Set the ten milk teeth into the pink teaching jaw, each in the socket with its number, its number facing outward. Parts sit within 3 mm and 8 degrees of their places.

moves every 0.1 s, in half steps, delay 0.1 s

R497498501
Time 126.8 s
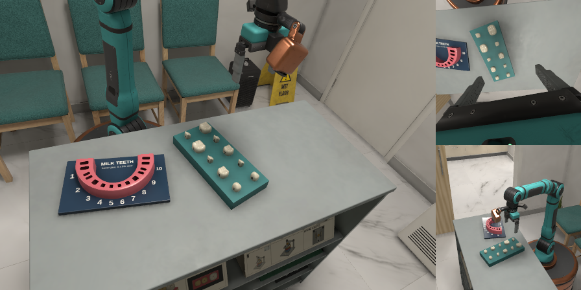C544 R537588407500600500583500556110

E510507
E535525
E564546
E582559
E579557
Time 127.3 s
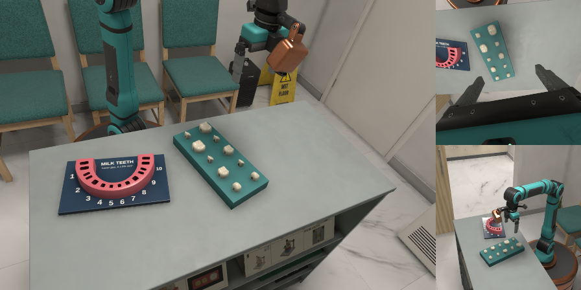C544 R537588407500600500583500556110

E554539
hold
hold
hold
hold
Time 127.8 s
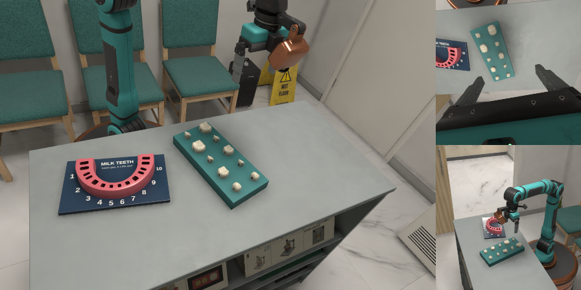C544 R537588407500600500583500556110

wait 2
R487506501498500499460
R475518498495500497460
R456536494488498492460
R440550489480498487500
R424566484472496481460
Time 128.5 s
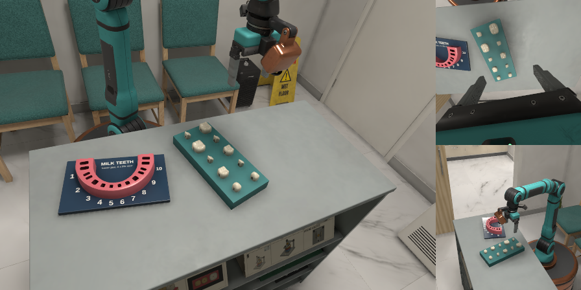C544 R532594405503600495583500557080

R413578482467496477460
R407586480465496473463
R409590480462496474500
R411594481461496472500
R417598482461496472500
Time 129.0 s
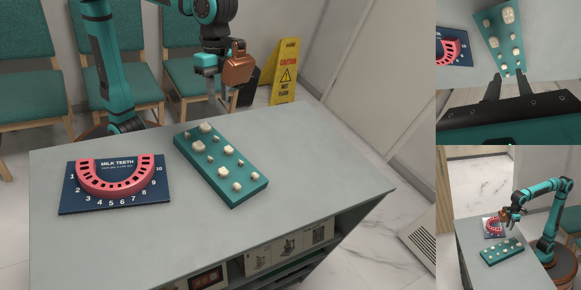C544 R514612401521593471581500559031

R425602485461496472500
R436604485463496473500
R451600488466496475500
R466588492473498479500
R480568497480498487500
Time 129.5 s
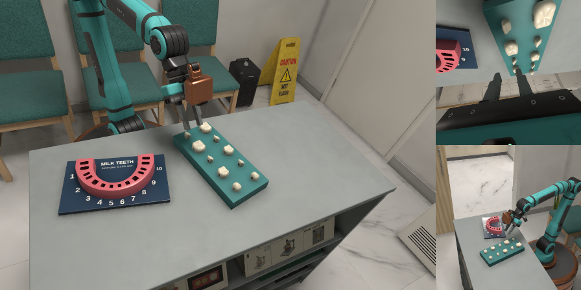C544 R501633398539578451579499561031

R490548500
R496528499
R498512499
hold
hold
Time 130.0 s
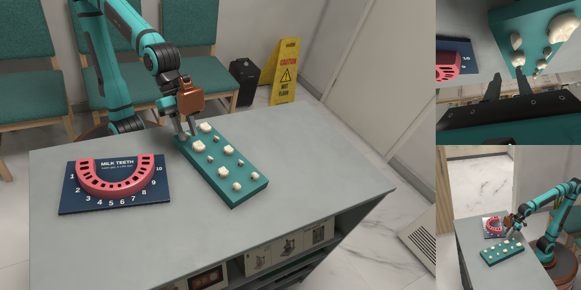C544 R500640398541574447579500562031

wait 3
R499498502
hold
hold
R512496494
R524494486
R545494472
R561494461
R570494456
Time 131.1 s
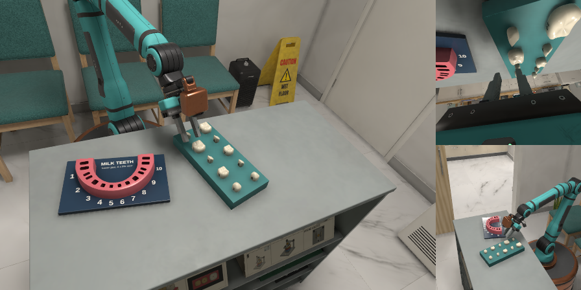C544 R505639395541575447579500562031

R570494456
R557494466
R541498476
R523498487
hold
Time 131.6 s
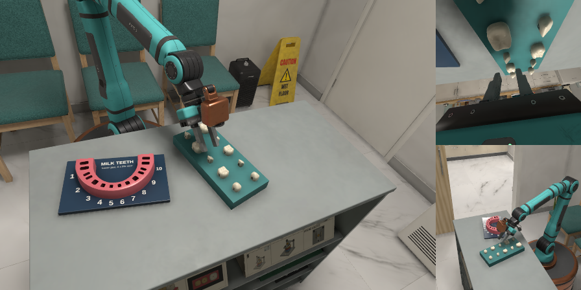C544 R517639387541575448579500562031

hold
hold
R499512502
R499526502
R499542502
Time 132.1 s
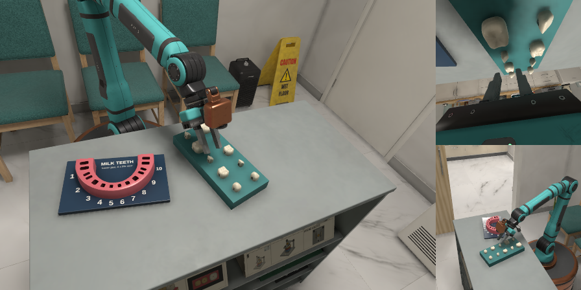C544 R518640386541574448579500562031

R499550502
R499546502
R499536502
hold
hold
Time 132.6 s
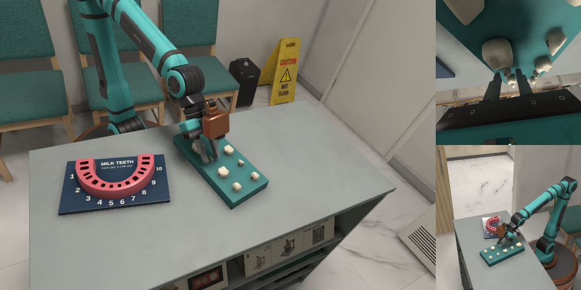C544 R518649386541574447579500562031

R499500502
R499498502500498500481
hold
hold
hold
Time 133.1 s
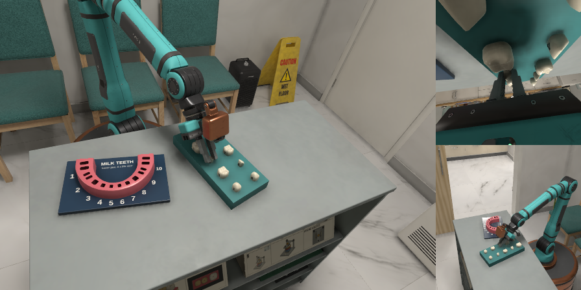C544 R518649386542575448578500563015

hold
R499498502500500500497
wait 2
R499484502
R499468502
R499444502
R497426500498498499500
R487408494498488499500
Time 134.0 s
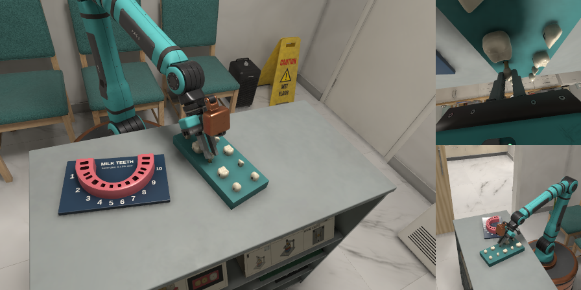C544 R518642386542574448578500563016

R472404487500476500500
R446420474500464500500
R427446464500458500500
R412472457500458497500
R407488454499458498500
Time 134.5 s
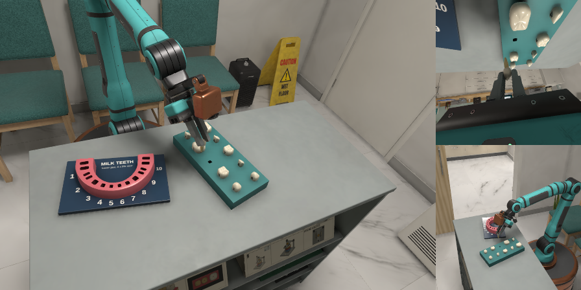C544 R509628382552575458563500577015

R403494453499456498500
R400496452498454501500
R397498451498454501500
R395500452501454502500
R396500453501454502500
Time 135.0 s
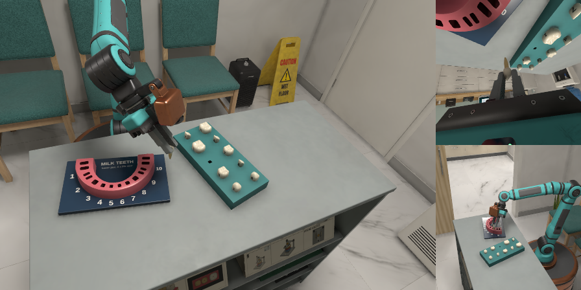C544 R486627370564574478532500595015

R397500451501454502500
R398502453501454502500
R399504455500456502500
R408506460502462502500
R417508463502468502500
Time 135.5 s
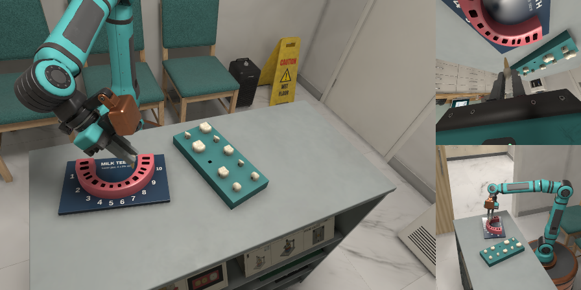C544 R466627361567574497503501600015

R438510473502478502500
R457512482
R478508493500494502500
R490504497
hold
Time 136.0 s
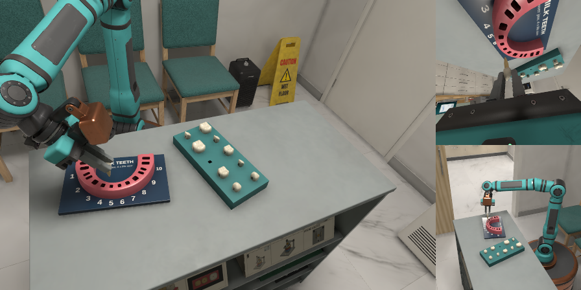C544 R456629356567574506491500600015

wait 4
R502498504
hold
hold
R502498504
hold
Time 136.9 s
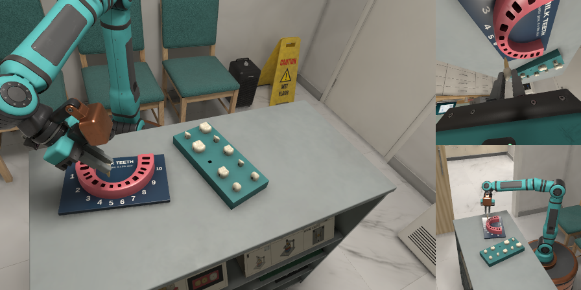C544 R456630356567574506491500600015

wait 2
R500508502
R500520500
R500534500
R500542500
R500548502
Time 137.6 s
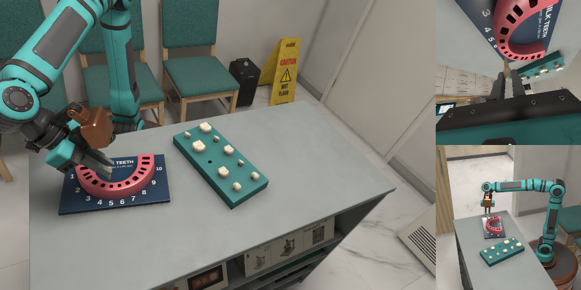C544 R456633356567574506491500600015

R500552502
R500548502
R502540502
R502528502
R502518502
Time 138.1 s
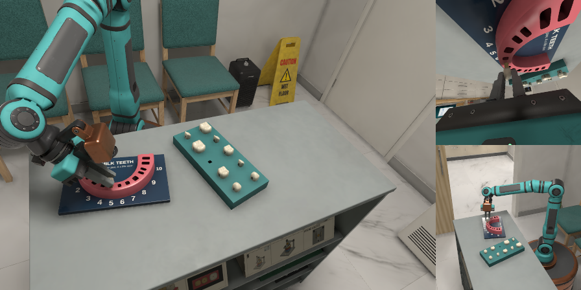C544 R456644356567574506491500600015

R500510504
hold
hold
hold
R500500502500500500508
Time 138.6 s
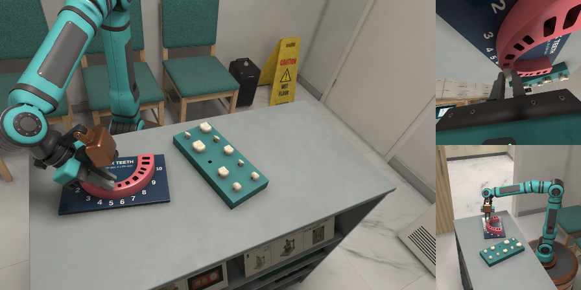C544 R456646356567574506491500600015

hold
hold
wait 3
R502482502
R504464504500500500509
R519444510500504500500
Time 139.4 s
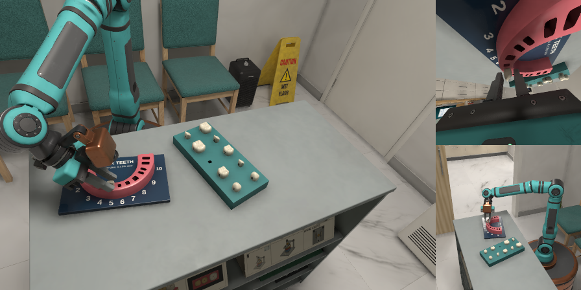C544 R456646356567574506491500600023

R539436518500510500500
R574448527500520502500
R602468537500532502500
R620486543500540502500
R626492545500544500500
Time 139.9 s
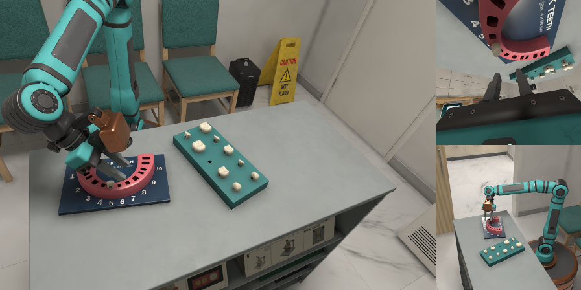C544 R466636359566575500500500600032

R625496546498544500500
R625498546498544500500
R625498547498544500500
R626498545500544500500
R623496545500542500500
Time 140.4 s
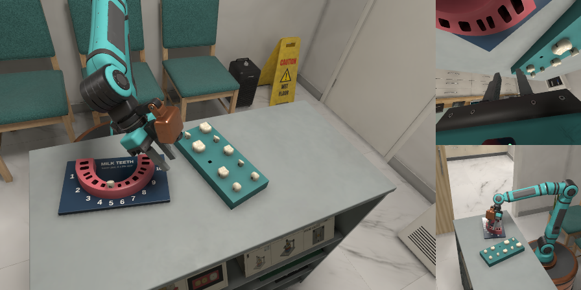C544 R492635368562576479532500595032

R620496544500542500500
R619496545500542500500
R619498545499542498500
R619502544499542498500
R618506545499540498500
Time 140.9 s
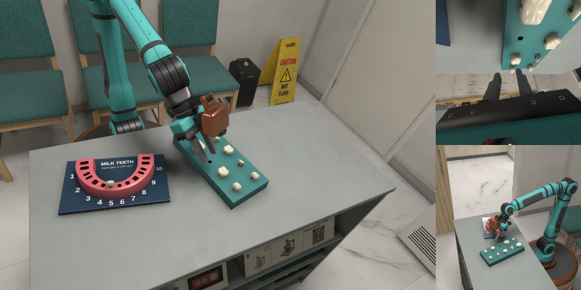C544 R518635377551577462559500580032

R607514540500536500500
R591522535500528500500
R563528527500518500500
R537528516500510497500
R515520510
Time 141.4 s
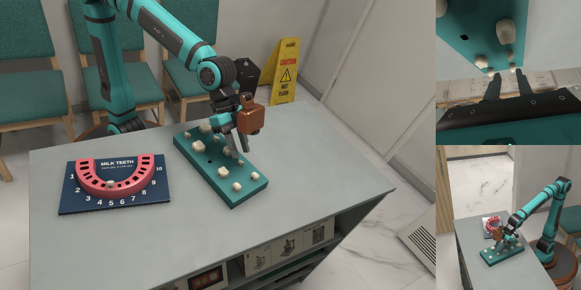C544 R539639385540577451577500564032

hold
R500502503500500500500
hold
hold
hold
hold
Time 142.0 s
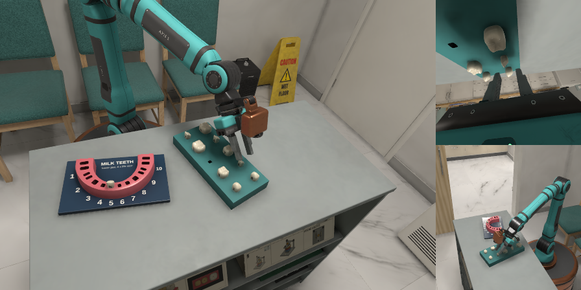C544 R541642386540577450578500562032

hold
R496498499
hold
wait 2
R497508500
R497518500
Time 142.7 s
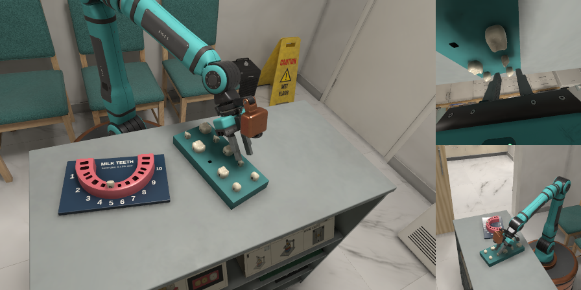C544 R541642385540577450578500562032

R497530500
R500534500
R499530502
R499524502
hold
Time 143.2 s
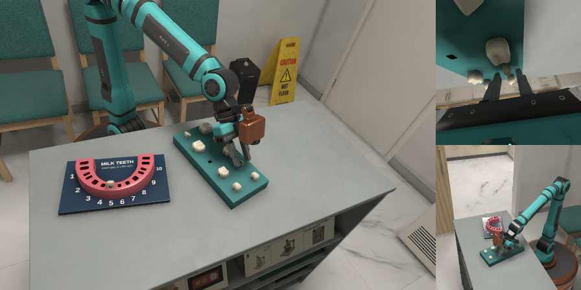C544 R541648385540577450578500562032

R499504502
hold
R499498502500500500481
hold
hold
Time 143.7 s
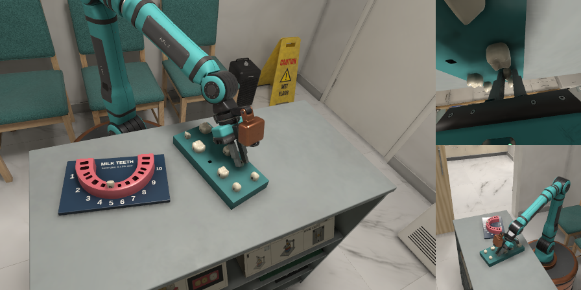C544 R541650385540577450578500562015

hold
hold
R497498500500500500497
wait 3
R499484502
R499468502
R499442502
R494424501500498500500
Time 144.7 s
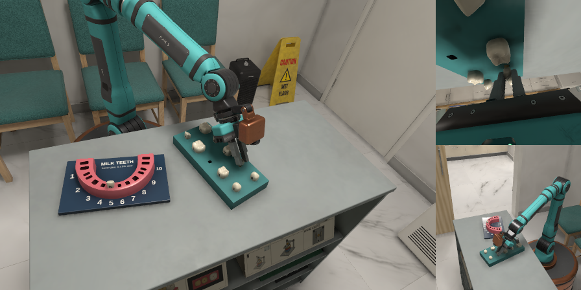C544 R541645385540577450578500562015

R482410496500486500500
R465406490500474500500
R440426479500464500500
R421452472500458500500
R408476467499454499500
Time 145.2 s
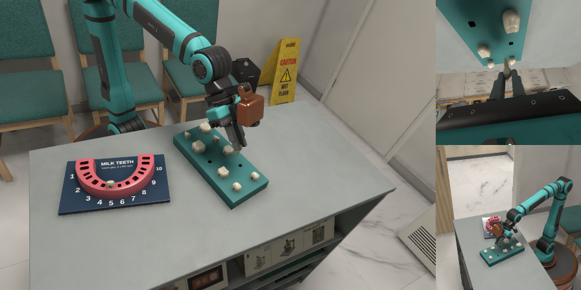C544 R534630383546577457568500573015

R403488465499454498500
R401494465499454498500
R399496466500454500500
R400498465500452500500
R399498466500452500500
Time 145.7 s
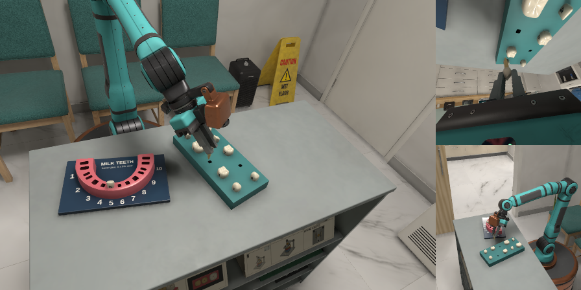C544 R512628375560577477537500593015

R399500467498454501500
R397500468499454503500
R397500467500454502500
R396500466500454502500
R396502465500454502500
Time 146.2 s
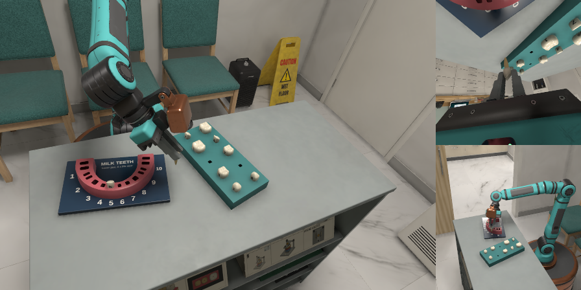C544 R490628367565576497504500600015

R395500466500454502500
R395502469502454502500
R398504470502454502500
R407506471502460502500
R419508475502470502500
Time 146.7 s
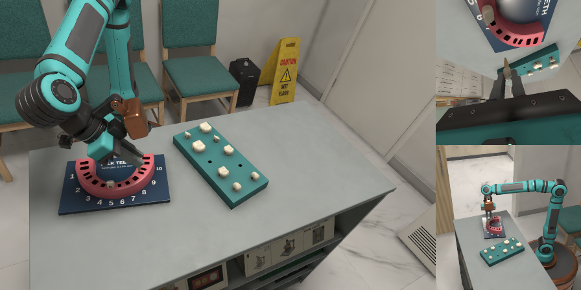C544 R469628360563576518472501596015

R441510481501480502500
R460510488
R481508495
hold
hold
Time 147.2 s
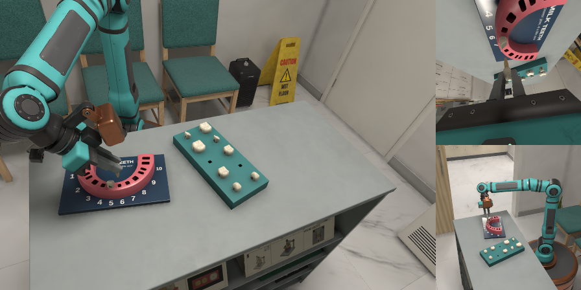C544 R460630357560576523463501593015

hold
R499498502
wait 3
R502498505
hold
hold
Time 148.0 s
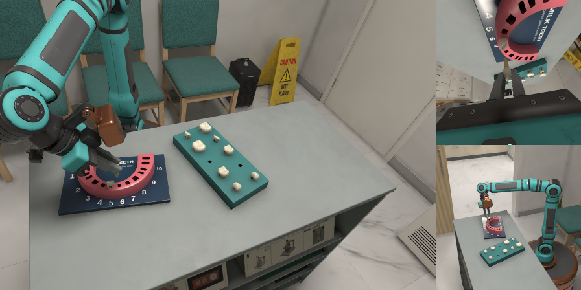C544 R460631357560577523463500593015

hold
hold
R501508503
R501518503
R501532503
R502542501
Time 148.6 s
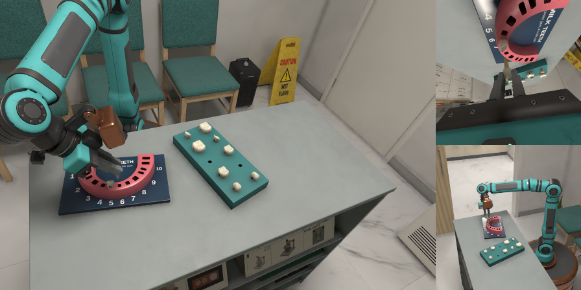C544 R460633357560577523464500593015

R501548503
R501550503
R501544503
R501538503
R499528502
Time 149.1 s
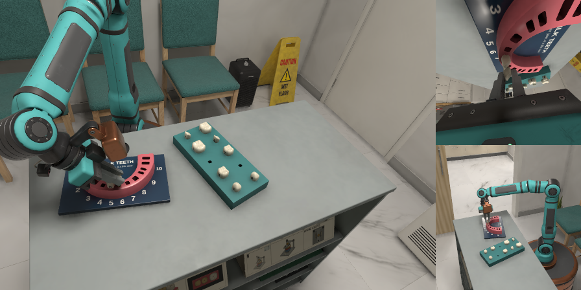C544 R461644357560576524463500593015

R499518502
hold
R501502503
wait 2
R501502503499500502508
hold
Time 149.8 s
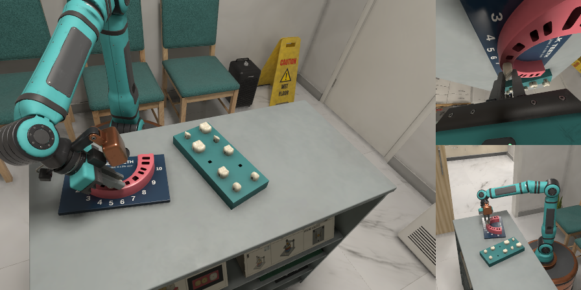C544 R461646357560576523463500593016

hold
hold
hold
hold
R500480504
R502462505500500500511
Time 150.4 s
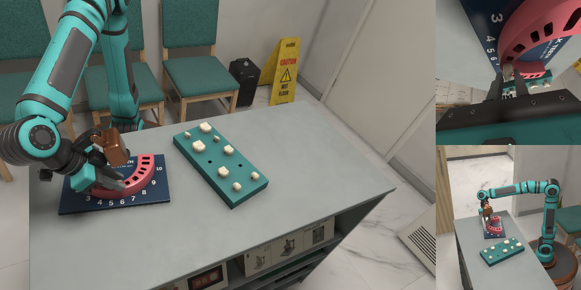C544 R461646357559577523463500593023

R516442515500506500500
R532438528500514500500
R553450546500526500500
R568468558500536500500
R576484566500544500500
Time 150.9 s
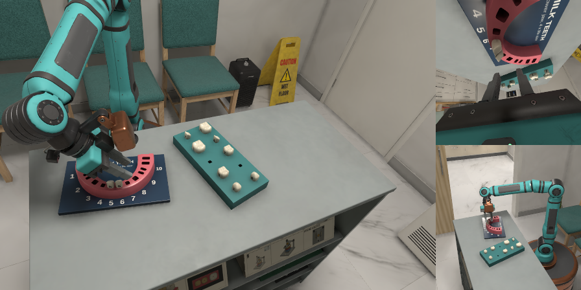C544 R468636363562577516475500597034

R580494568498548500500
R579498568498548500500
R579498567498550500500
R579498567500548500500
R578498568500548500500
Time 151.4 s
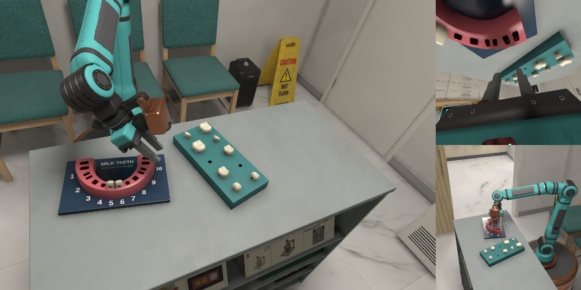C544 R483635375563578496506500600034

R577498567500548500500
R576498566498548500500
R576498566500548500500
R574498567500548500500
R571498564499546498500
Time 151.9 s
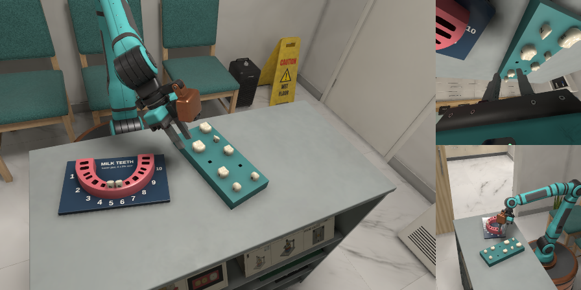C544 R500635389557578475540500591034

R568498562499544498500
R565500562499542498500
R564504561500542500500
R562510558499540498500
R560518554499534498500
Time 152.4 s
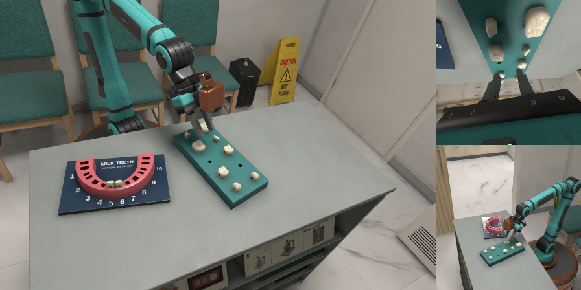C544 R514636402546579458568500574034

R549524544499526499500
R532528530500516500500
R517524517
R506514508501504498500
hold
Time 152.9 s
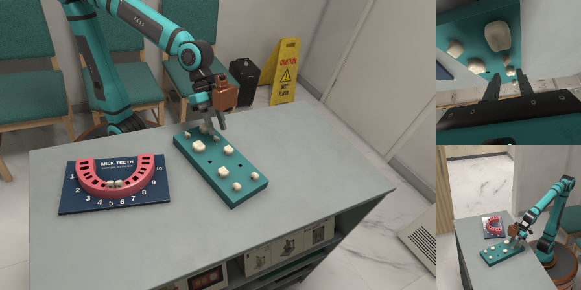C544 R522641409539578451578500563034

hold
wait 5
R497500500
hold
hold
hold
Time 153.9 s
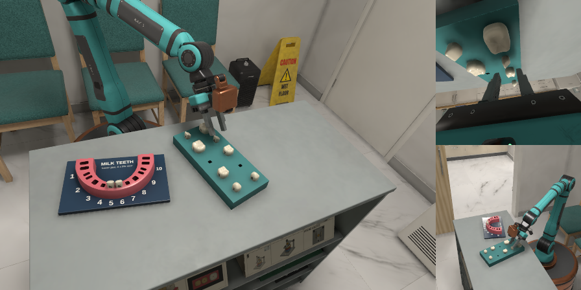C544 R522642409539578451578500562034

R500508503
R499518504
R500530503
R499534502
R499530502
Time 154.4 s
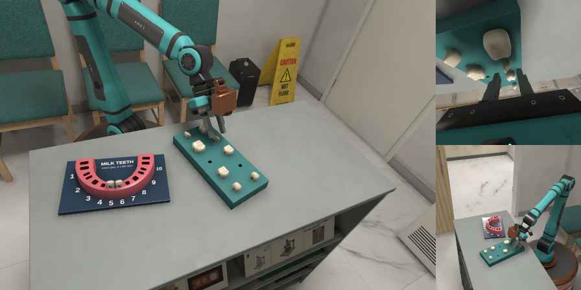C544 R522646409539578451578500562034

R499522502
R499512502
hold
R499500502
R499498502500500500480
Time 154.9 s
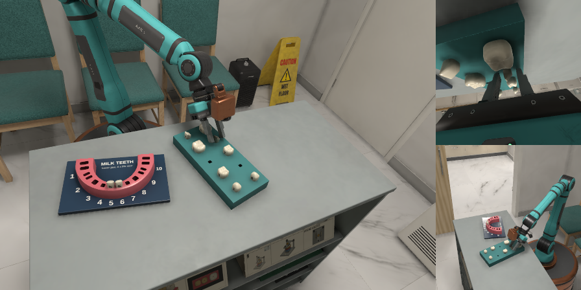C544 R522650409539578451578500562034

hold
hold
hold
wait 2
R499486502
R499470502
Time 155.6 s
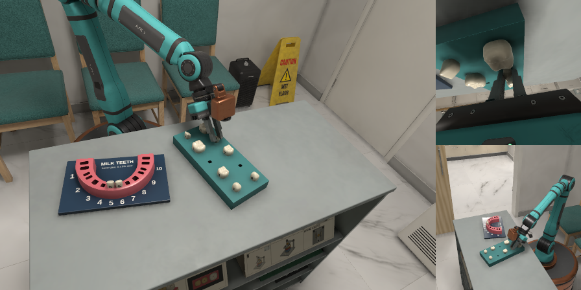C544 R522649409539578451578500562016

R499444502
R496424499500498500500
R483408489500492500500
R463404476500486500500
R442426460500480500500
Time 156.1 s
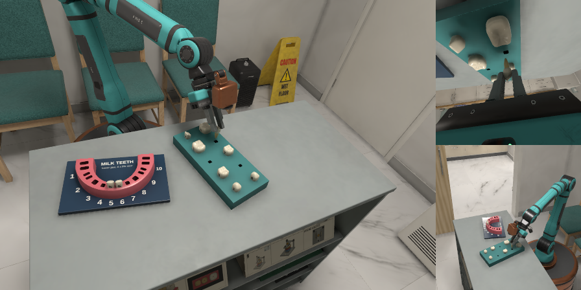C544 R521636408540578453577500564016

R426452448500476500500
R419478440500476500497
R416490437497476500500
R415496437497476500500
R412500436497474500500
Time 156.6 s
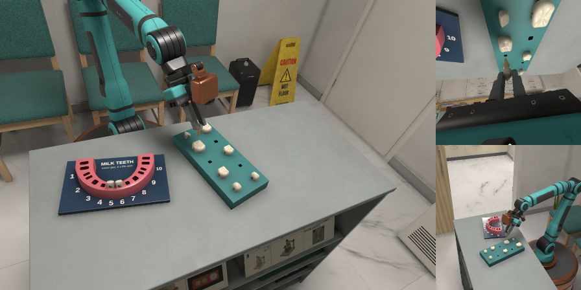C544 R503628395548578461563499577016

R411500433500474500500
R408500432498474501500
R405500430500474503500
R401500428498472501500
R398500425500472500500
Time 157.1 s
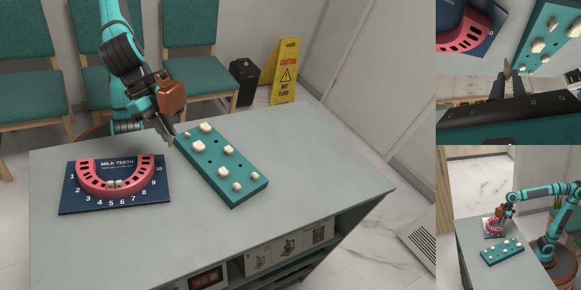C544 R484628381555578471547500588016

R396500424501472502500
R395500424501472502500
R396502425501470502500
R398502428501470502500
R408504433501476502500
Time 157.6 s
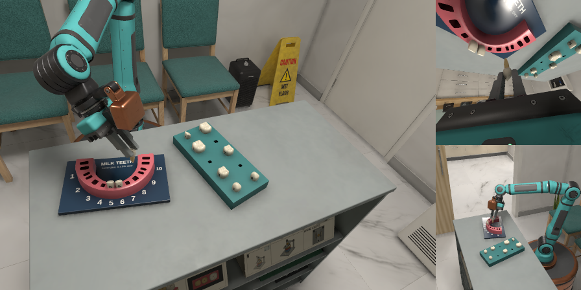C544 R462628365561578483527500596016

R422506443501482502500
R443510458500488502500
R461510474
R479508488
hold
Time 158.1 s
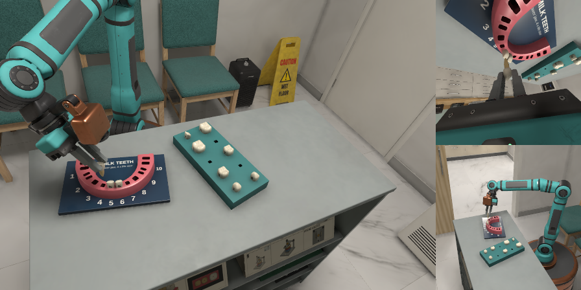C544 R450630356561578489518500598016

R498500500
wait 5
R501498504
hold
hold
hold
R500508502
R500518502
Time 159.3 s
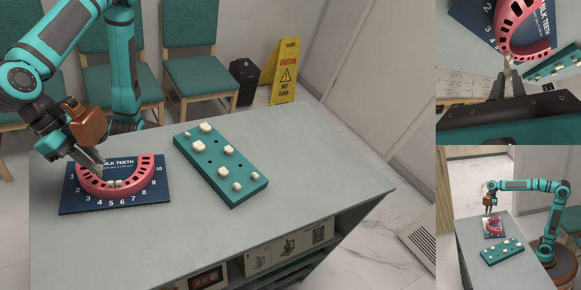C544 R450631355561578489518500598016

R500532502
R500542502
R501548504
R501548504
R501544504
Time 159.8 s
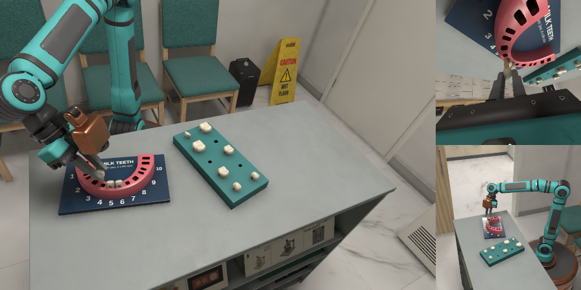C544 R450639355561578489518500598016

R500536502
R500528502
R500518502
R500510502
hold
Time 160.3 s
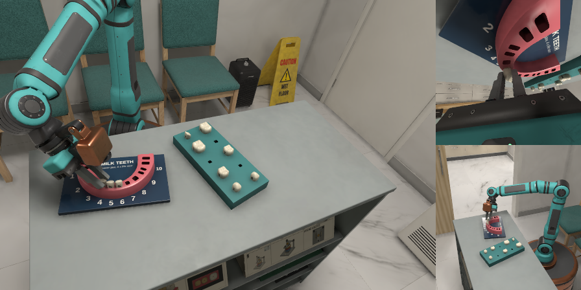C544 R450646355561578489518500598016

hold
R500502502500500500508
hold
hold
hold
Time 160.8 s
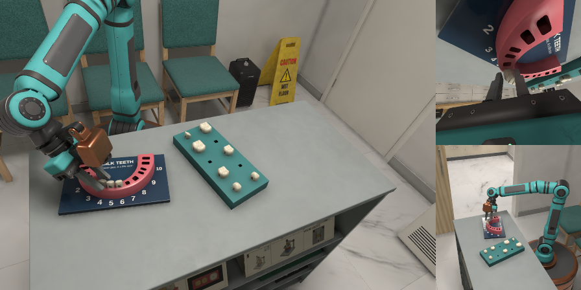C544 R450646355561578489518500598024

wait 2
R500482502
R503466504500500500513
R515446505500502500500
R536438507500506500500
R571448509500514498500
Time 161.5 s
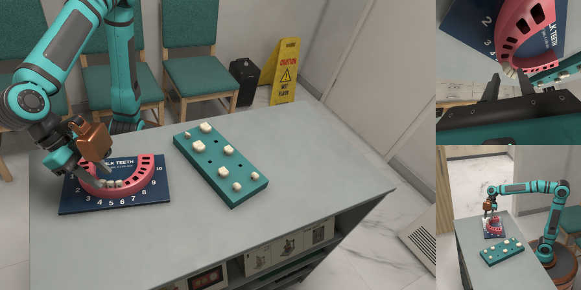C544 R451641356561578488519500598037

R600464511500522498500
R620482512497528497500
R628490515497530497500
R630496515496532495500
R630496513498532494500
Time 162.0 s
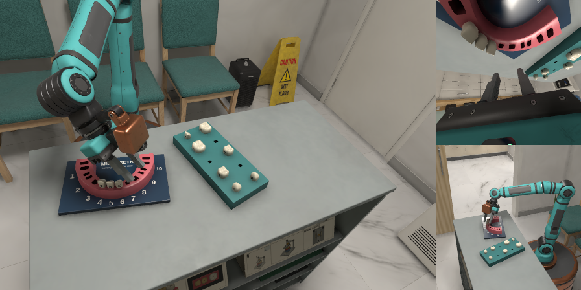C544 R476635358559577476538500593037

R629496514498532494500
R629496513497532495500
R629498514497532495500
R629496515495532496500
R629496514497532495500
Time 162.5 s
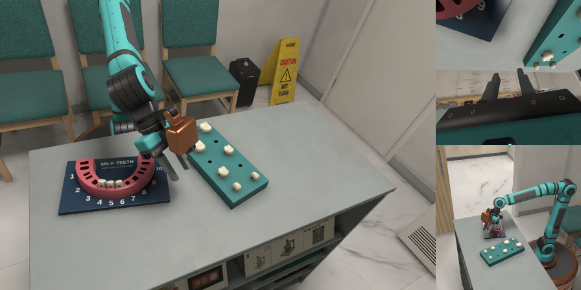C544 R503635360553576462558500581037

R629498515496532495500
R626504514496532495500
R621510514496530495500
R606516512496524496500
R584524510497518497500
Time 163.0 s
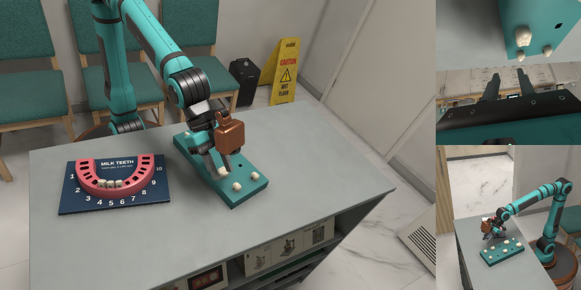C544 R529637362545574449575500566037

R554528508
R529526506498506499500
R512518504
R503508502
hold
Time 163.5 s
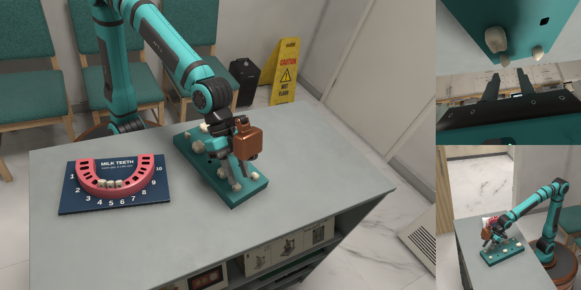C544 R537641363542573446578500562037

hold
hold
hold
R497498500
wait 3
R497508500
R497518500
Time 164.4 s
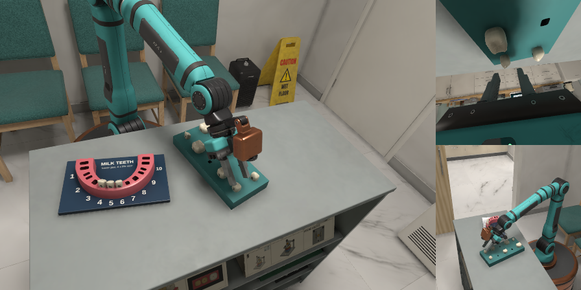C544 R536642363543573446578500562037

R498530499
R497534500
R497530500
R499522502
R499512502
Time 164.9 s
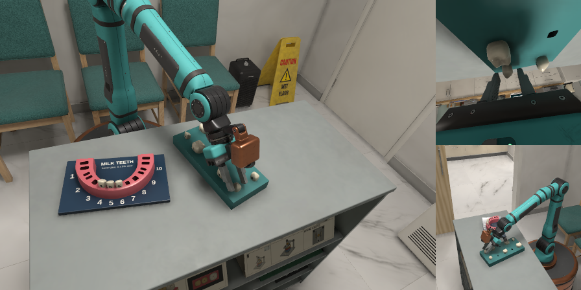C544 R536648363543573446578500562037

hold
R499500502
R499498502500500500480
hold
hold
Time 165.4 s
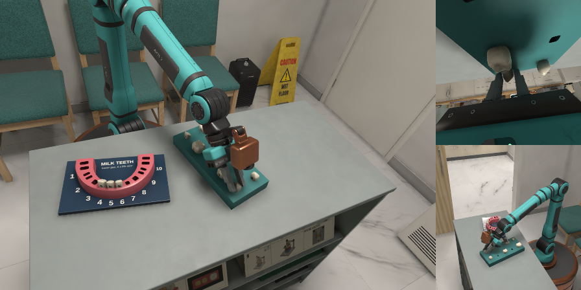C544 R536649363543573446578500562020

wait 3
R499484502
R499468502
R499444502
R494424501
R477406500500496500500
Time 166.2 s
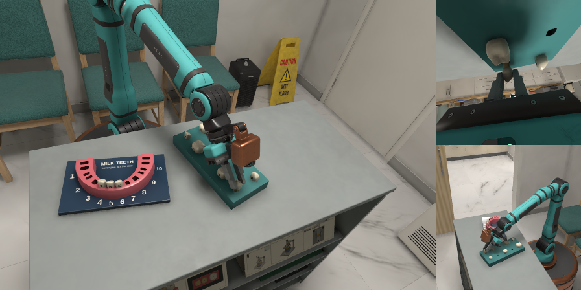C544 R536645363542573446578500562020

R452404500500490500500
R418424496500486500500
R391454493500484500500
R375478492500484500500
R369492492500484500500
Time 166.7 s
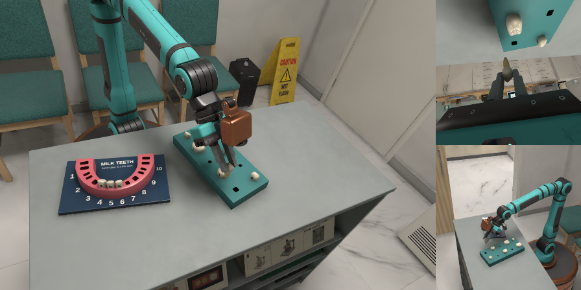C544 R522629362547573450573500568020

R370496492500484500500
R368500493500484500500
R369498492500482500500
R369498492500482500500
R369498494500482500500
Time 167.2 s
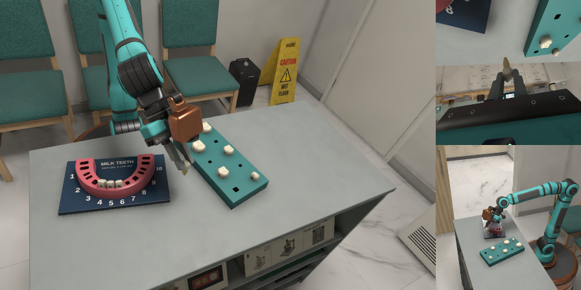C544 R498628360552573456565499576020

R368500493498484501500
R368500492500484503500
R368500492500484503500
R371502492501484502500
R374504494501484502500
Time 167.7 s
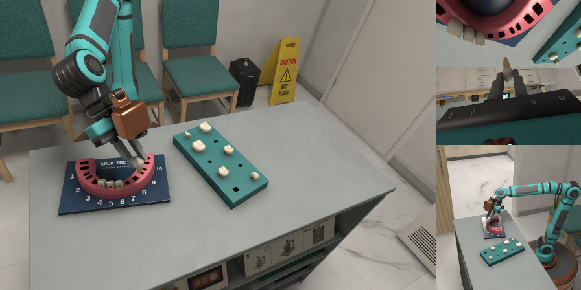C544 R467628358558572463554500584020

R388506494501488502500
R405506496501490502500
R432508497
R453512498
hold
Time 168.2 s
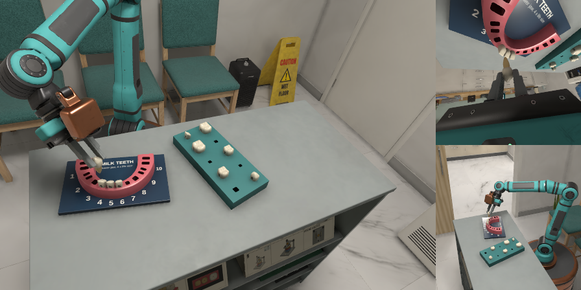C544 R447629357561572468547500588020

hold
R496500502
hold
hold
R499508503
R499518503
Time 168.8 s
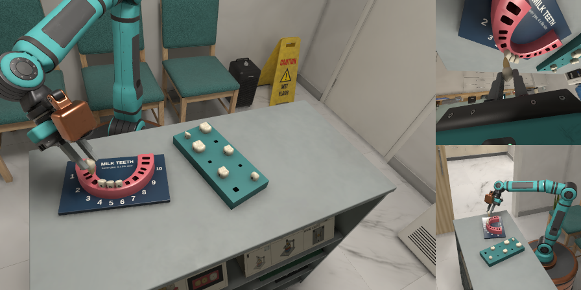C544 R444631357561573468547500588020

R499532503
R499542503
R499548503
R499550503
R500546504
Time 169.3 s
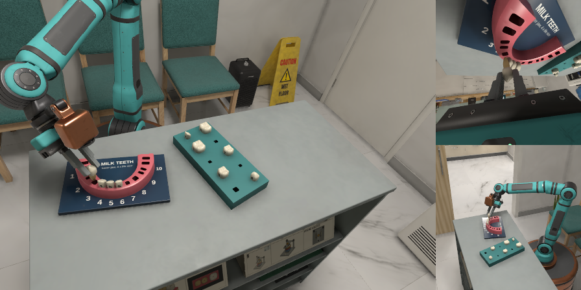C544 R444637357561573468547500588020

R501538502
R501528502
R501518502
R499510503
hold
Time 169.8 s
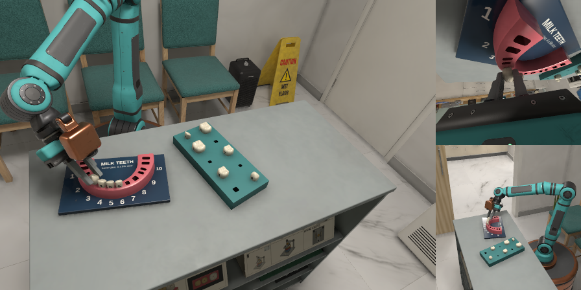C544 R445646357561573468547500588020

hold
R499502503500500500508
hold
hold
hold
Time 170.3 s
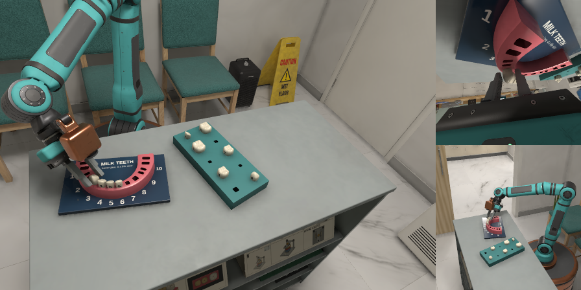C544 R444646357561573468547500588028

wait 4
R501498502
hold
hold
R501480502
R505462504500500500516
R520442512
R542436523500504500500
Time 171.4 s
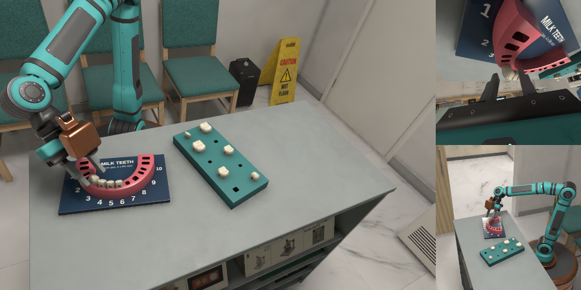C544 R445642357561573468547500588044

R574448538500508500500
R602468550501514502500
R619486557501516502500
R623494560500518500500
R622496561499518498500
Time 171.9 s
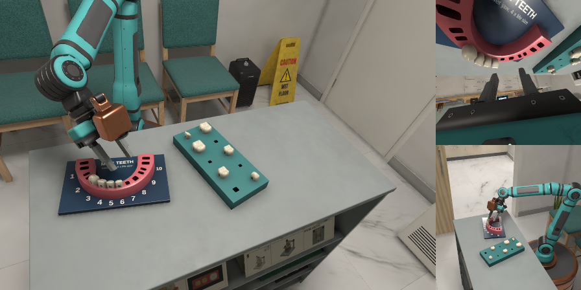C544 R466635367556574463555500584044

R620498560499518498500
R619498559500516500500
R616498556500516500500
R616498554500516500500
R615496556499516498500
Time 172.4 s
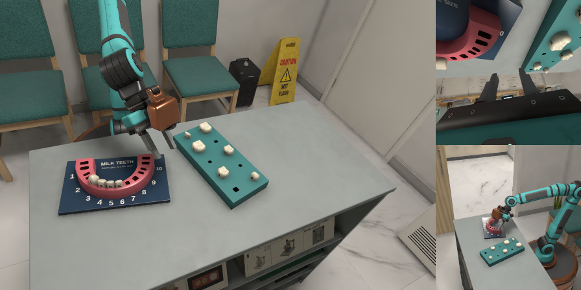C544 R488635377551574457564500577044

R615496557499516498500
R616498557501516499500
R616500555501516499500
R619504557501516499500
R615510557500514500500
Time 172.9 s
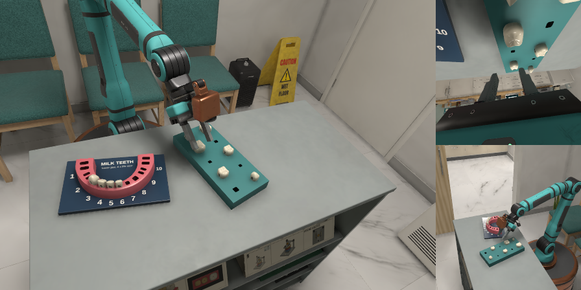C544 R513635388545575451573500568044

R603518550500512500500
R582526539501510498500
R552530525
R527526517
R509516507
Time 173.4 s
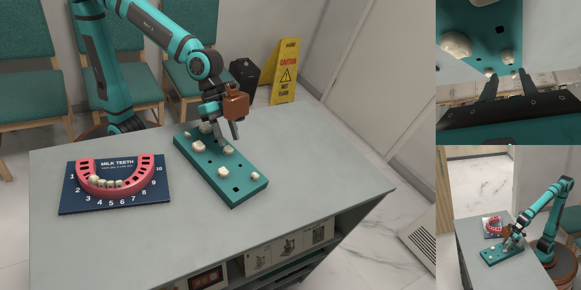C544 R531641397541575448579500562044

hold
hold
hold
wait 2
R499508502
R499520502
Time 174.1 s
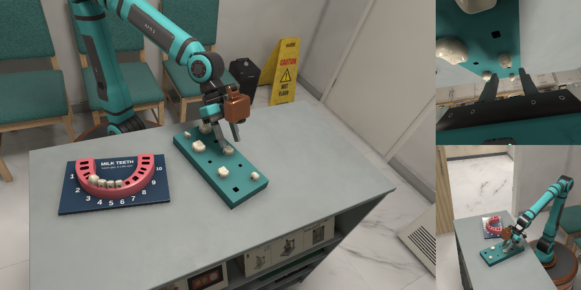C544 R531642397542575448578499562044

R499532502
R499534502
R499530502
R499524502
hold
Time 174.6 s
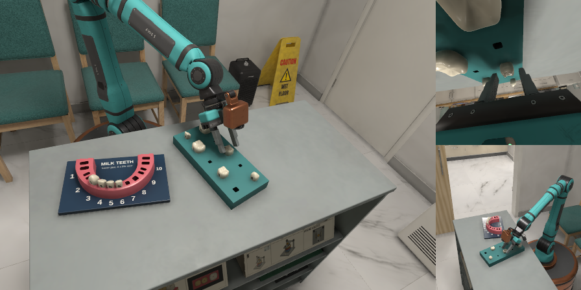C544 R531648397542575448578500562044

R499506502
hold
R499498502500500500481
hold
hold
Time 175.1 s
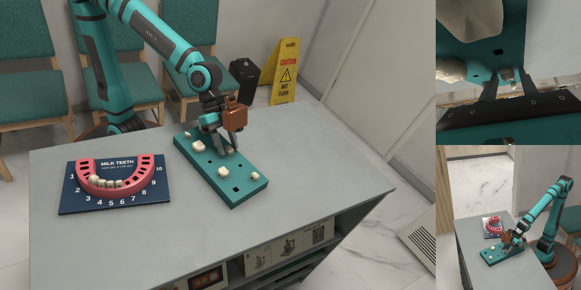C544 R531650397542575448578499562036

hold
hold
R499498502500500500497
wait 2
R499484502
R499466502
R497438500
R493418499
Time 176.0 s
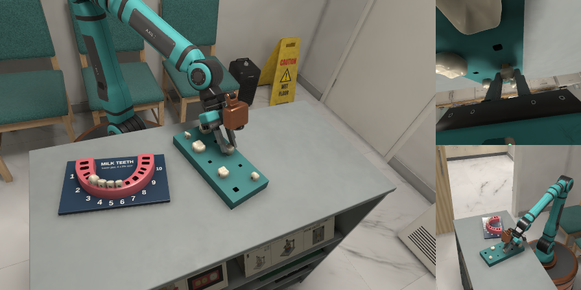C544 R532645397542575448578499562027

R472404490
R444404481500498500500
R412426469
R389458460498496499500
R375482454
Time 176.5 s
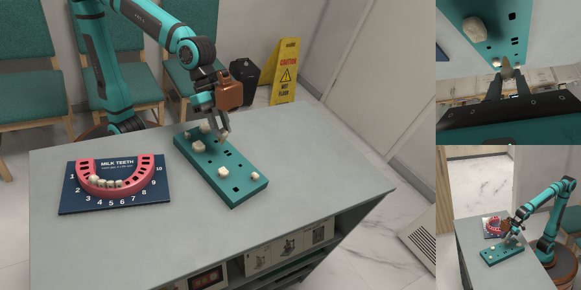C544 R522629394542575449578499563027

R370494451497498500500
R367498450499498502500
R368500450
R369500450499498502500
R373500452499498502500
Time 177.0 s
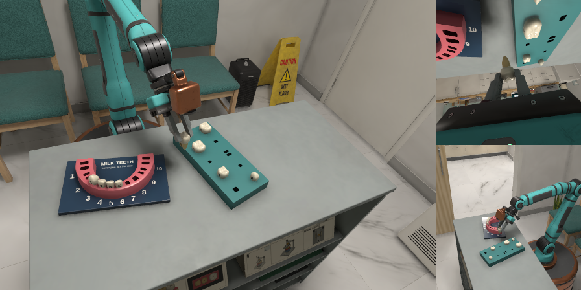C544 R492628382544574450576499565027

R373500452499498502500
R375500452
R372500452500498503500
R371500450
R369502448500498500500
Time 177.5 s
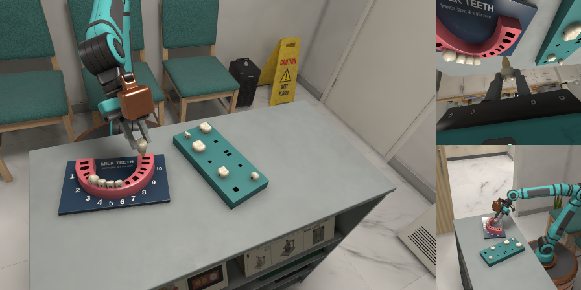C544 R465628372545574451574500567027

R370502450500498500500
R382504455
R398506461
R424510471
R447512481
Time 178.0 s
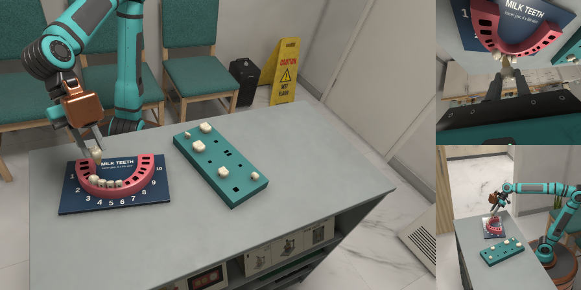C544 R442629363546574451574499568027

R470510491
hold
hold
hold
hold
R499508501
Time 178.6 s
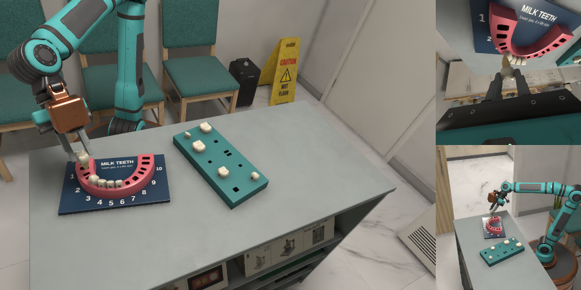C544 R438631361545575451574500568027

R499520501
R499534501500498500500
R499542501
R499546501
R499548501
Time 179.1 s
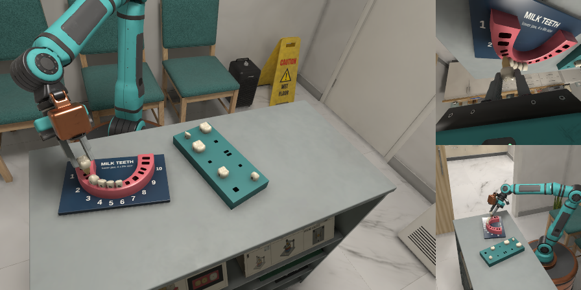C544 R438638361546575451573500568027

R500544503
R499538501
R500530503
R499520501
hold
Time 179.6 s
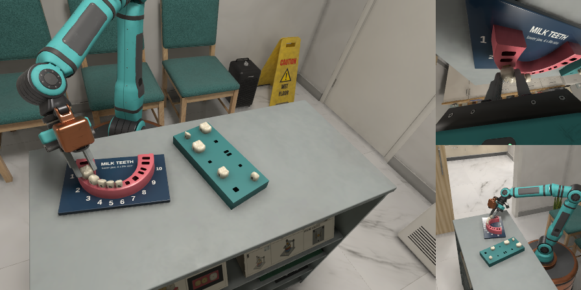C544 R438645361546575451573500568027

hold
hold
R499502501500500500508
hold
hold
hold
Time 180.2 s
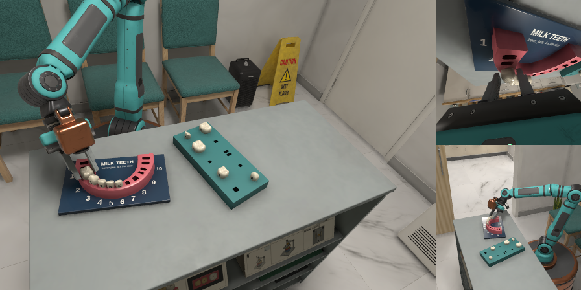C544 R438646361546574451573500568035

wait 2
R500482503
R503464503500500500516
R516444509
R533438520
R564448537500502500500
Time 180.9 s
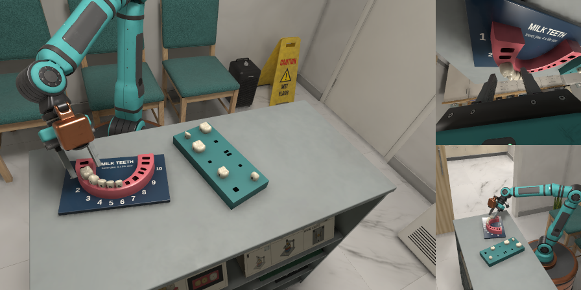C544 R439642361546575451573500568051

R591468552500504500500
R610484561500504500500
R615494564500504500500
R617496564
R617498563500502500500
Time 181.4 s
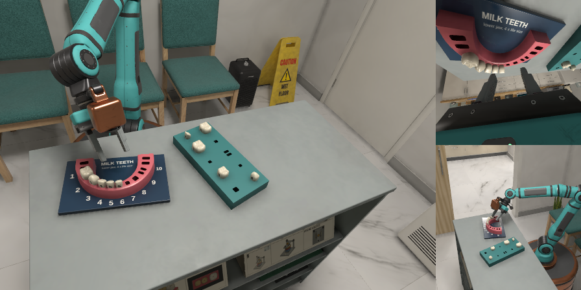C544 R457635371544575450575500566051

R616498564500502500500
R614498564501504498500
R611498561
R609498560500502497500
R609502559500502500500
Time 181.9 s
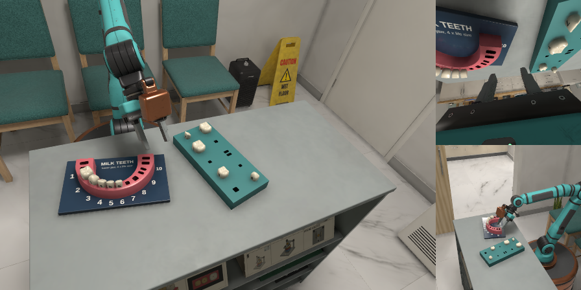C544 R484635385542575449577500564051

R611506560500502500500
R602516555501502498500
R588524548
R562530534
R538530523501500498500
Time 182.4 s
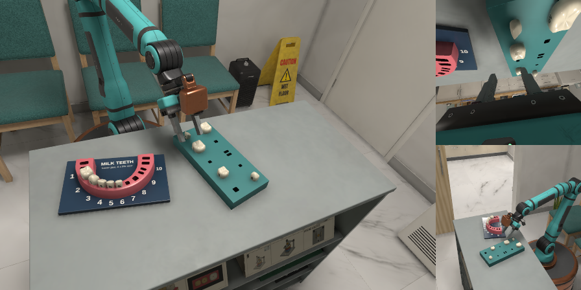C544 R505638396541575449578500562051

R517522511
R506512505
R502504501500500500500
hold
hold
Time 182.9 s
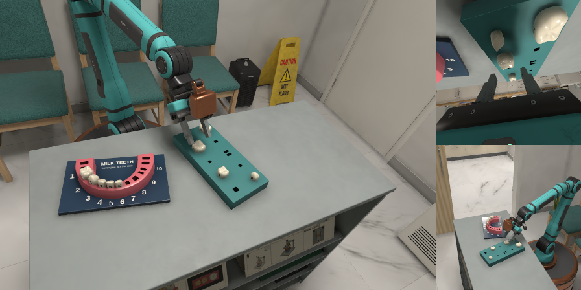C544 R508642398541575449578500562051

hold
R499508502
R500518503
R500530503
R500534503
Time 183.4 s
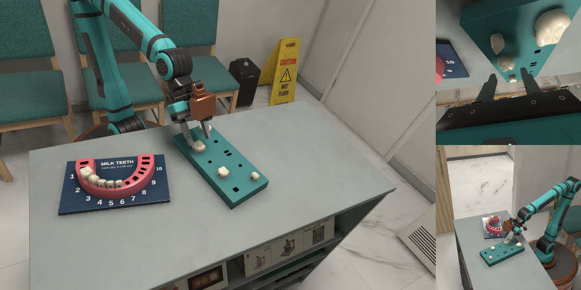C544 R508644398541575449578500562051

R499532502
R499524502
hold
hold
hold
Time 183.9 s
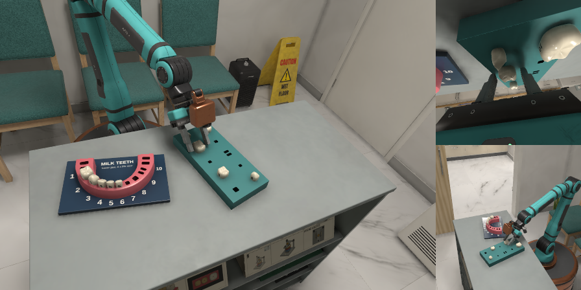C544 R508650398541576449578500562051

R499498502500500500481
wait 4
R499498502500500500497
hold
hold
R500484500
R500466500
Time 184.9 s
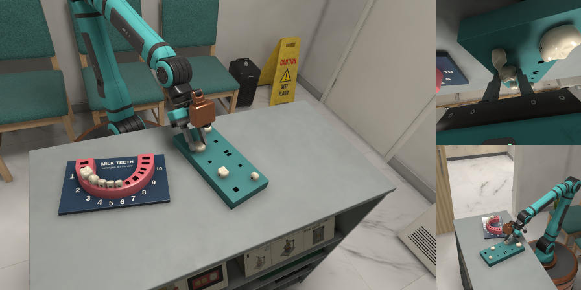C544 R508650398541576449578500562034

R497436500
R490414500500502500500
R467402490498506499500
R438406479498510499500
R404432464500514500500
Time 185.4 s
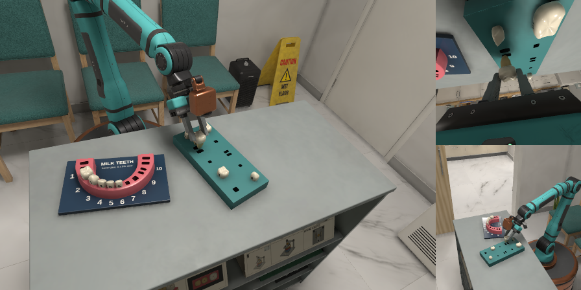C544 R507637398540576448579500561034

R381462456500516500500
R369486450500516500500
R363496449499518502500
R364498449499518502500
R365500449499518502500
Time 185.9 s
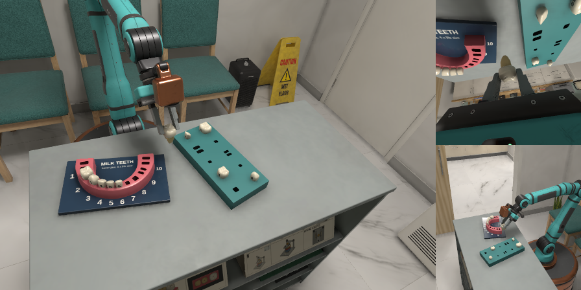C544 R483628389536575445585499553034

R365500449499518502500
R364502447499518502500
R362502448499518502500
R363502448499516502500
R376504453499514502500
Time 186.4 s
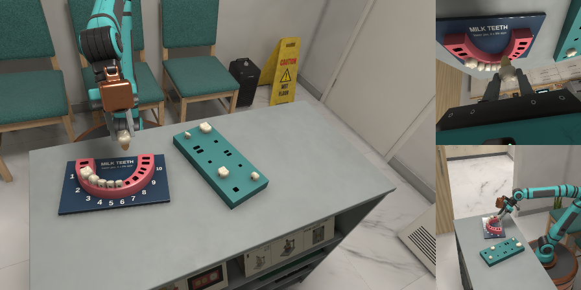C544 R453628377528575440591499541034

R391506459499512502500
R419510470499510502500
R444512479
R469510490
hold
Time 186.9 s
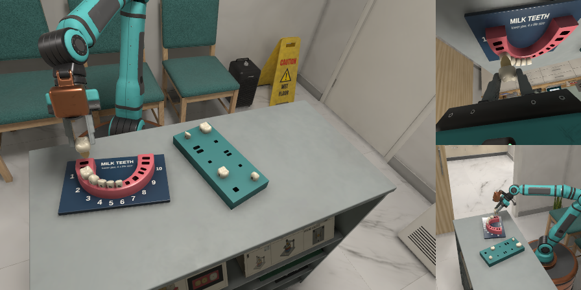C544 R434630370524575438594499535034

R494500500
hold
hold
hold
R499498502
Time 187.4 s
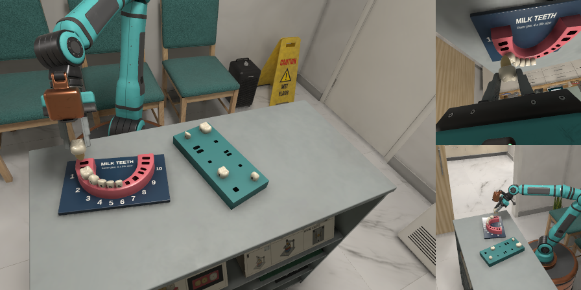C544 R433631369523575438594500535034

R499500502
R499508502
R499518502
R499530502
R499540502
R499548502
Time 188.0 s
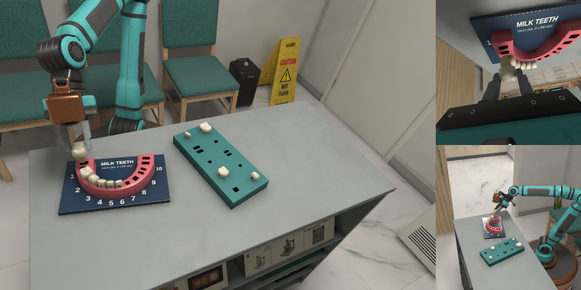C544 R433635369523575438594500535034

R499550502
R499546502
R499540502
R499528502
R499520502
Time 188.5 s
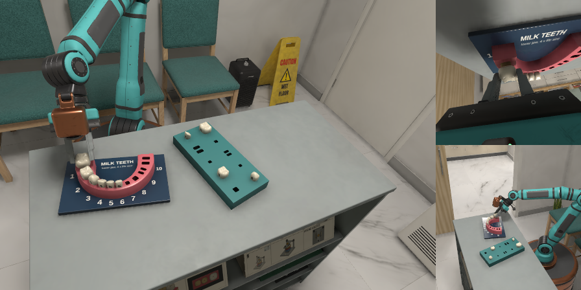C544 R433645369523575438594500535034

R499510502
hold
hold
R500502500502502501508
hold
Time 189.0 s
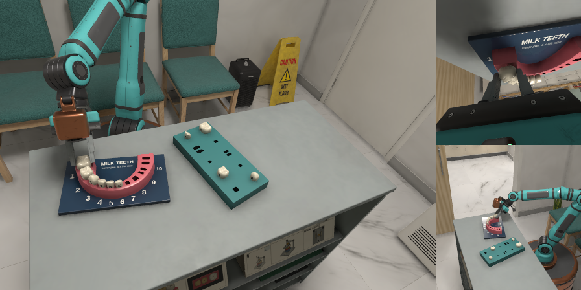C544 R433646369523575438594500535036

R500500500500500500500
hold
hold
R497498501
hold
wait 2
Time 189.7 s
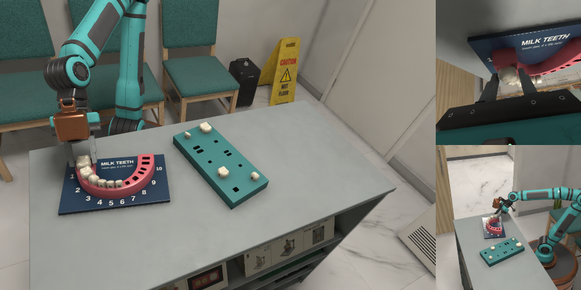C544 R433646369523575438594500535042

hold
R499484502
R501466503500500500497
R512446509
R529438519500498500497
R558448538500492500500
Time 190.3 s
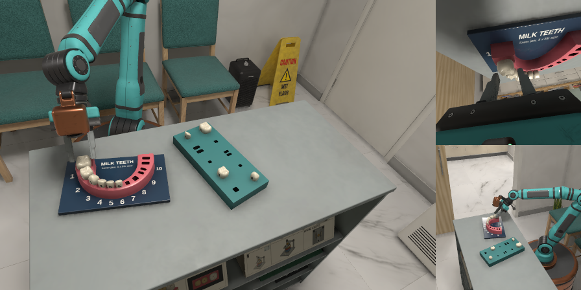C544 R435640370523575438594500535036

R584466555500488500500
R604484565500484500500
R610494570501484498500
R613498572501484498500
R613498571501484498497
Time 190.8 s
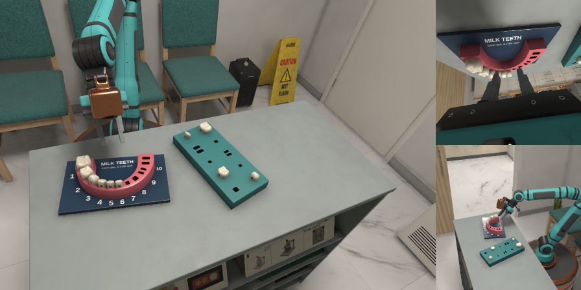C544 R455635383528576441590500543036

R611498569501482498500
R611500569501482498500
R609500568501482498500
R609500567501484498500
R609504568499484497500
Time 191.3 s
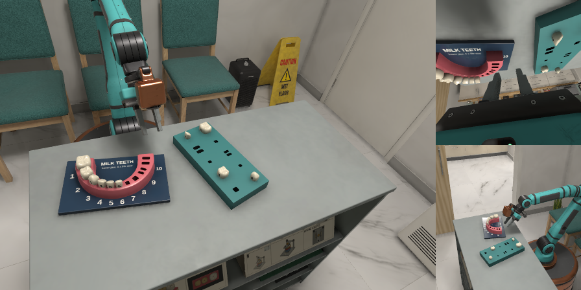C544 R479635397535576444584501553033

R608510566501484498500
R596518561501484498500
R581524551501486498500
R556530535
R534530521
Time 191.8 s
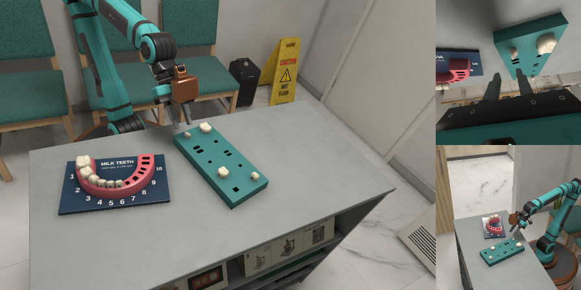C544 R497639409540575448579500561033

R517522511
R506512505
hold
hold
hold
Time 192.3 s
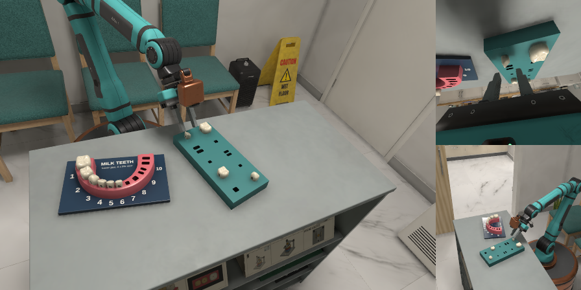C544 R499642410541575448579500562033

hold
hold
R500500500
R501500498
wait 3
R499508502
R499520502
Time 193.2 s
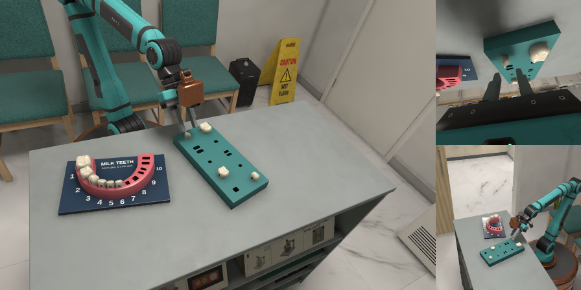C544 R499642410541575448579500562033

R499530502
R499536502
R500532500
R500524500
hold
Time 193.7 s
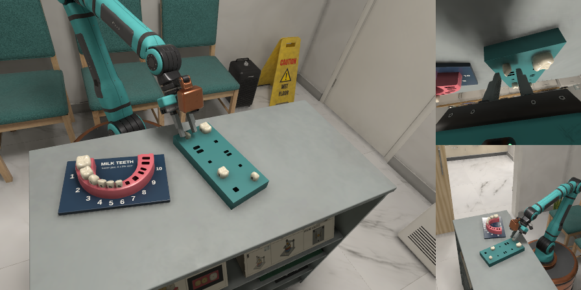C544 R499648410541575448579500562033

hold
R499500502
R499498502500498500481
hold
R500498500
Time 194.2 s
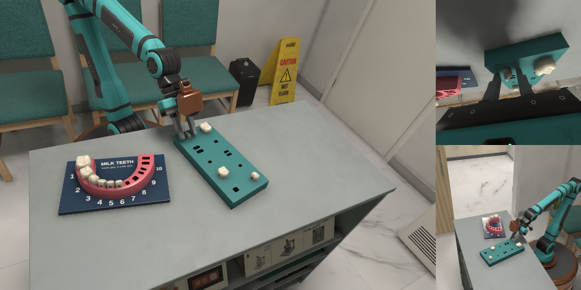C544 R499650410541575449578500562020

hold
hold
hold
R500484500
R500466500
R500438500
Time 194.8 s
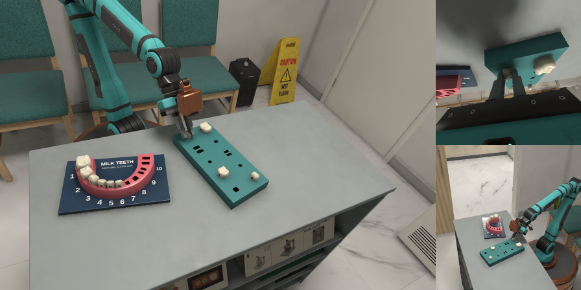C544 R499648409541575449578500562016

R498420499500494500500
R493414492500482500500
R488422483500468500500
R482440472500458500500
R478456460500454500500
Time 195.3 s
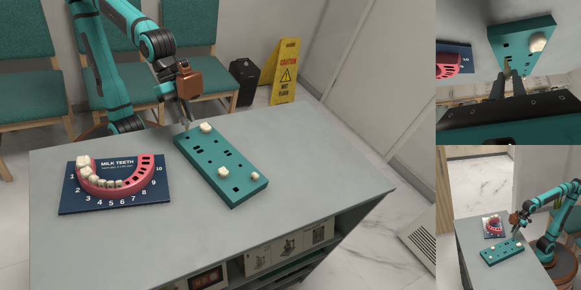C544 R498633408547576454570500571016

R472474452500452500500
R469486448499452498500
R467492445497450500500
R464496444497450499500
R463498445498450501500
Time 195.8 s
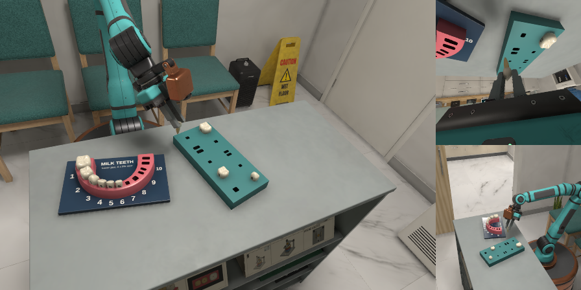C544 R492629398560575473541500591016

R463500446500452500500
R461500445500452500500
R462500446500452500500
R460500446500452502500
R460500448500452502500
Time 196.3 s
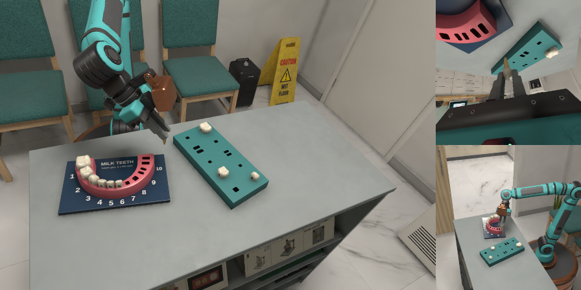C544 R483629385566575497504501600016

R458500448500450502500
R460500449500450500500
R459500447502450500500
R459500448502452500500
R458500448501452502500
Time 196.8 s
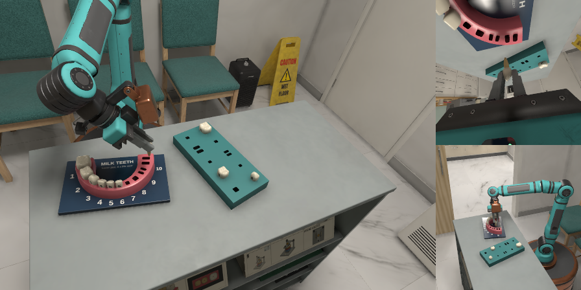C544 R475629374564575518472501596016

R458502448499452502500
R462502452499456502500
R466504456502462501500
R470506464502474501500
R478510471502484501500
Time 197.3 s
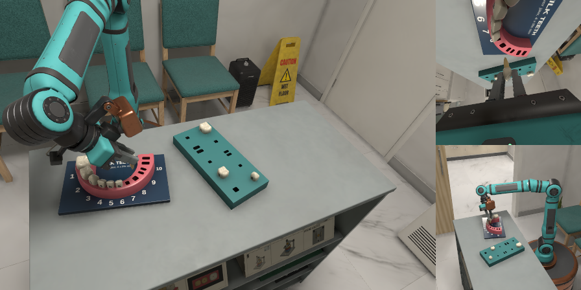C544 R467630363554575538442500581016

R486508482
hold
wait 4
R502496504
R501496506
hold
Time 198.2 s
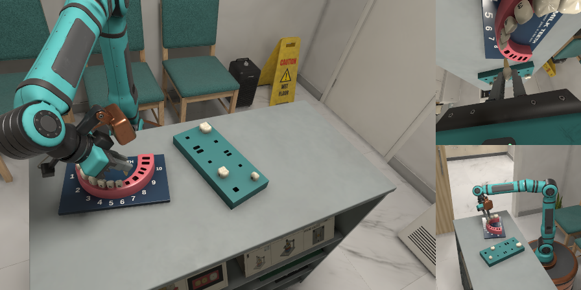C544 R465631360552575540439500579016

hold
hold
R502506504
R502518504
R503532502
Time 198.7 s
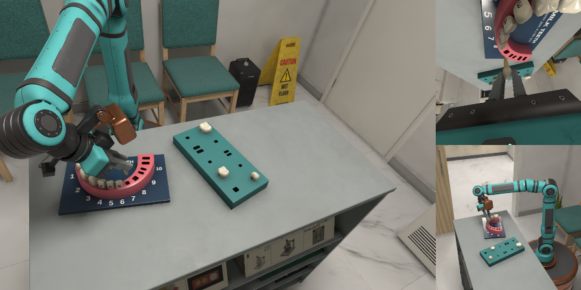C544 R465631360552575540439500579016

R502542501
R502546501
R500548503
R500544503
R500538503
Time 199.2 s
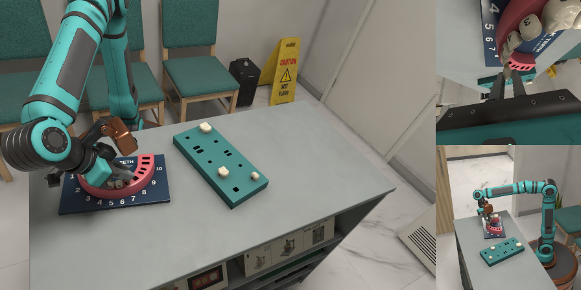C544 R465642360552575540439500579016

R500528503
R500520503
hold
hold
hold
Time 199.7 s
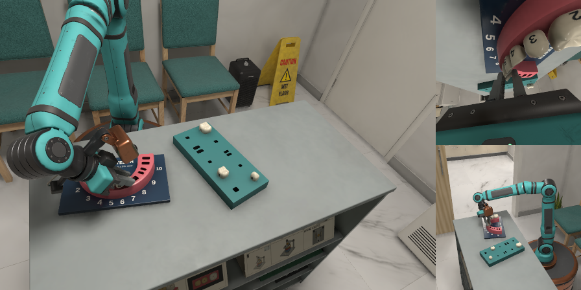C544 R465646360552575540439500579016

R500500503500498500508
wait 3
R500498503
hold
hold
R500482503
R505464504499502502512
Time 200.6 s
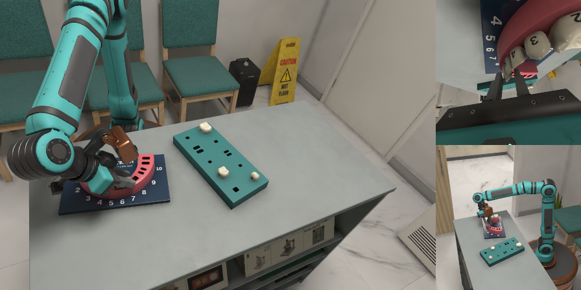C544 R465646360552575541439500579024

R519444508498508499500
R538436509498514499500
R563448513500526500500
R580466516500536500500
R590484517501544498500
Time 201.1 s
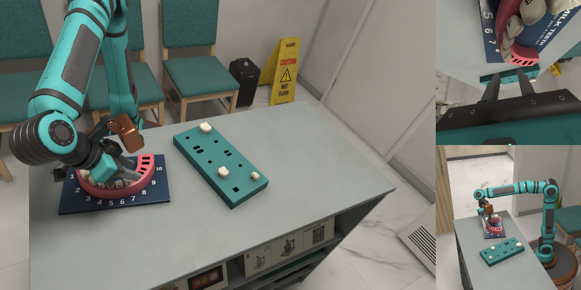C544 R470637361555575536445500583036

R592492517499548497500
R593496516499550497500
R593498515499550497500
R592498516499550497500
R591498515499548498500
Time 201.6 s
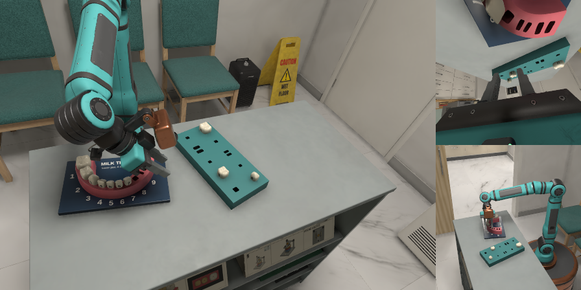C544 R491635364565575515478500598036

R589496514498548498500
R589496516498548498500
R587496514498550496500
R586498516498550496500
R586498516500550498500
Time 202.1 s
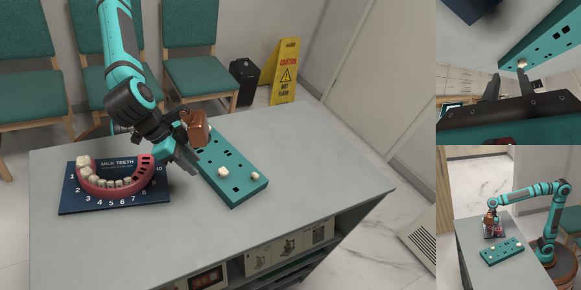C544 R510635367566574491513500599036

R586498516500548498500
R586498516500548498500
R587498514497548499500
R586498515497548499500
R586500516496548497500
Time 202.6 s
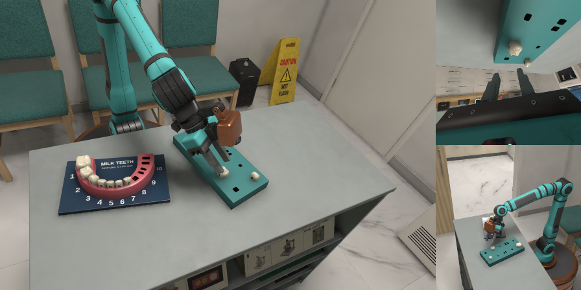C544 R529635370559574469547500588036

R583504516498548497500
R582508517498546497500
R574514516499540498500
R563520513499534499500
R544526509499522499500
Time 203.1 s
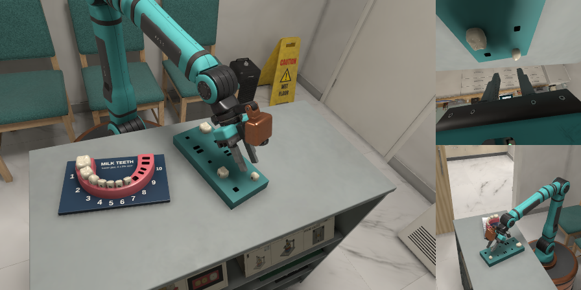C544 R546637373546574450573500568036

R526526507499512499500
R512516505
R503508503
hold
hold
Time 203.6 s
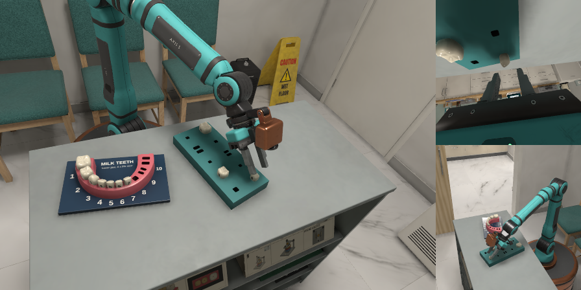C544 R551642374543573447578500562036

hold
hold
hold
R497498500
R496498499
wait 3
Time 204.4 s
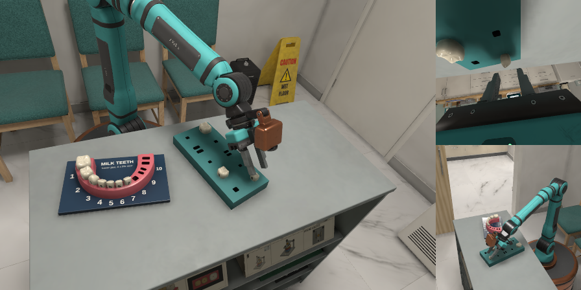C544 R550642373543573447578500563036

R499508502
R499518502500502500500
R499530502
R499534502
R499530502
R499524502
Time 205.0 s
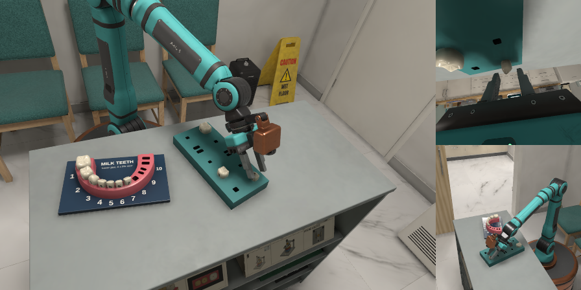C544 R550647373542573446579500562036

hold
hold
R499498502
R499498502500500500481
hold
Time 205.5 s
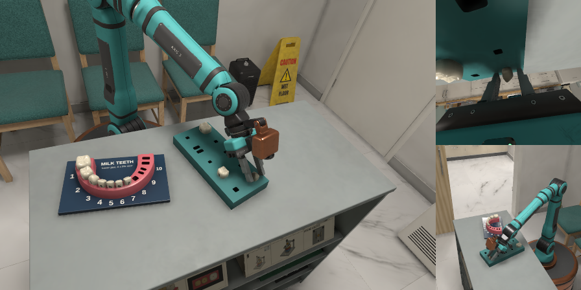C544 R550650373542573446579500562036

hold
hold
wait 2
R499482502
R497464500
R496434502498498499500
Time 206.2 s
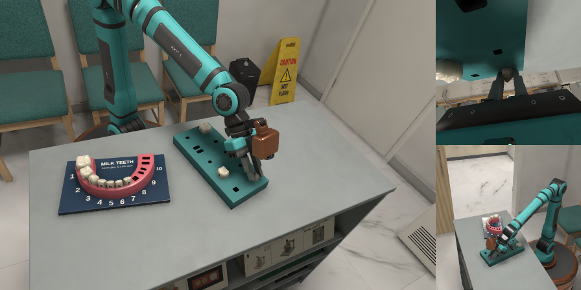C544 R550649373542573446579500562020

R493416502498494499500
R484410500500480500500
R473418499500466500500
R456436497501456498500
R443454496501452499500
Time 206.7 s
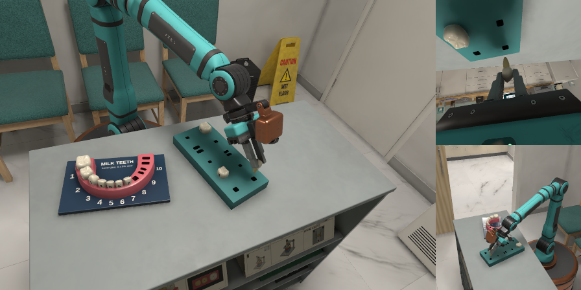C544 R548633373548573452570500571020

R435474495500450500500
R433486493499450498500
R429494493499450498500
R429496493499450498500
R428498493500450500500
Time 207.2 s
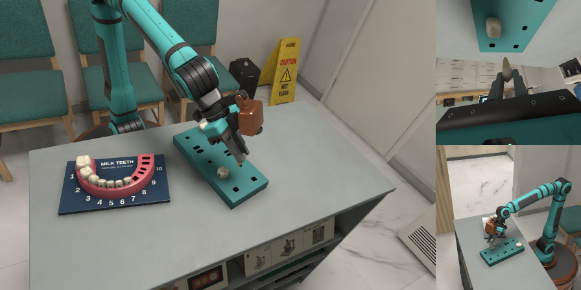C544 R534628372563573472541500591020

R427498495500450500500
R425498495500450500500
R425498496500450500500
R424498494500450502500
R423500495500450502500
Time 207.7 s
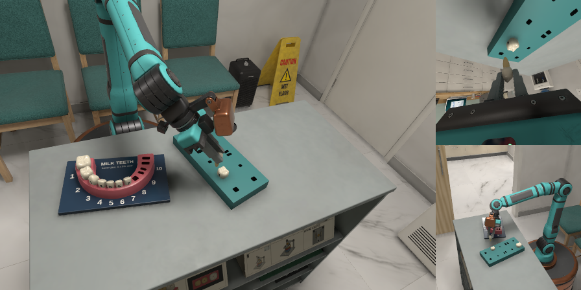C544 R518628370569572496505500600020

R424500493500450502500
R422500494500450502500
R422500494500450502500
R420502494502450502500
R421500495501450502500
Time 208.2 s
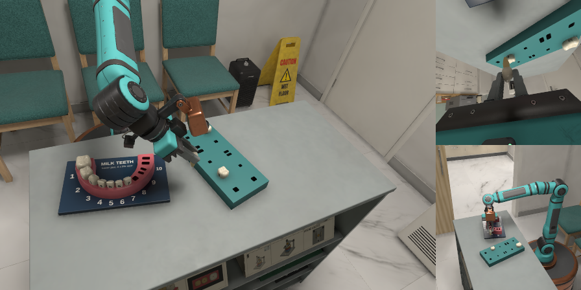C544 R504628369567572518473501596020

R419502495501450503500
R419500495501450503500
R419502495501450503500
R419500494501450503500
R420502494500452503500
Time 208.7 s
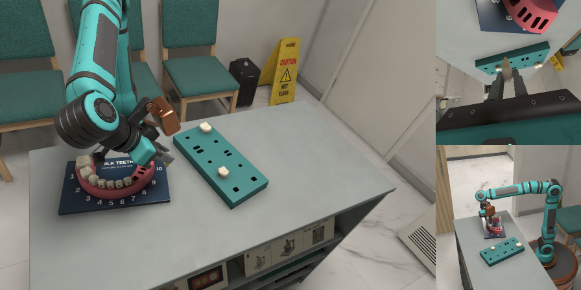C544 R487628367556572540441501581020

R423504492500456503500
R429506492501462504500
R442508493501474504500
R458512496503484503500
R474510499
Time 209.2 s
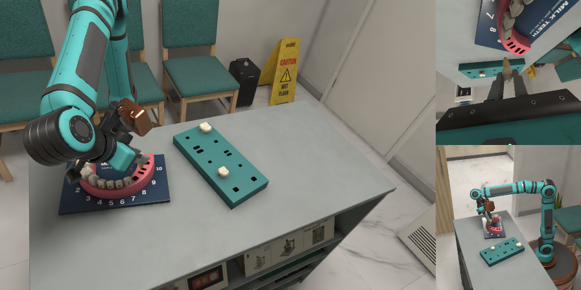C544 R470629365541573555419501559020

hold
hold
R500498503498500501500
hold
hold
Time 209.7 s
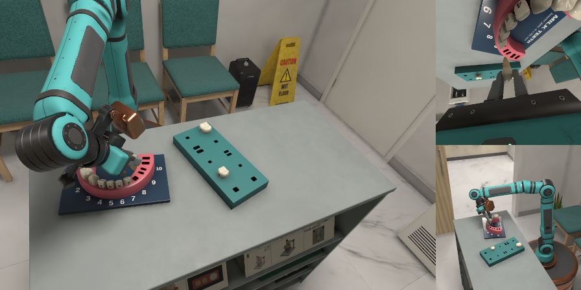C544 R468631365540573556418500557020

R501508502
R502518503
R502532503
R502542503
R501548502
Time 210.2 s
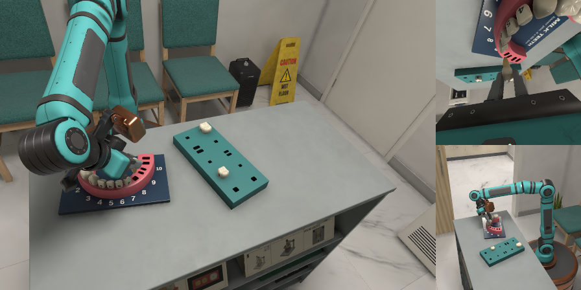C544 R468635365540573556418500557020

R501550502
R500544503
R500538503
R500528503
R501520502
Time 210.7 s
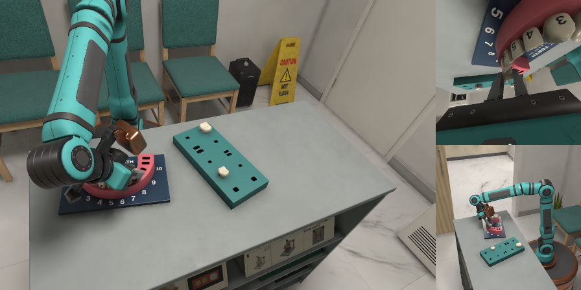C544 R468644365540573556418500557020

hold
hold
hold
R500500503500502500508
hold
hold
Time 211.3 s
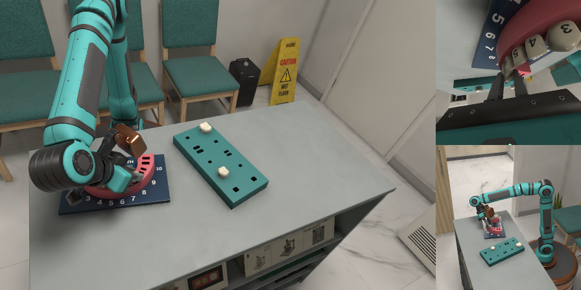C544 R468646365540573556418500558028

hold
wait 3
R502498503
R503498505
hold
hold
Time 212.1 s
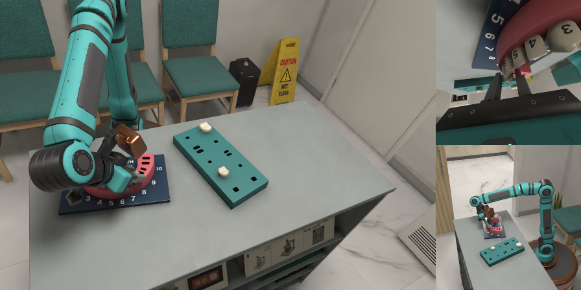C544 R469646365540573556419500558028

hold
R501480502
R502464503
R513446505498508501500
R526442509497516502516
R541452509497530502500
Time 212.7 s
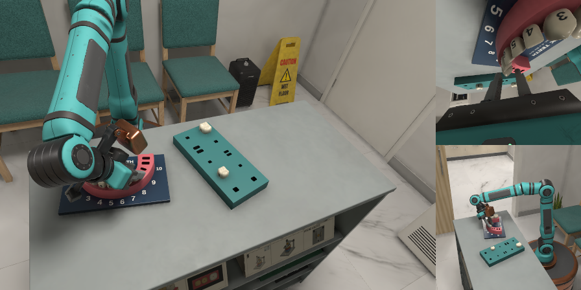C544 R469642365540573555419500559028

R549468511495538504500
R553482510495546504500
R553492510496548504500
R556496511496548504500
R555498508496548505500
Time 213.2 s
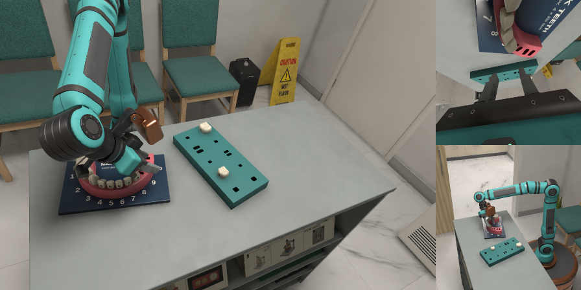C544 R480635367552576539440500580044

R555498509497548505500
R553498508497548505500
R553500511496548504500
R553500509496548505500
R552498509496548505500
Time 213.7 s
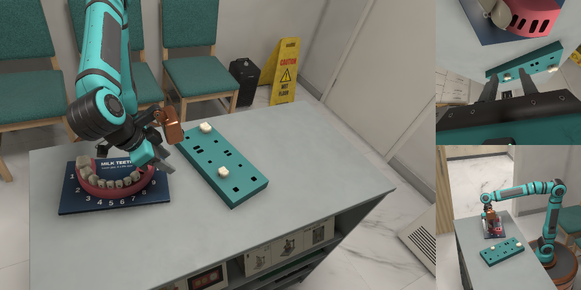C544 R492635368559579518471499596044

R551498509498548506500
R551498510499548506500
R549500510499548506500
R548498510498548508500
R548498509498548506500
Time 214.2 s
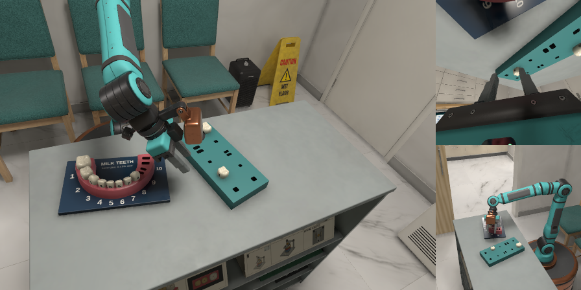C544 R501636370558581500502499600044

R547498510501548506500
R548500510501548506500
R548500511501548506500
R548500512502548506500
R546502512502548506500
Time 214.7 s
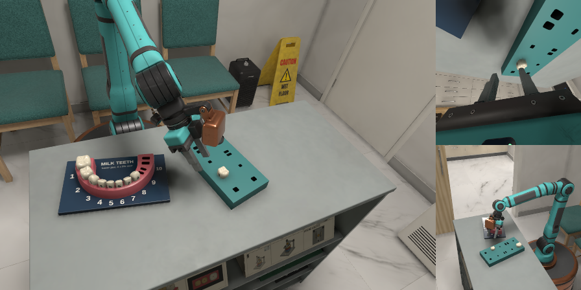C544 R513636372549585479540499592044

R545504512503546505500
R545506511502546503500
R543508510502546503500
R538512511502542503500
R533516511503536503500
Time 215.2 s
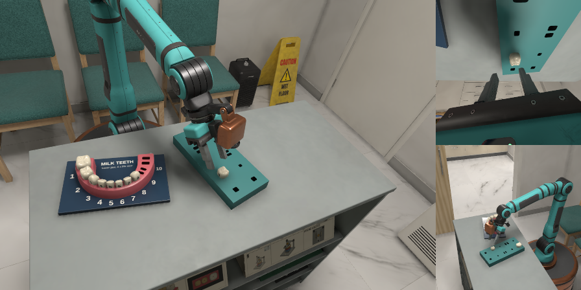C544 R522638374536587467568500573044

R525520509503524503500
R517522508501516501500
R509516505
hold
hold
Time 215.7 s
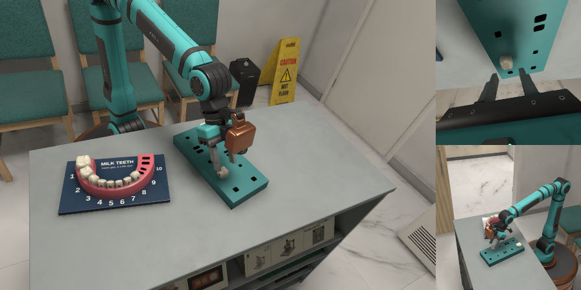C544 R527642375529588463578500562044

hold
hold
hold
R497498500
hold
hold
R497498500
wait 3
R500508500
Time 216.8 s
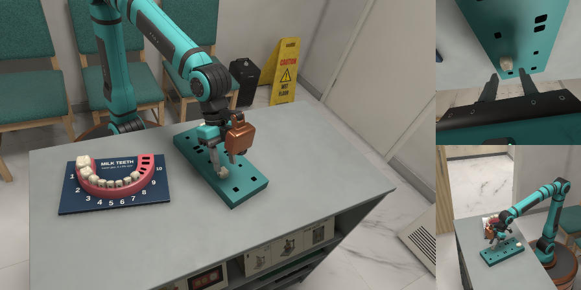C544 R527642375530588463579500562044

R500520500
R500532500
R500536500
R499530502
R499522502
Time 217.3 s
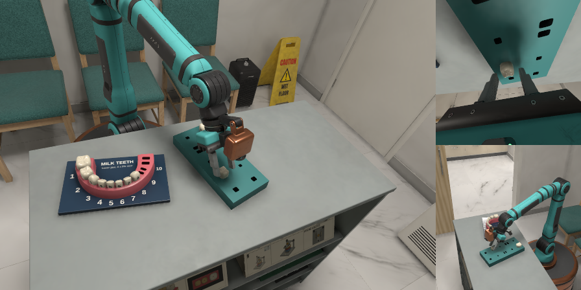C544 R527648375529588463579500562044

R499512502
hold
hold
R499498502500500500481
hold
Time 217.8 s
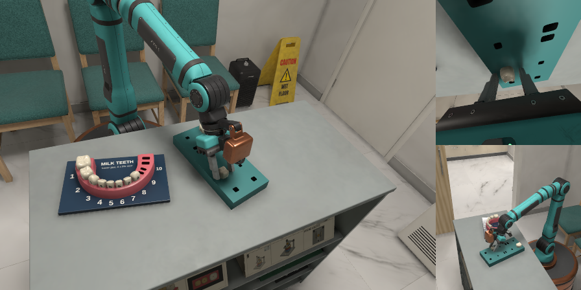C544 R527650375530588463579500562036

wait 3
R497498500500500500497
hold
hold
R499498502
hold
hold
R499482502
R499464502
R499436502500496500500
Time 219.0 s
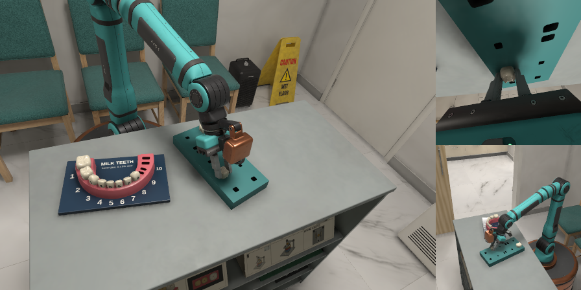C544 R527650375529588463579500562027

R498420503500490500500
R493420502500478500500
R490432502500464500500
R483448501500456500500
R477458500500452500500
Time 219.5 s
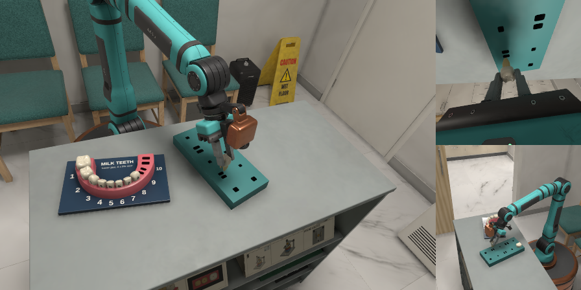C544 R526636375533588466571500570027

R470468500500450500500
R466474501499450498500
R461482499499450498500
R459488500500450500500
R457494498500450500500
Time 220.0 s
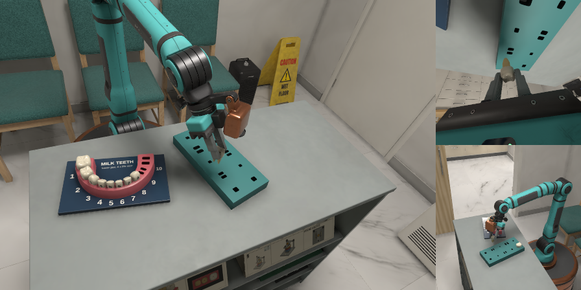C544 R521629375543588480542500591027

R457498499502452499500
R454498501500452500500
R455498502500452500500
R454496501500450500500
R454498499500450500500
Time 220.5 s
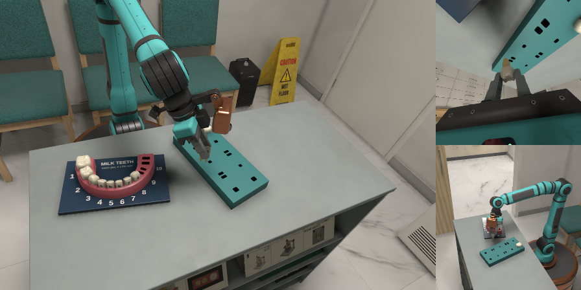C544 R510629374548588498504501600027

R454498500500450500500
R454500500500450502500
R454498499502452502500
R453498500502452502500
R453498498502452501500
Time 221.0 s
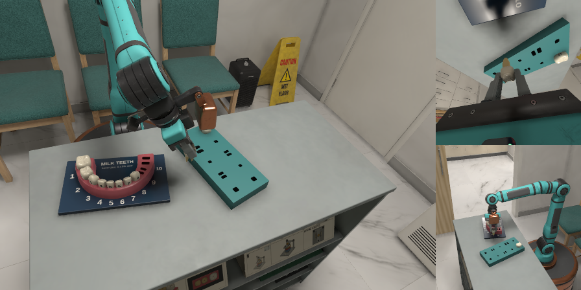C544 R502629374546588513471501596027

R451500499500450500500
R450498499500450500500
R450498499499450502500
R451500498501450503500
R453500499500450503500
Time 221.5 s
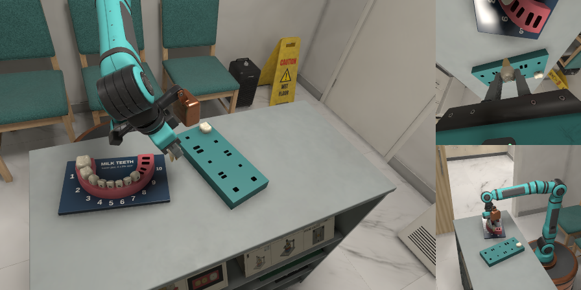C544 R490629373537588530436501577027

R450500498501450501500
R449500499501452501500
R449500498501452502500
R452500498500452503500
R454500498499456503500
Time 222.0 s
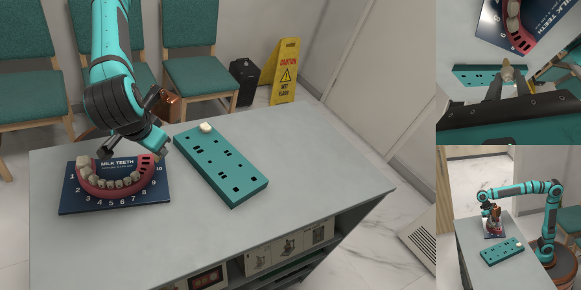C544 R481629373526588540415501552027

R458504497501462502500
R462506497501472502500
R467508497500482500500
R479506499
hold
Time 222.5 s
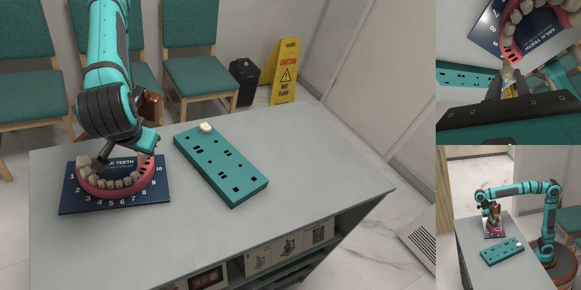C544 R472631371514588546404501528027

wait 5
R501498504
hold
hold
hold
R501508502
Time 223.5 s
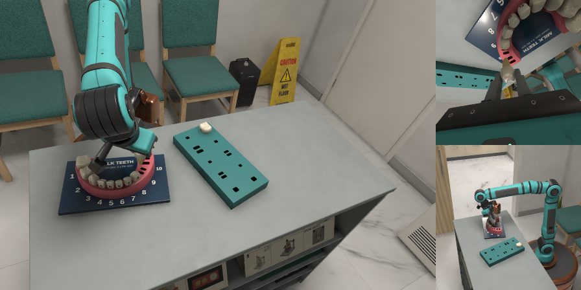C544 R471631371514588545404501527027

R499518502
R499532502
R499540502
R499548502
R501550502
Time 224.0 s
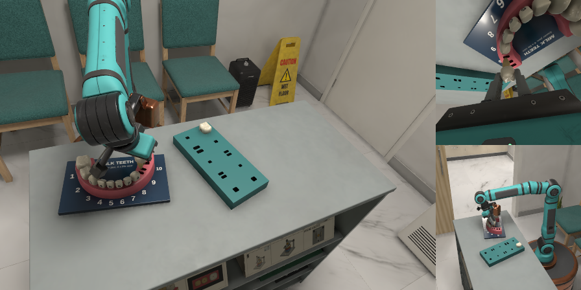C544 R471637371514588546404501527027

R501544502
R501538502
R499526502
R501518502
R501510502
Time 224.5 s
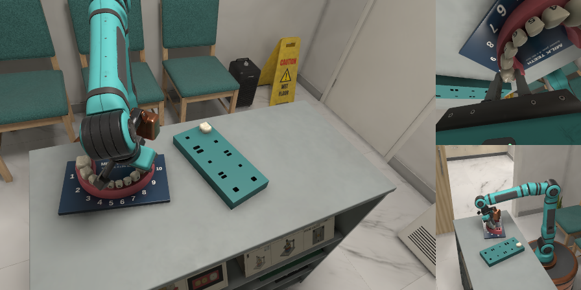C544 R471645371514588546404501527027

hold
hold
R501500502500498500508
hold
hold
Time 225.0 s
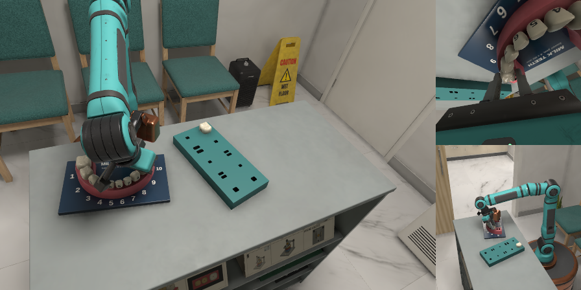C544 R471647371513588546404500527035

hold
R499480502
R501462504498502501516
R508446512498510501500
R517442524498520501500
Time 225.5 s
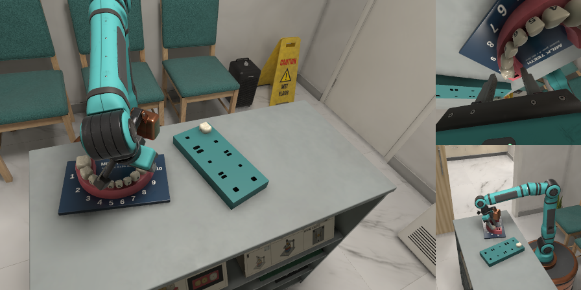C544 R471643372513588545404500527051

R526452532496532501500
R531468536496540501500
R534484538494546502500
R535492539495548502500
R535496540495548503500
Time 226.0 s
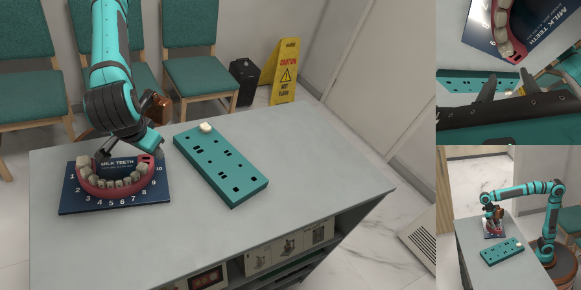C544 R477636378523590538414500551051

R535498540495548503500
R533498538495548504500
R533498538495548504500
R532498538497548503500
R532498539497548503500
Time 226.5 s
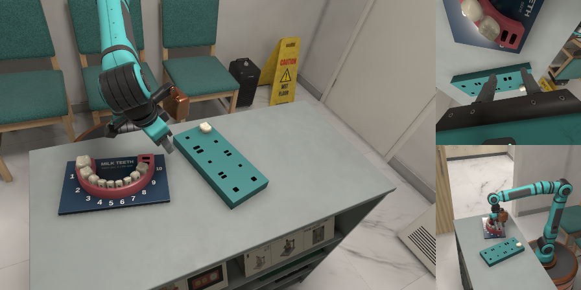C544 R484636386531592526437500578051

R531498539498550503500
R531498537497548505500
R530498537495548504500
R531498538496548505500
R530498539499548504500
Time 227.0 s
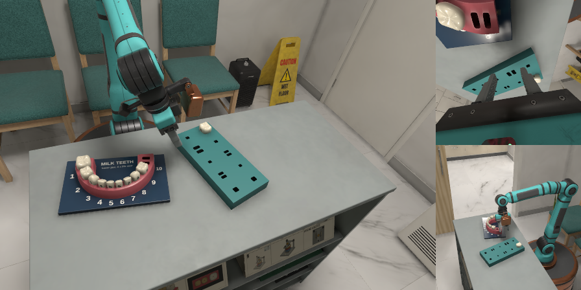C544 R492636394534593510472500596051

R530498540499548504500
R529498537499548504500
R529496539499548504500
R527498538500548506500
R528498538500548506500
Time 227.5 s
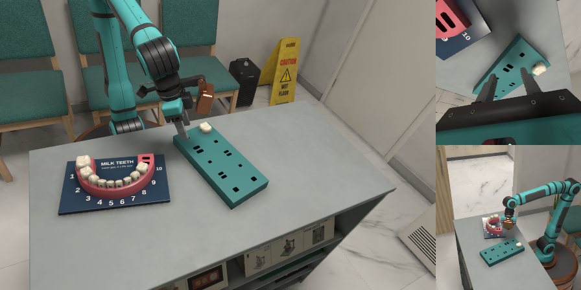C544 R498636402532595498507500600051

R529498540500548506500
R530500538501548504500
R527500541501548504500
R526500540501548504500
R526502541503548503500
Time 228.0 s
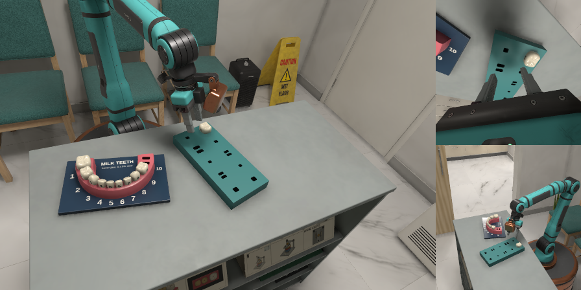C544 R505636410525596488541500591051

R527504540504548505500
R526508540505548504500
R527510538503548505500
R524514535502542503500
R520518533503536503500
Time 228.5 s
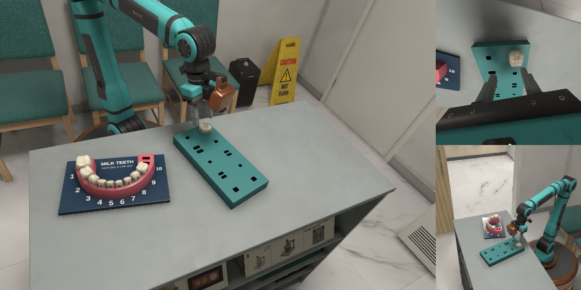C544 R510639418517597483570500571051

R515522527503526500500
R511524518503516500500
R507518511
R501510506500502500500
hold
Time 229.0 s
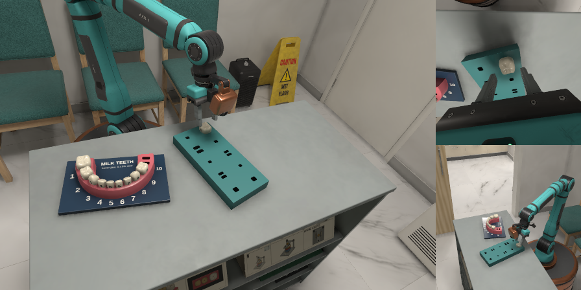C544 R513643421514597483578500562051

hold
hold
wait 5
R497508500
R497518500
R497528500
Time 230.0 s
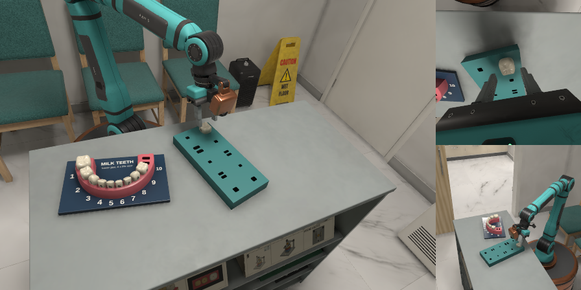C544 R513644421514597482578500562051

R499532502
R499530502
R498522503
R499512502
hold
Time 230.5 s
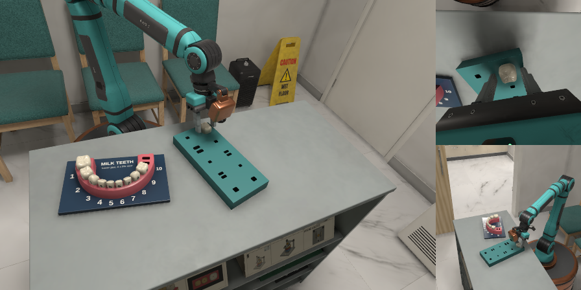C544 R513650421514597482578500562051

hold
R499498502500500500481
hold
hold
hold
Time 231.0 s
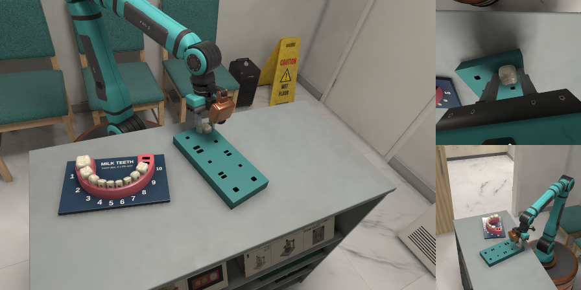C544 R512650421514597482578500562034

hold
R499498502500500500497
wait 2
R499482502
R497464500
R497438500500498500500
R497422500500492500500
R496424499500480500500
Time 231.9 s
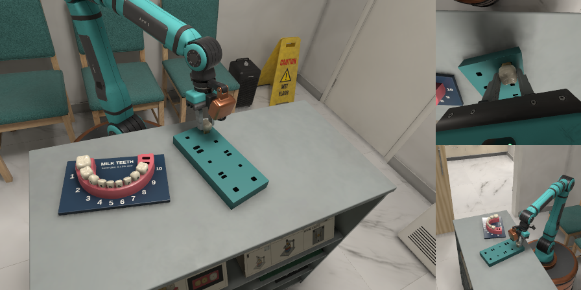C544 R512644421514597483578500563034

R494436495500466500500
R489452491500456500500
R486462486500452500500
R482470484500450500500
R480476480500452500500
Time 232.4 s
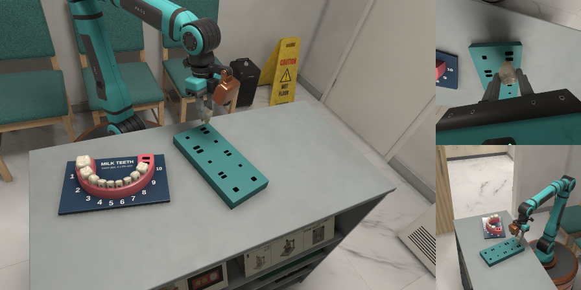C544 R511633420518597486561500579034

R476482478500452500500
R475486475500452500500
R473490475500452500500
R473494476500452500500
R471496475498452501500
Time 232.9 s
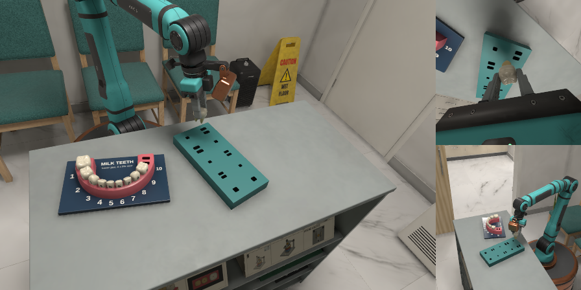C544 R506630415522597494530499596034

R472498476498452500500
R472498474498452500500
R472498474500452500500
R472498474500452500500
R471498474500452500500
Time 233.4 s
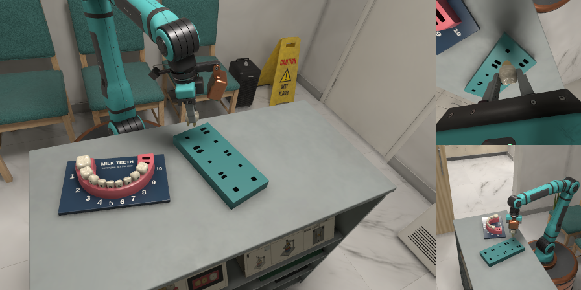C544 R501630409523597501494500600034

R471498474500452500500
R470498476500452500500
R472498475500452500500
R471498475499452502500
R472498475499450502500
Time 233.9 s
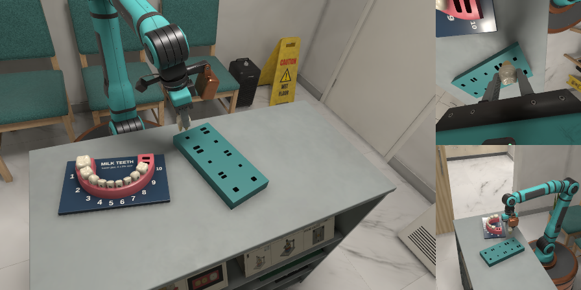C544 R494630403521597510456500590034

R471498473499452502500
R469498474500452500500
R469498475500452500500
R469498474500452500500
R470498473500452500500
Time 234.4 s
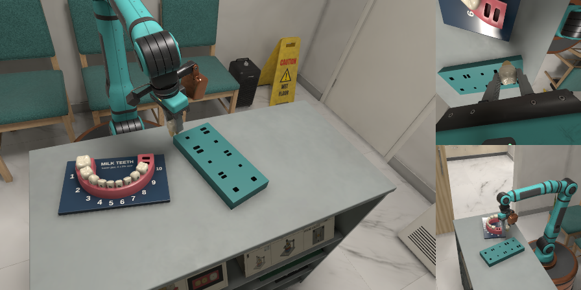C544 R488630397516597516427501569034

R471498473501452502500
R469498473501452502500
R469498475498452501500
R469500474498452501500
R470500474498452501500
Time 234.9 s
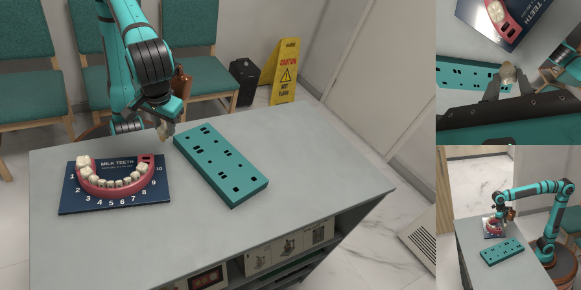C544 R482630391510597521408501539034

R470500473501452502500
R469500474501452502500
R469500472500452500500
R472500474500456500500
R472502476500462500500
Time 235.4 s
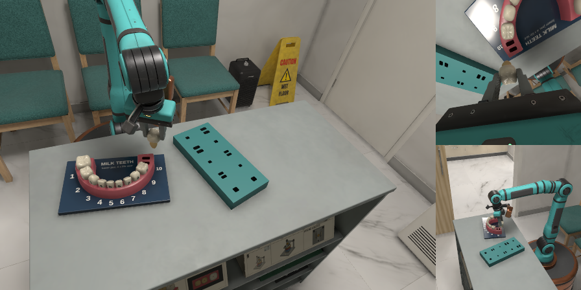C544 R476630386502597523400500508034

R476506478500474502500
R479508481500484502500
R487506487
R492502495498496500500
hold
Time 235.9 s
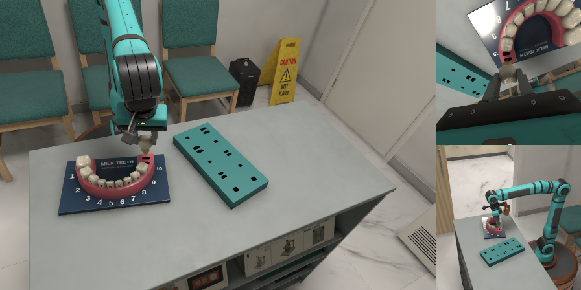C544 R471632380497597523401500489034

hold
hold
hold
R500508500
R500520500
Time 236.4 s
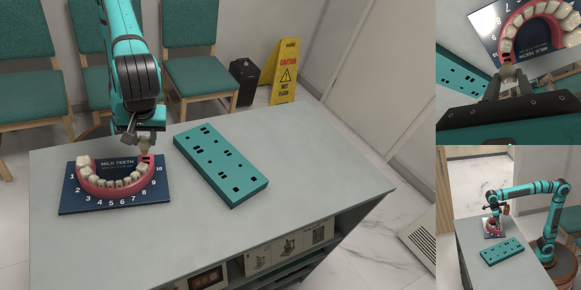C544 R471632380498598522401500488034

R502534500
R502542502
R500546502
R500548502
R500544502
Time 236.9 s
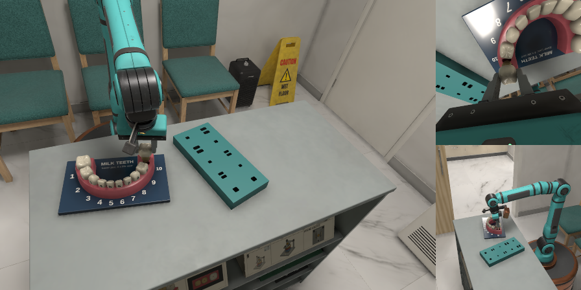C544 R471641380498598522401500488034

R500538502
R500528502
R500520502
hold
hold
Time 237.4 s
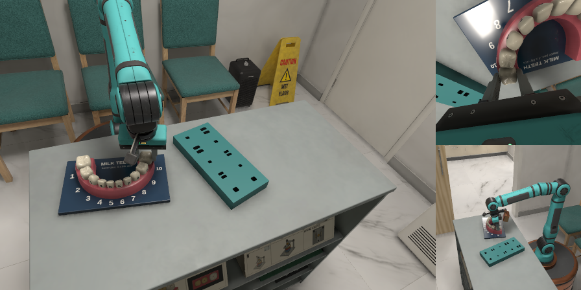C544 R471647380497598522401500488034

hold
R500504502500500500508
hold
hold
hold
R498486502
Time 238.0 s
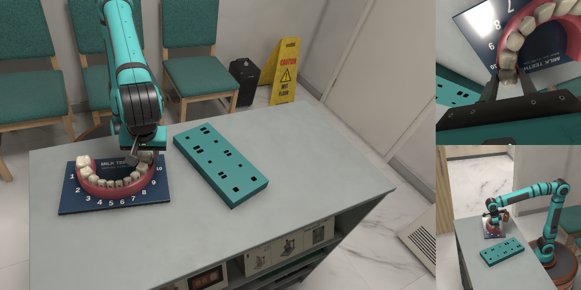C544 R471648380497597522401500488042

R500470502
R498450502502504500500
R496436502504512500500
R490432499508524501500
R484436496510534499500
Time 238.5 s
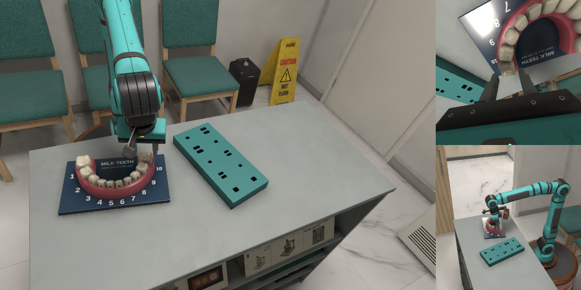C544 R471640380498597523400500492042

R476446495512542499500
R468456492514544498500
R463466488514546497500
R460472485514546496500
R456478484514546497500
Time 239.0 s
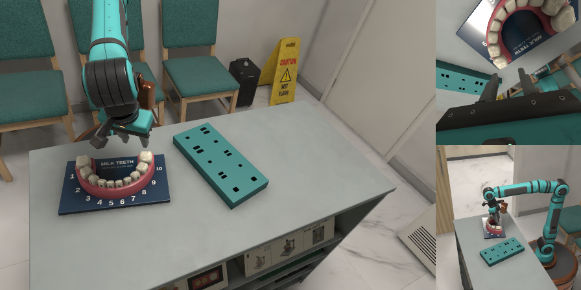C544 R465629378509594532403501526042

R454482483514546496500
R454484484513546495500
R455486482512546493500
R455486482512546492500
R455488480511546491500
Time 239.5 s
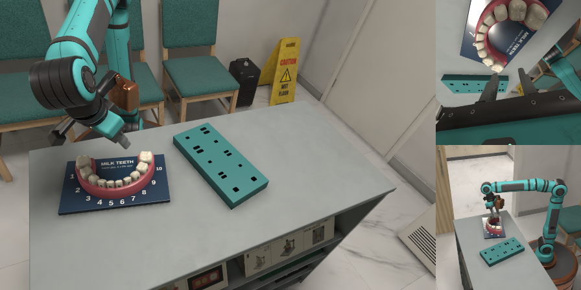C544 R455626374525590535418501557042

R455488480512546492500
R455488479511546491500
R456486478510546491500
R454486479508546488500
R455486479507546488500
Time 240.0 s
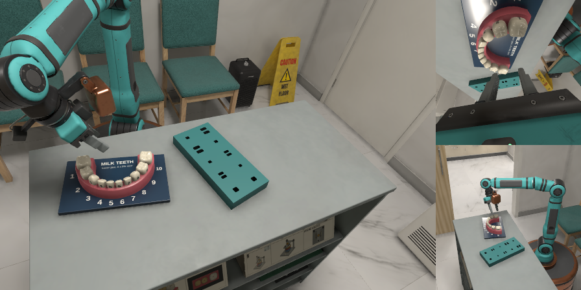C544 R446624369541586532439500579042

R456488478505546489500
R459488479505544489500
R461488479504540488500
R462488481504532491500
R465490485502522494500
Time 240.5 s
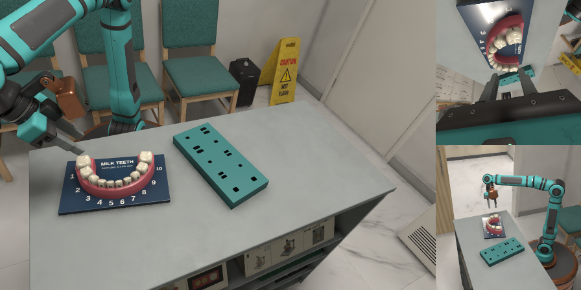C544 R437622364558579519469500595042

R472492489501514496500
hold
R494496500
hold
hold
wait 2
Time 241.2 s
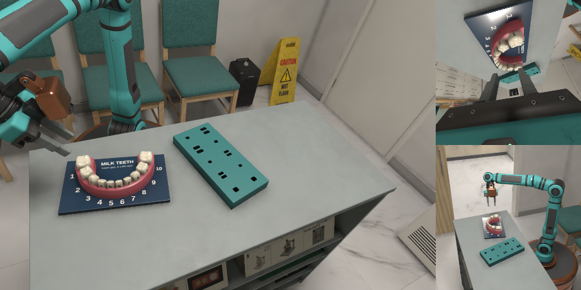C544 R433621362560578516475500597042

hold
R503498505
hold
hold
hold
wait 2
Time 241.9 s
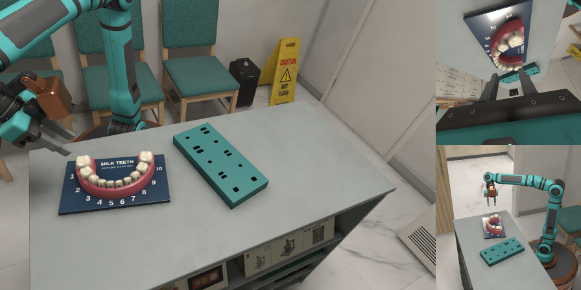C544 R433621362560578516475500597042

hold
hold
hold
hold
hold
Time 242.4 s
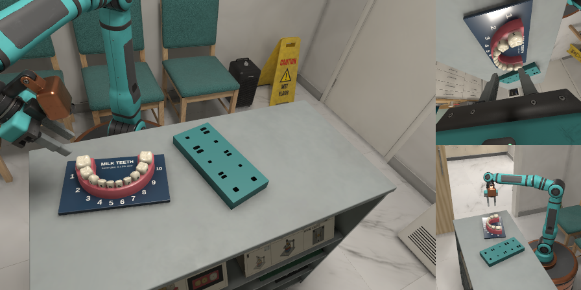C544 R433621362560578516475500597042

done
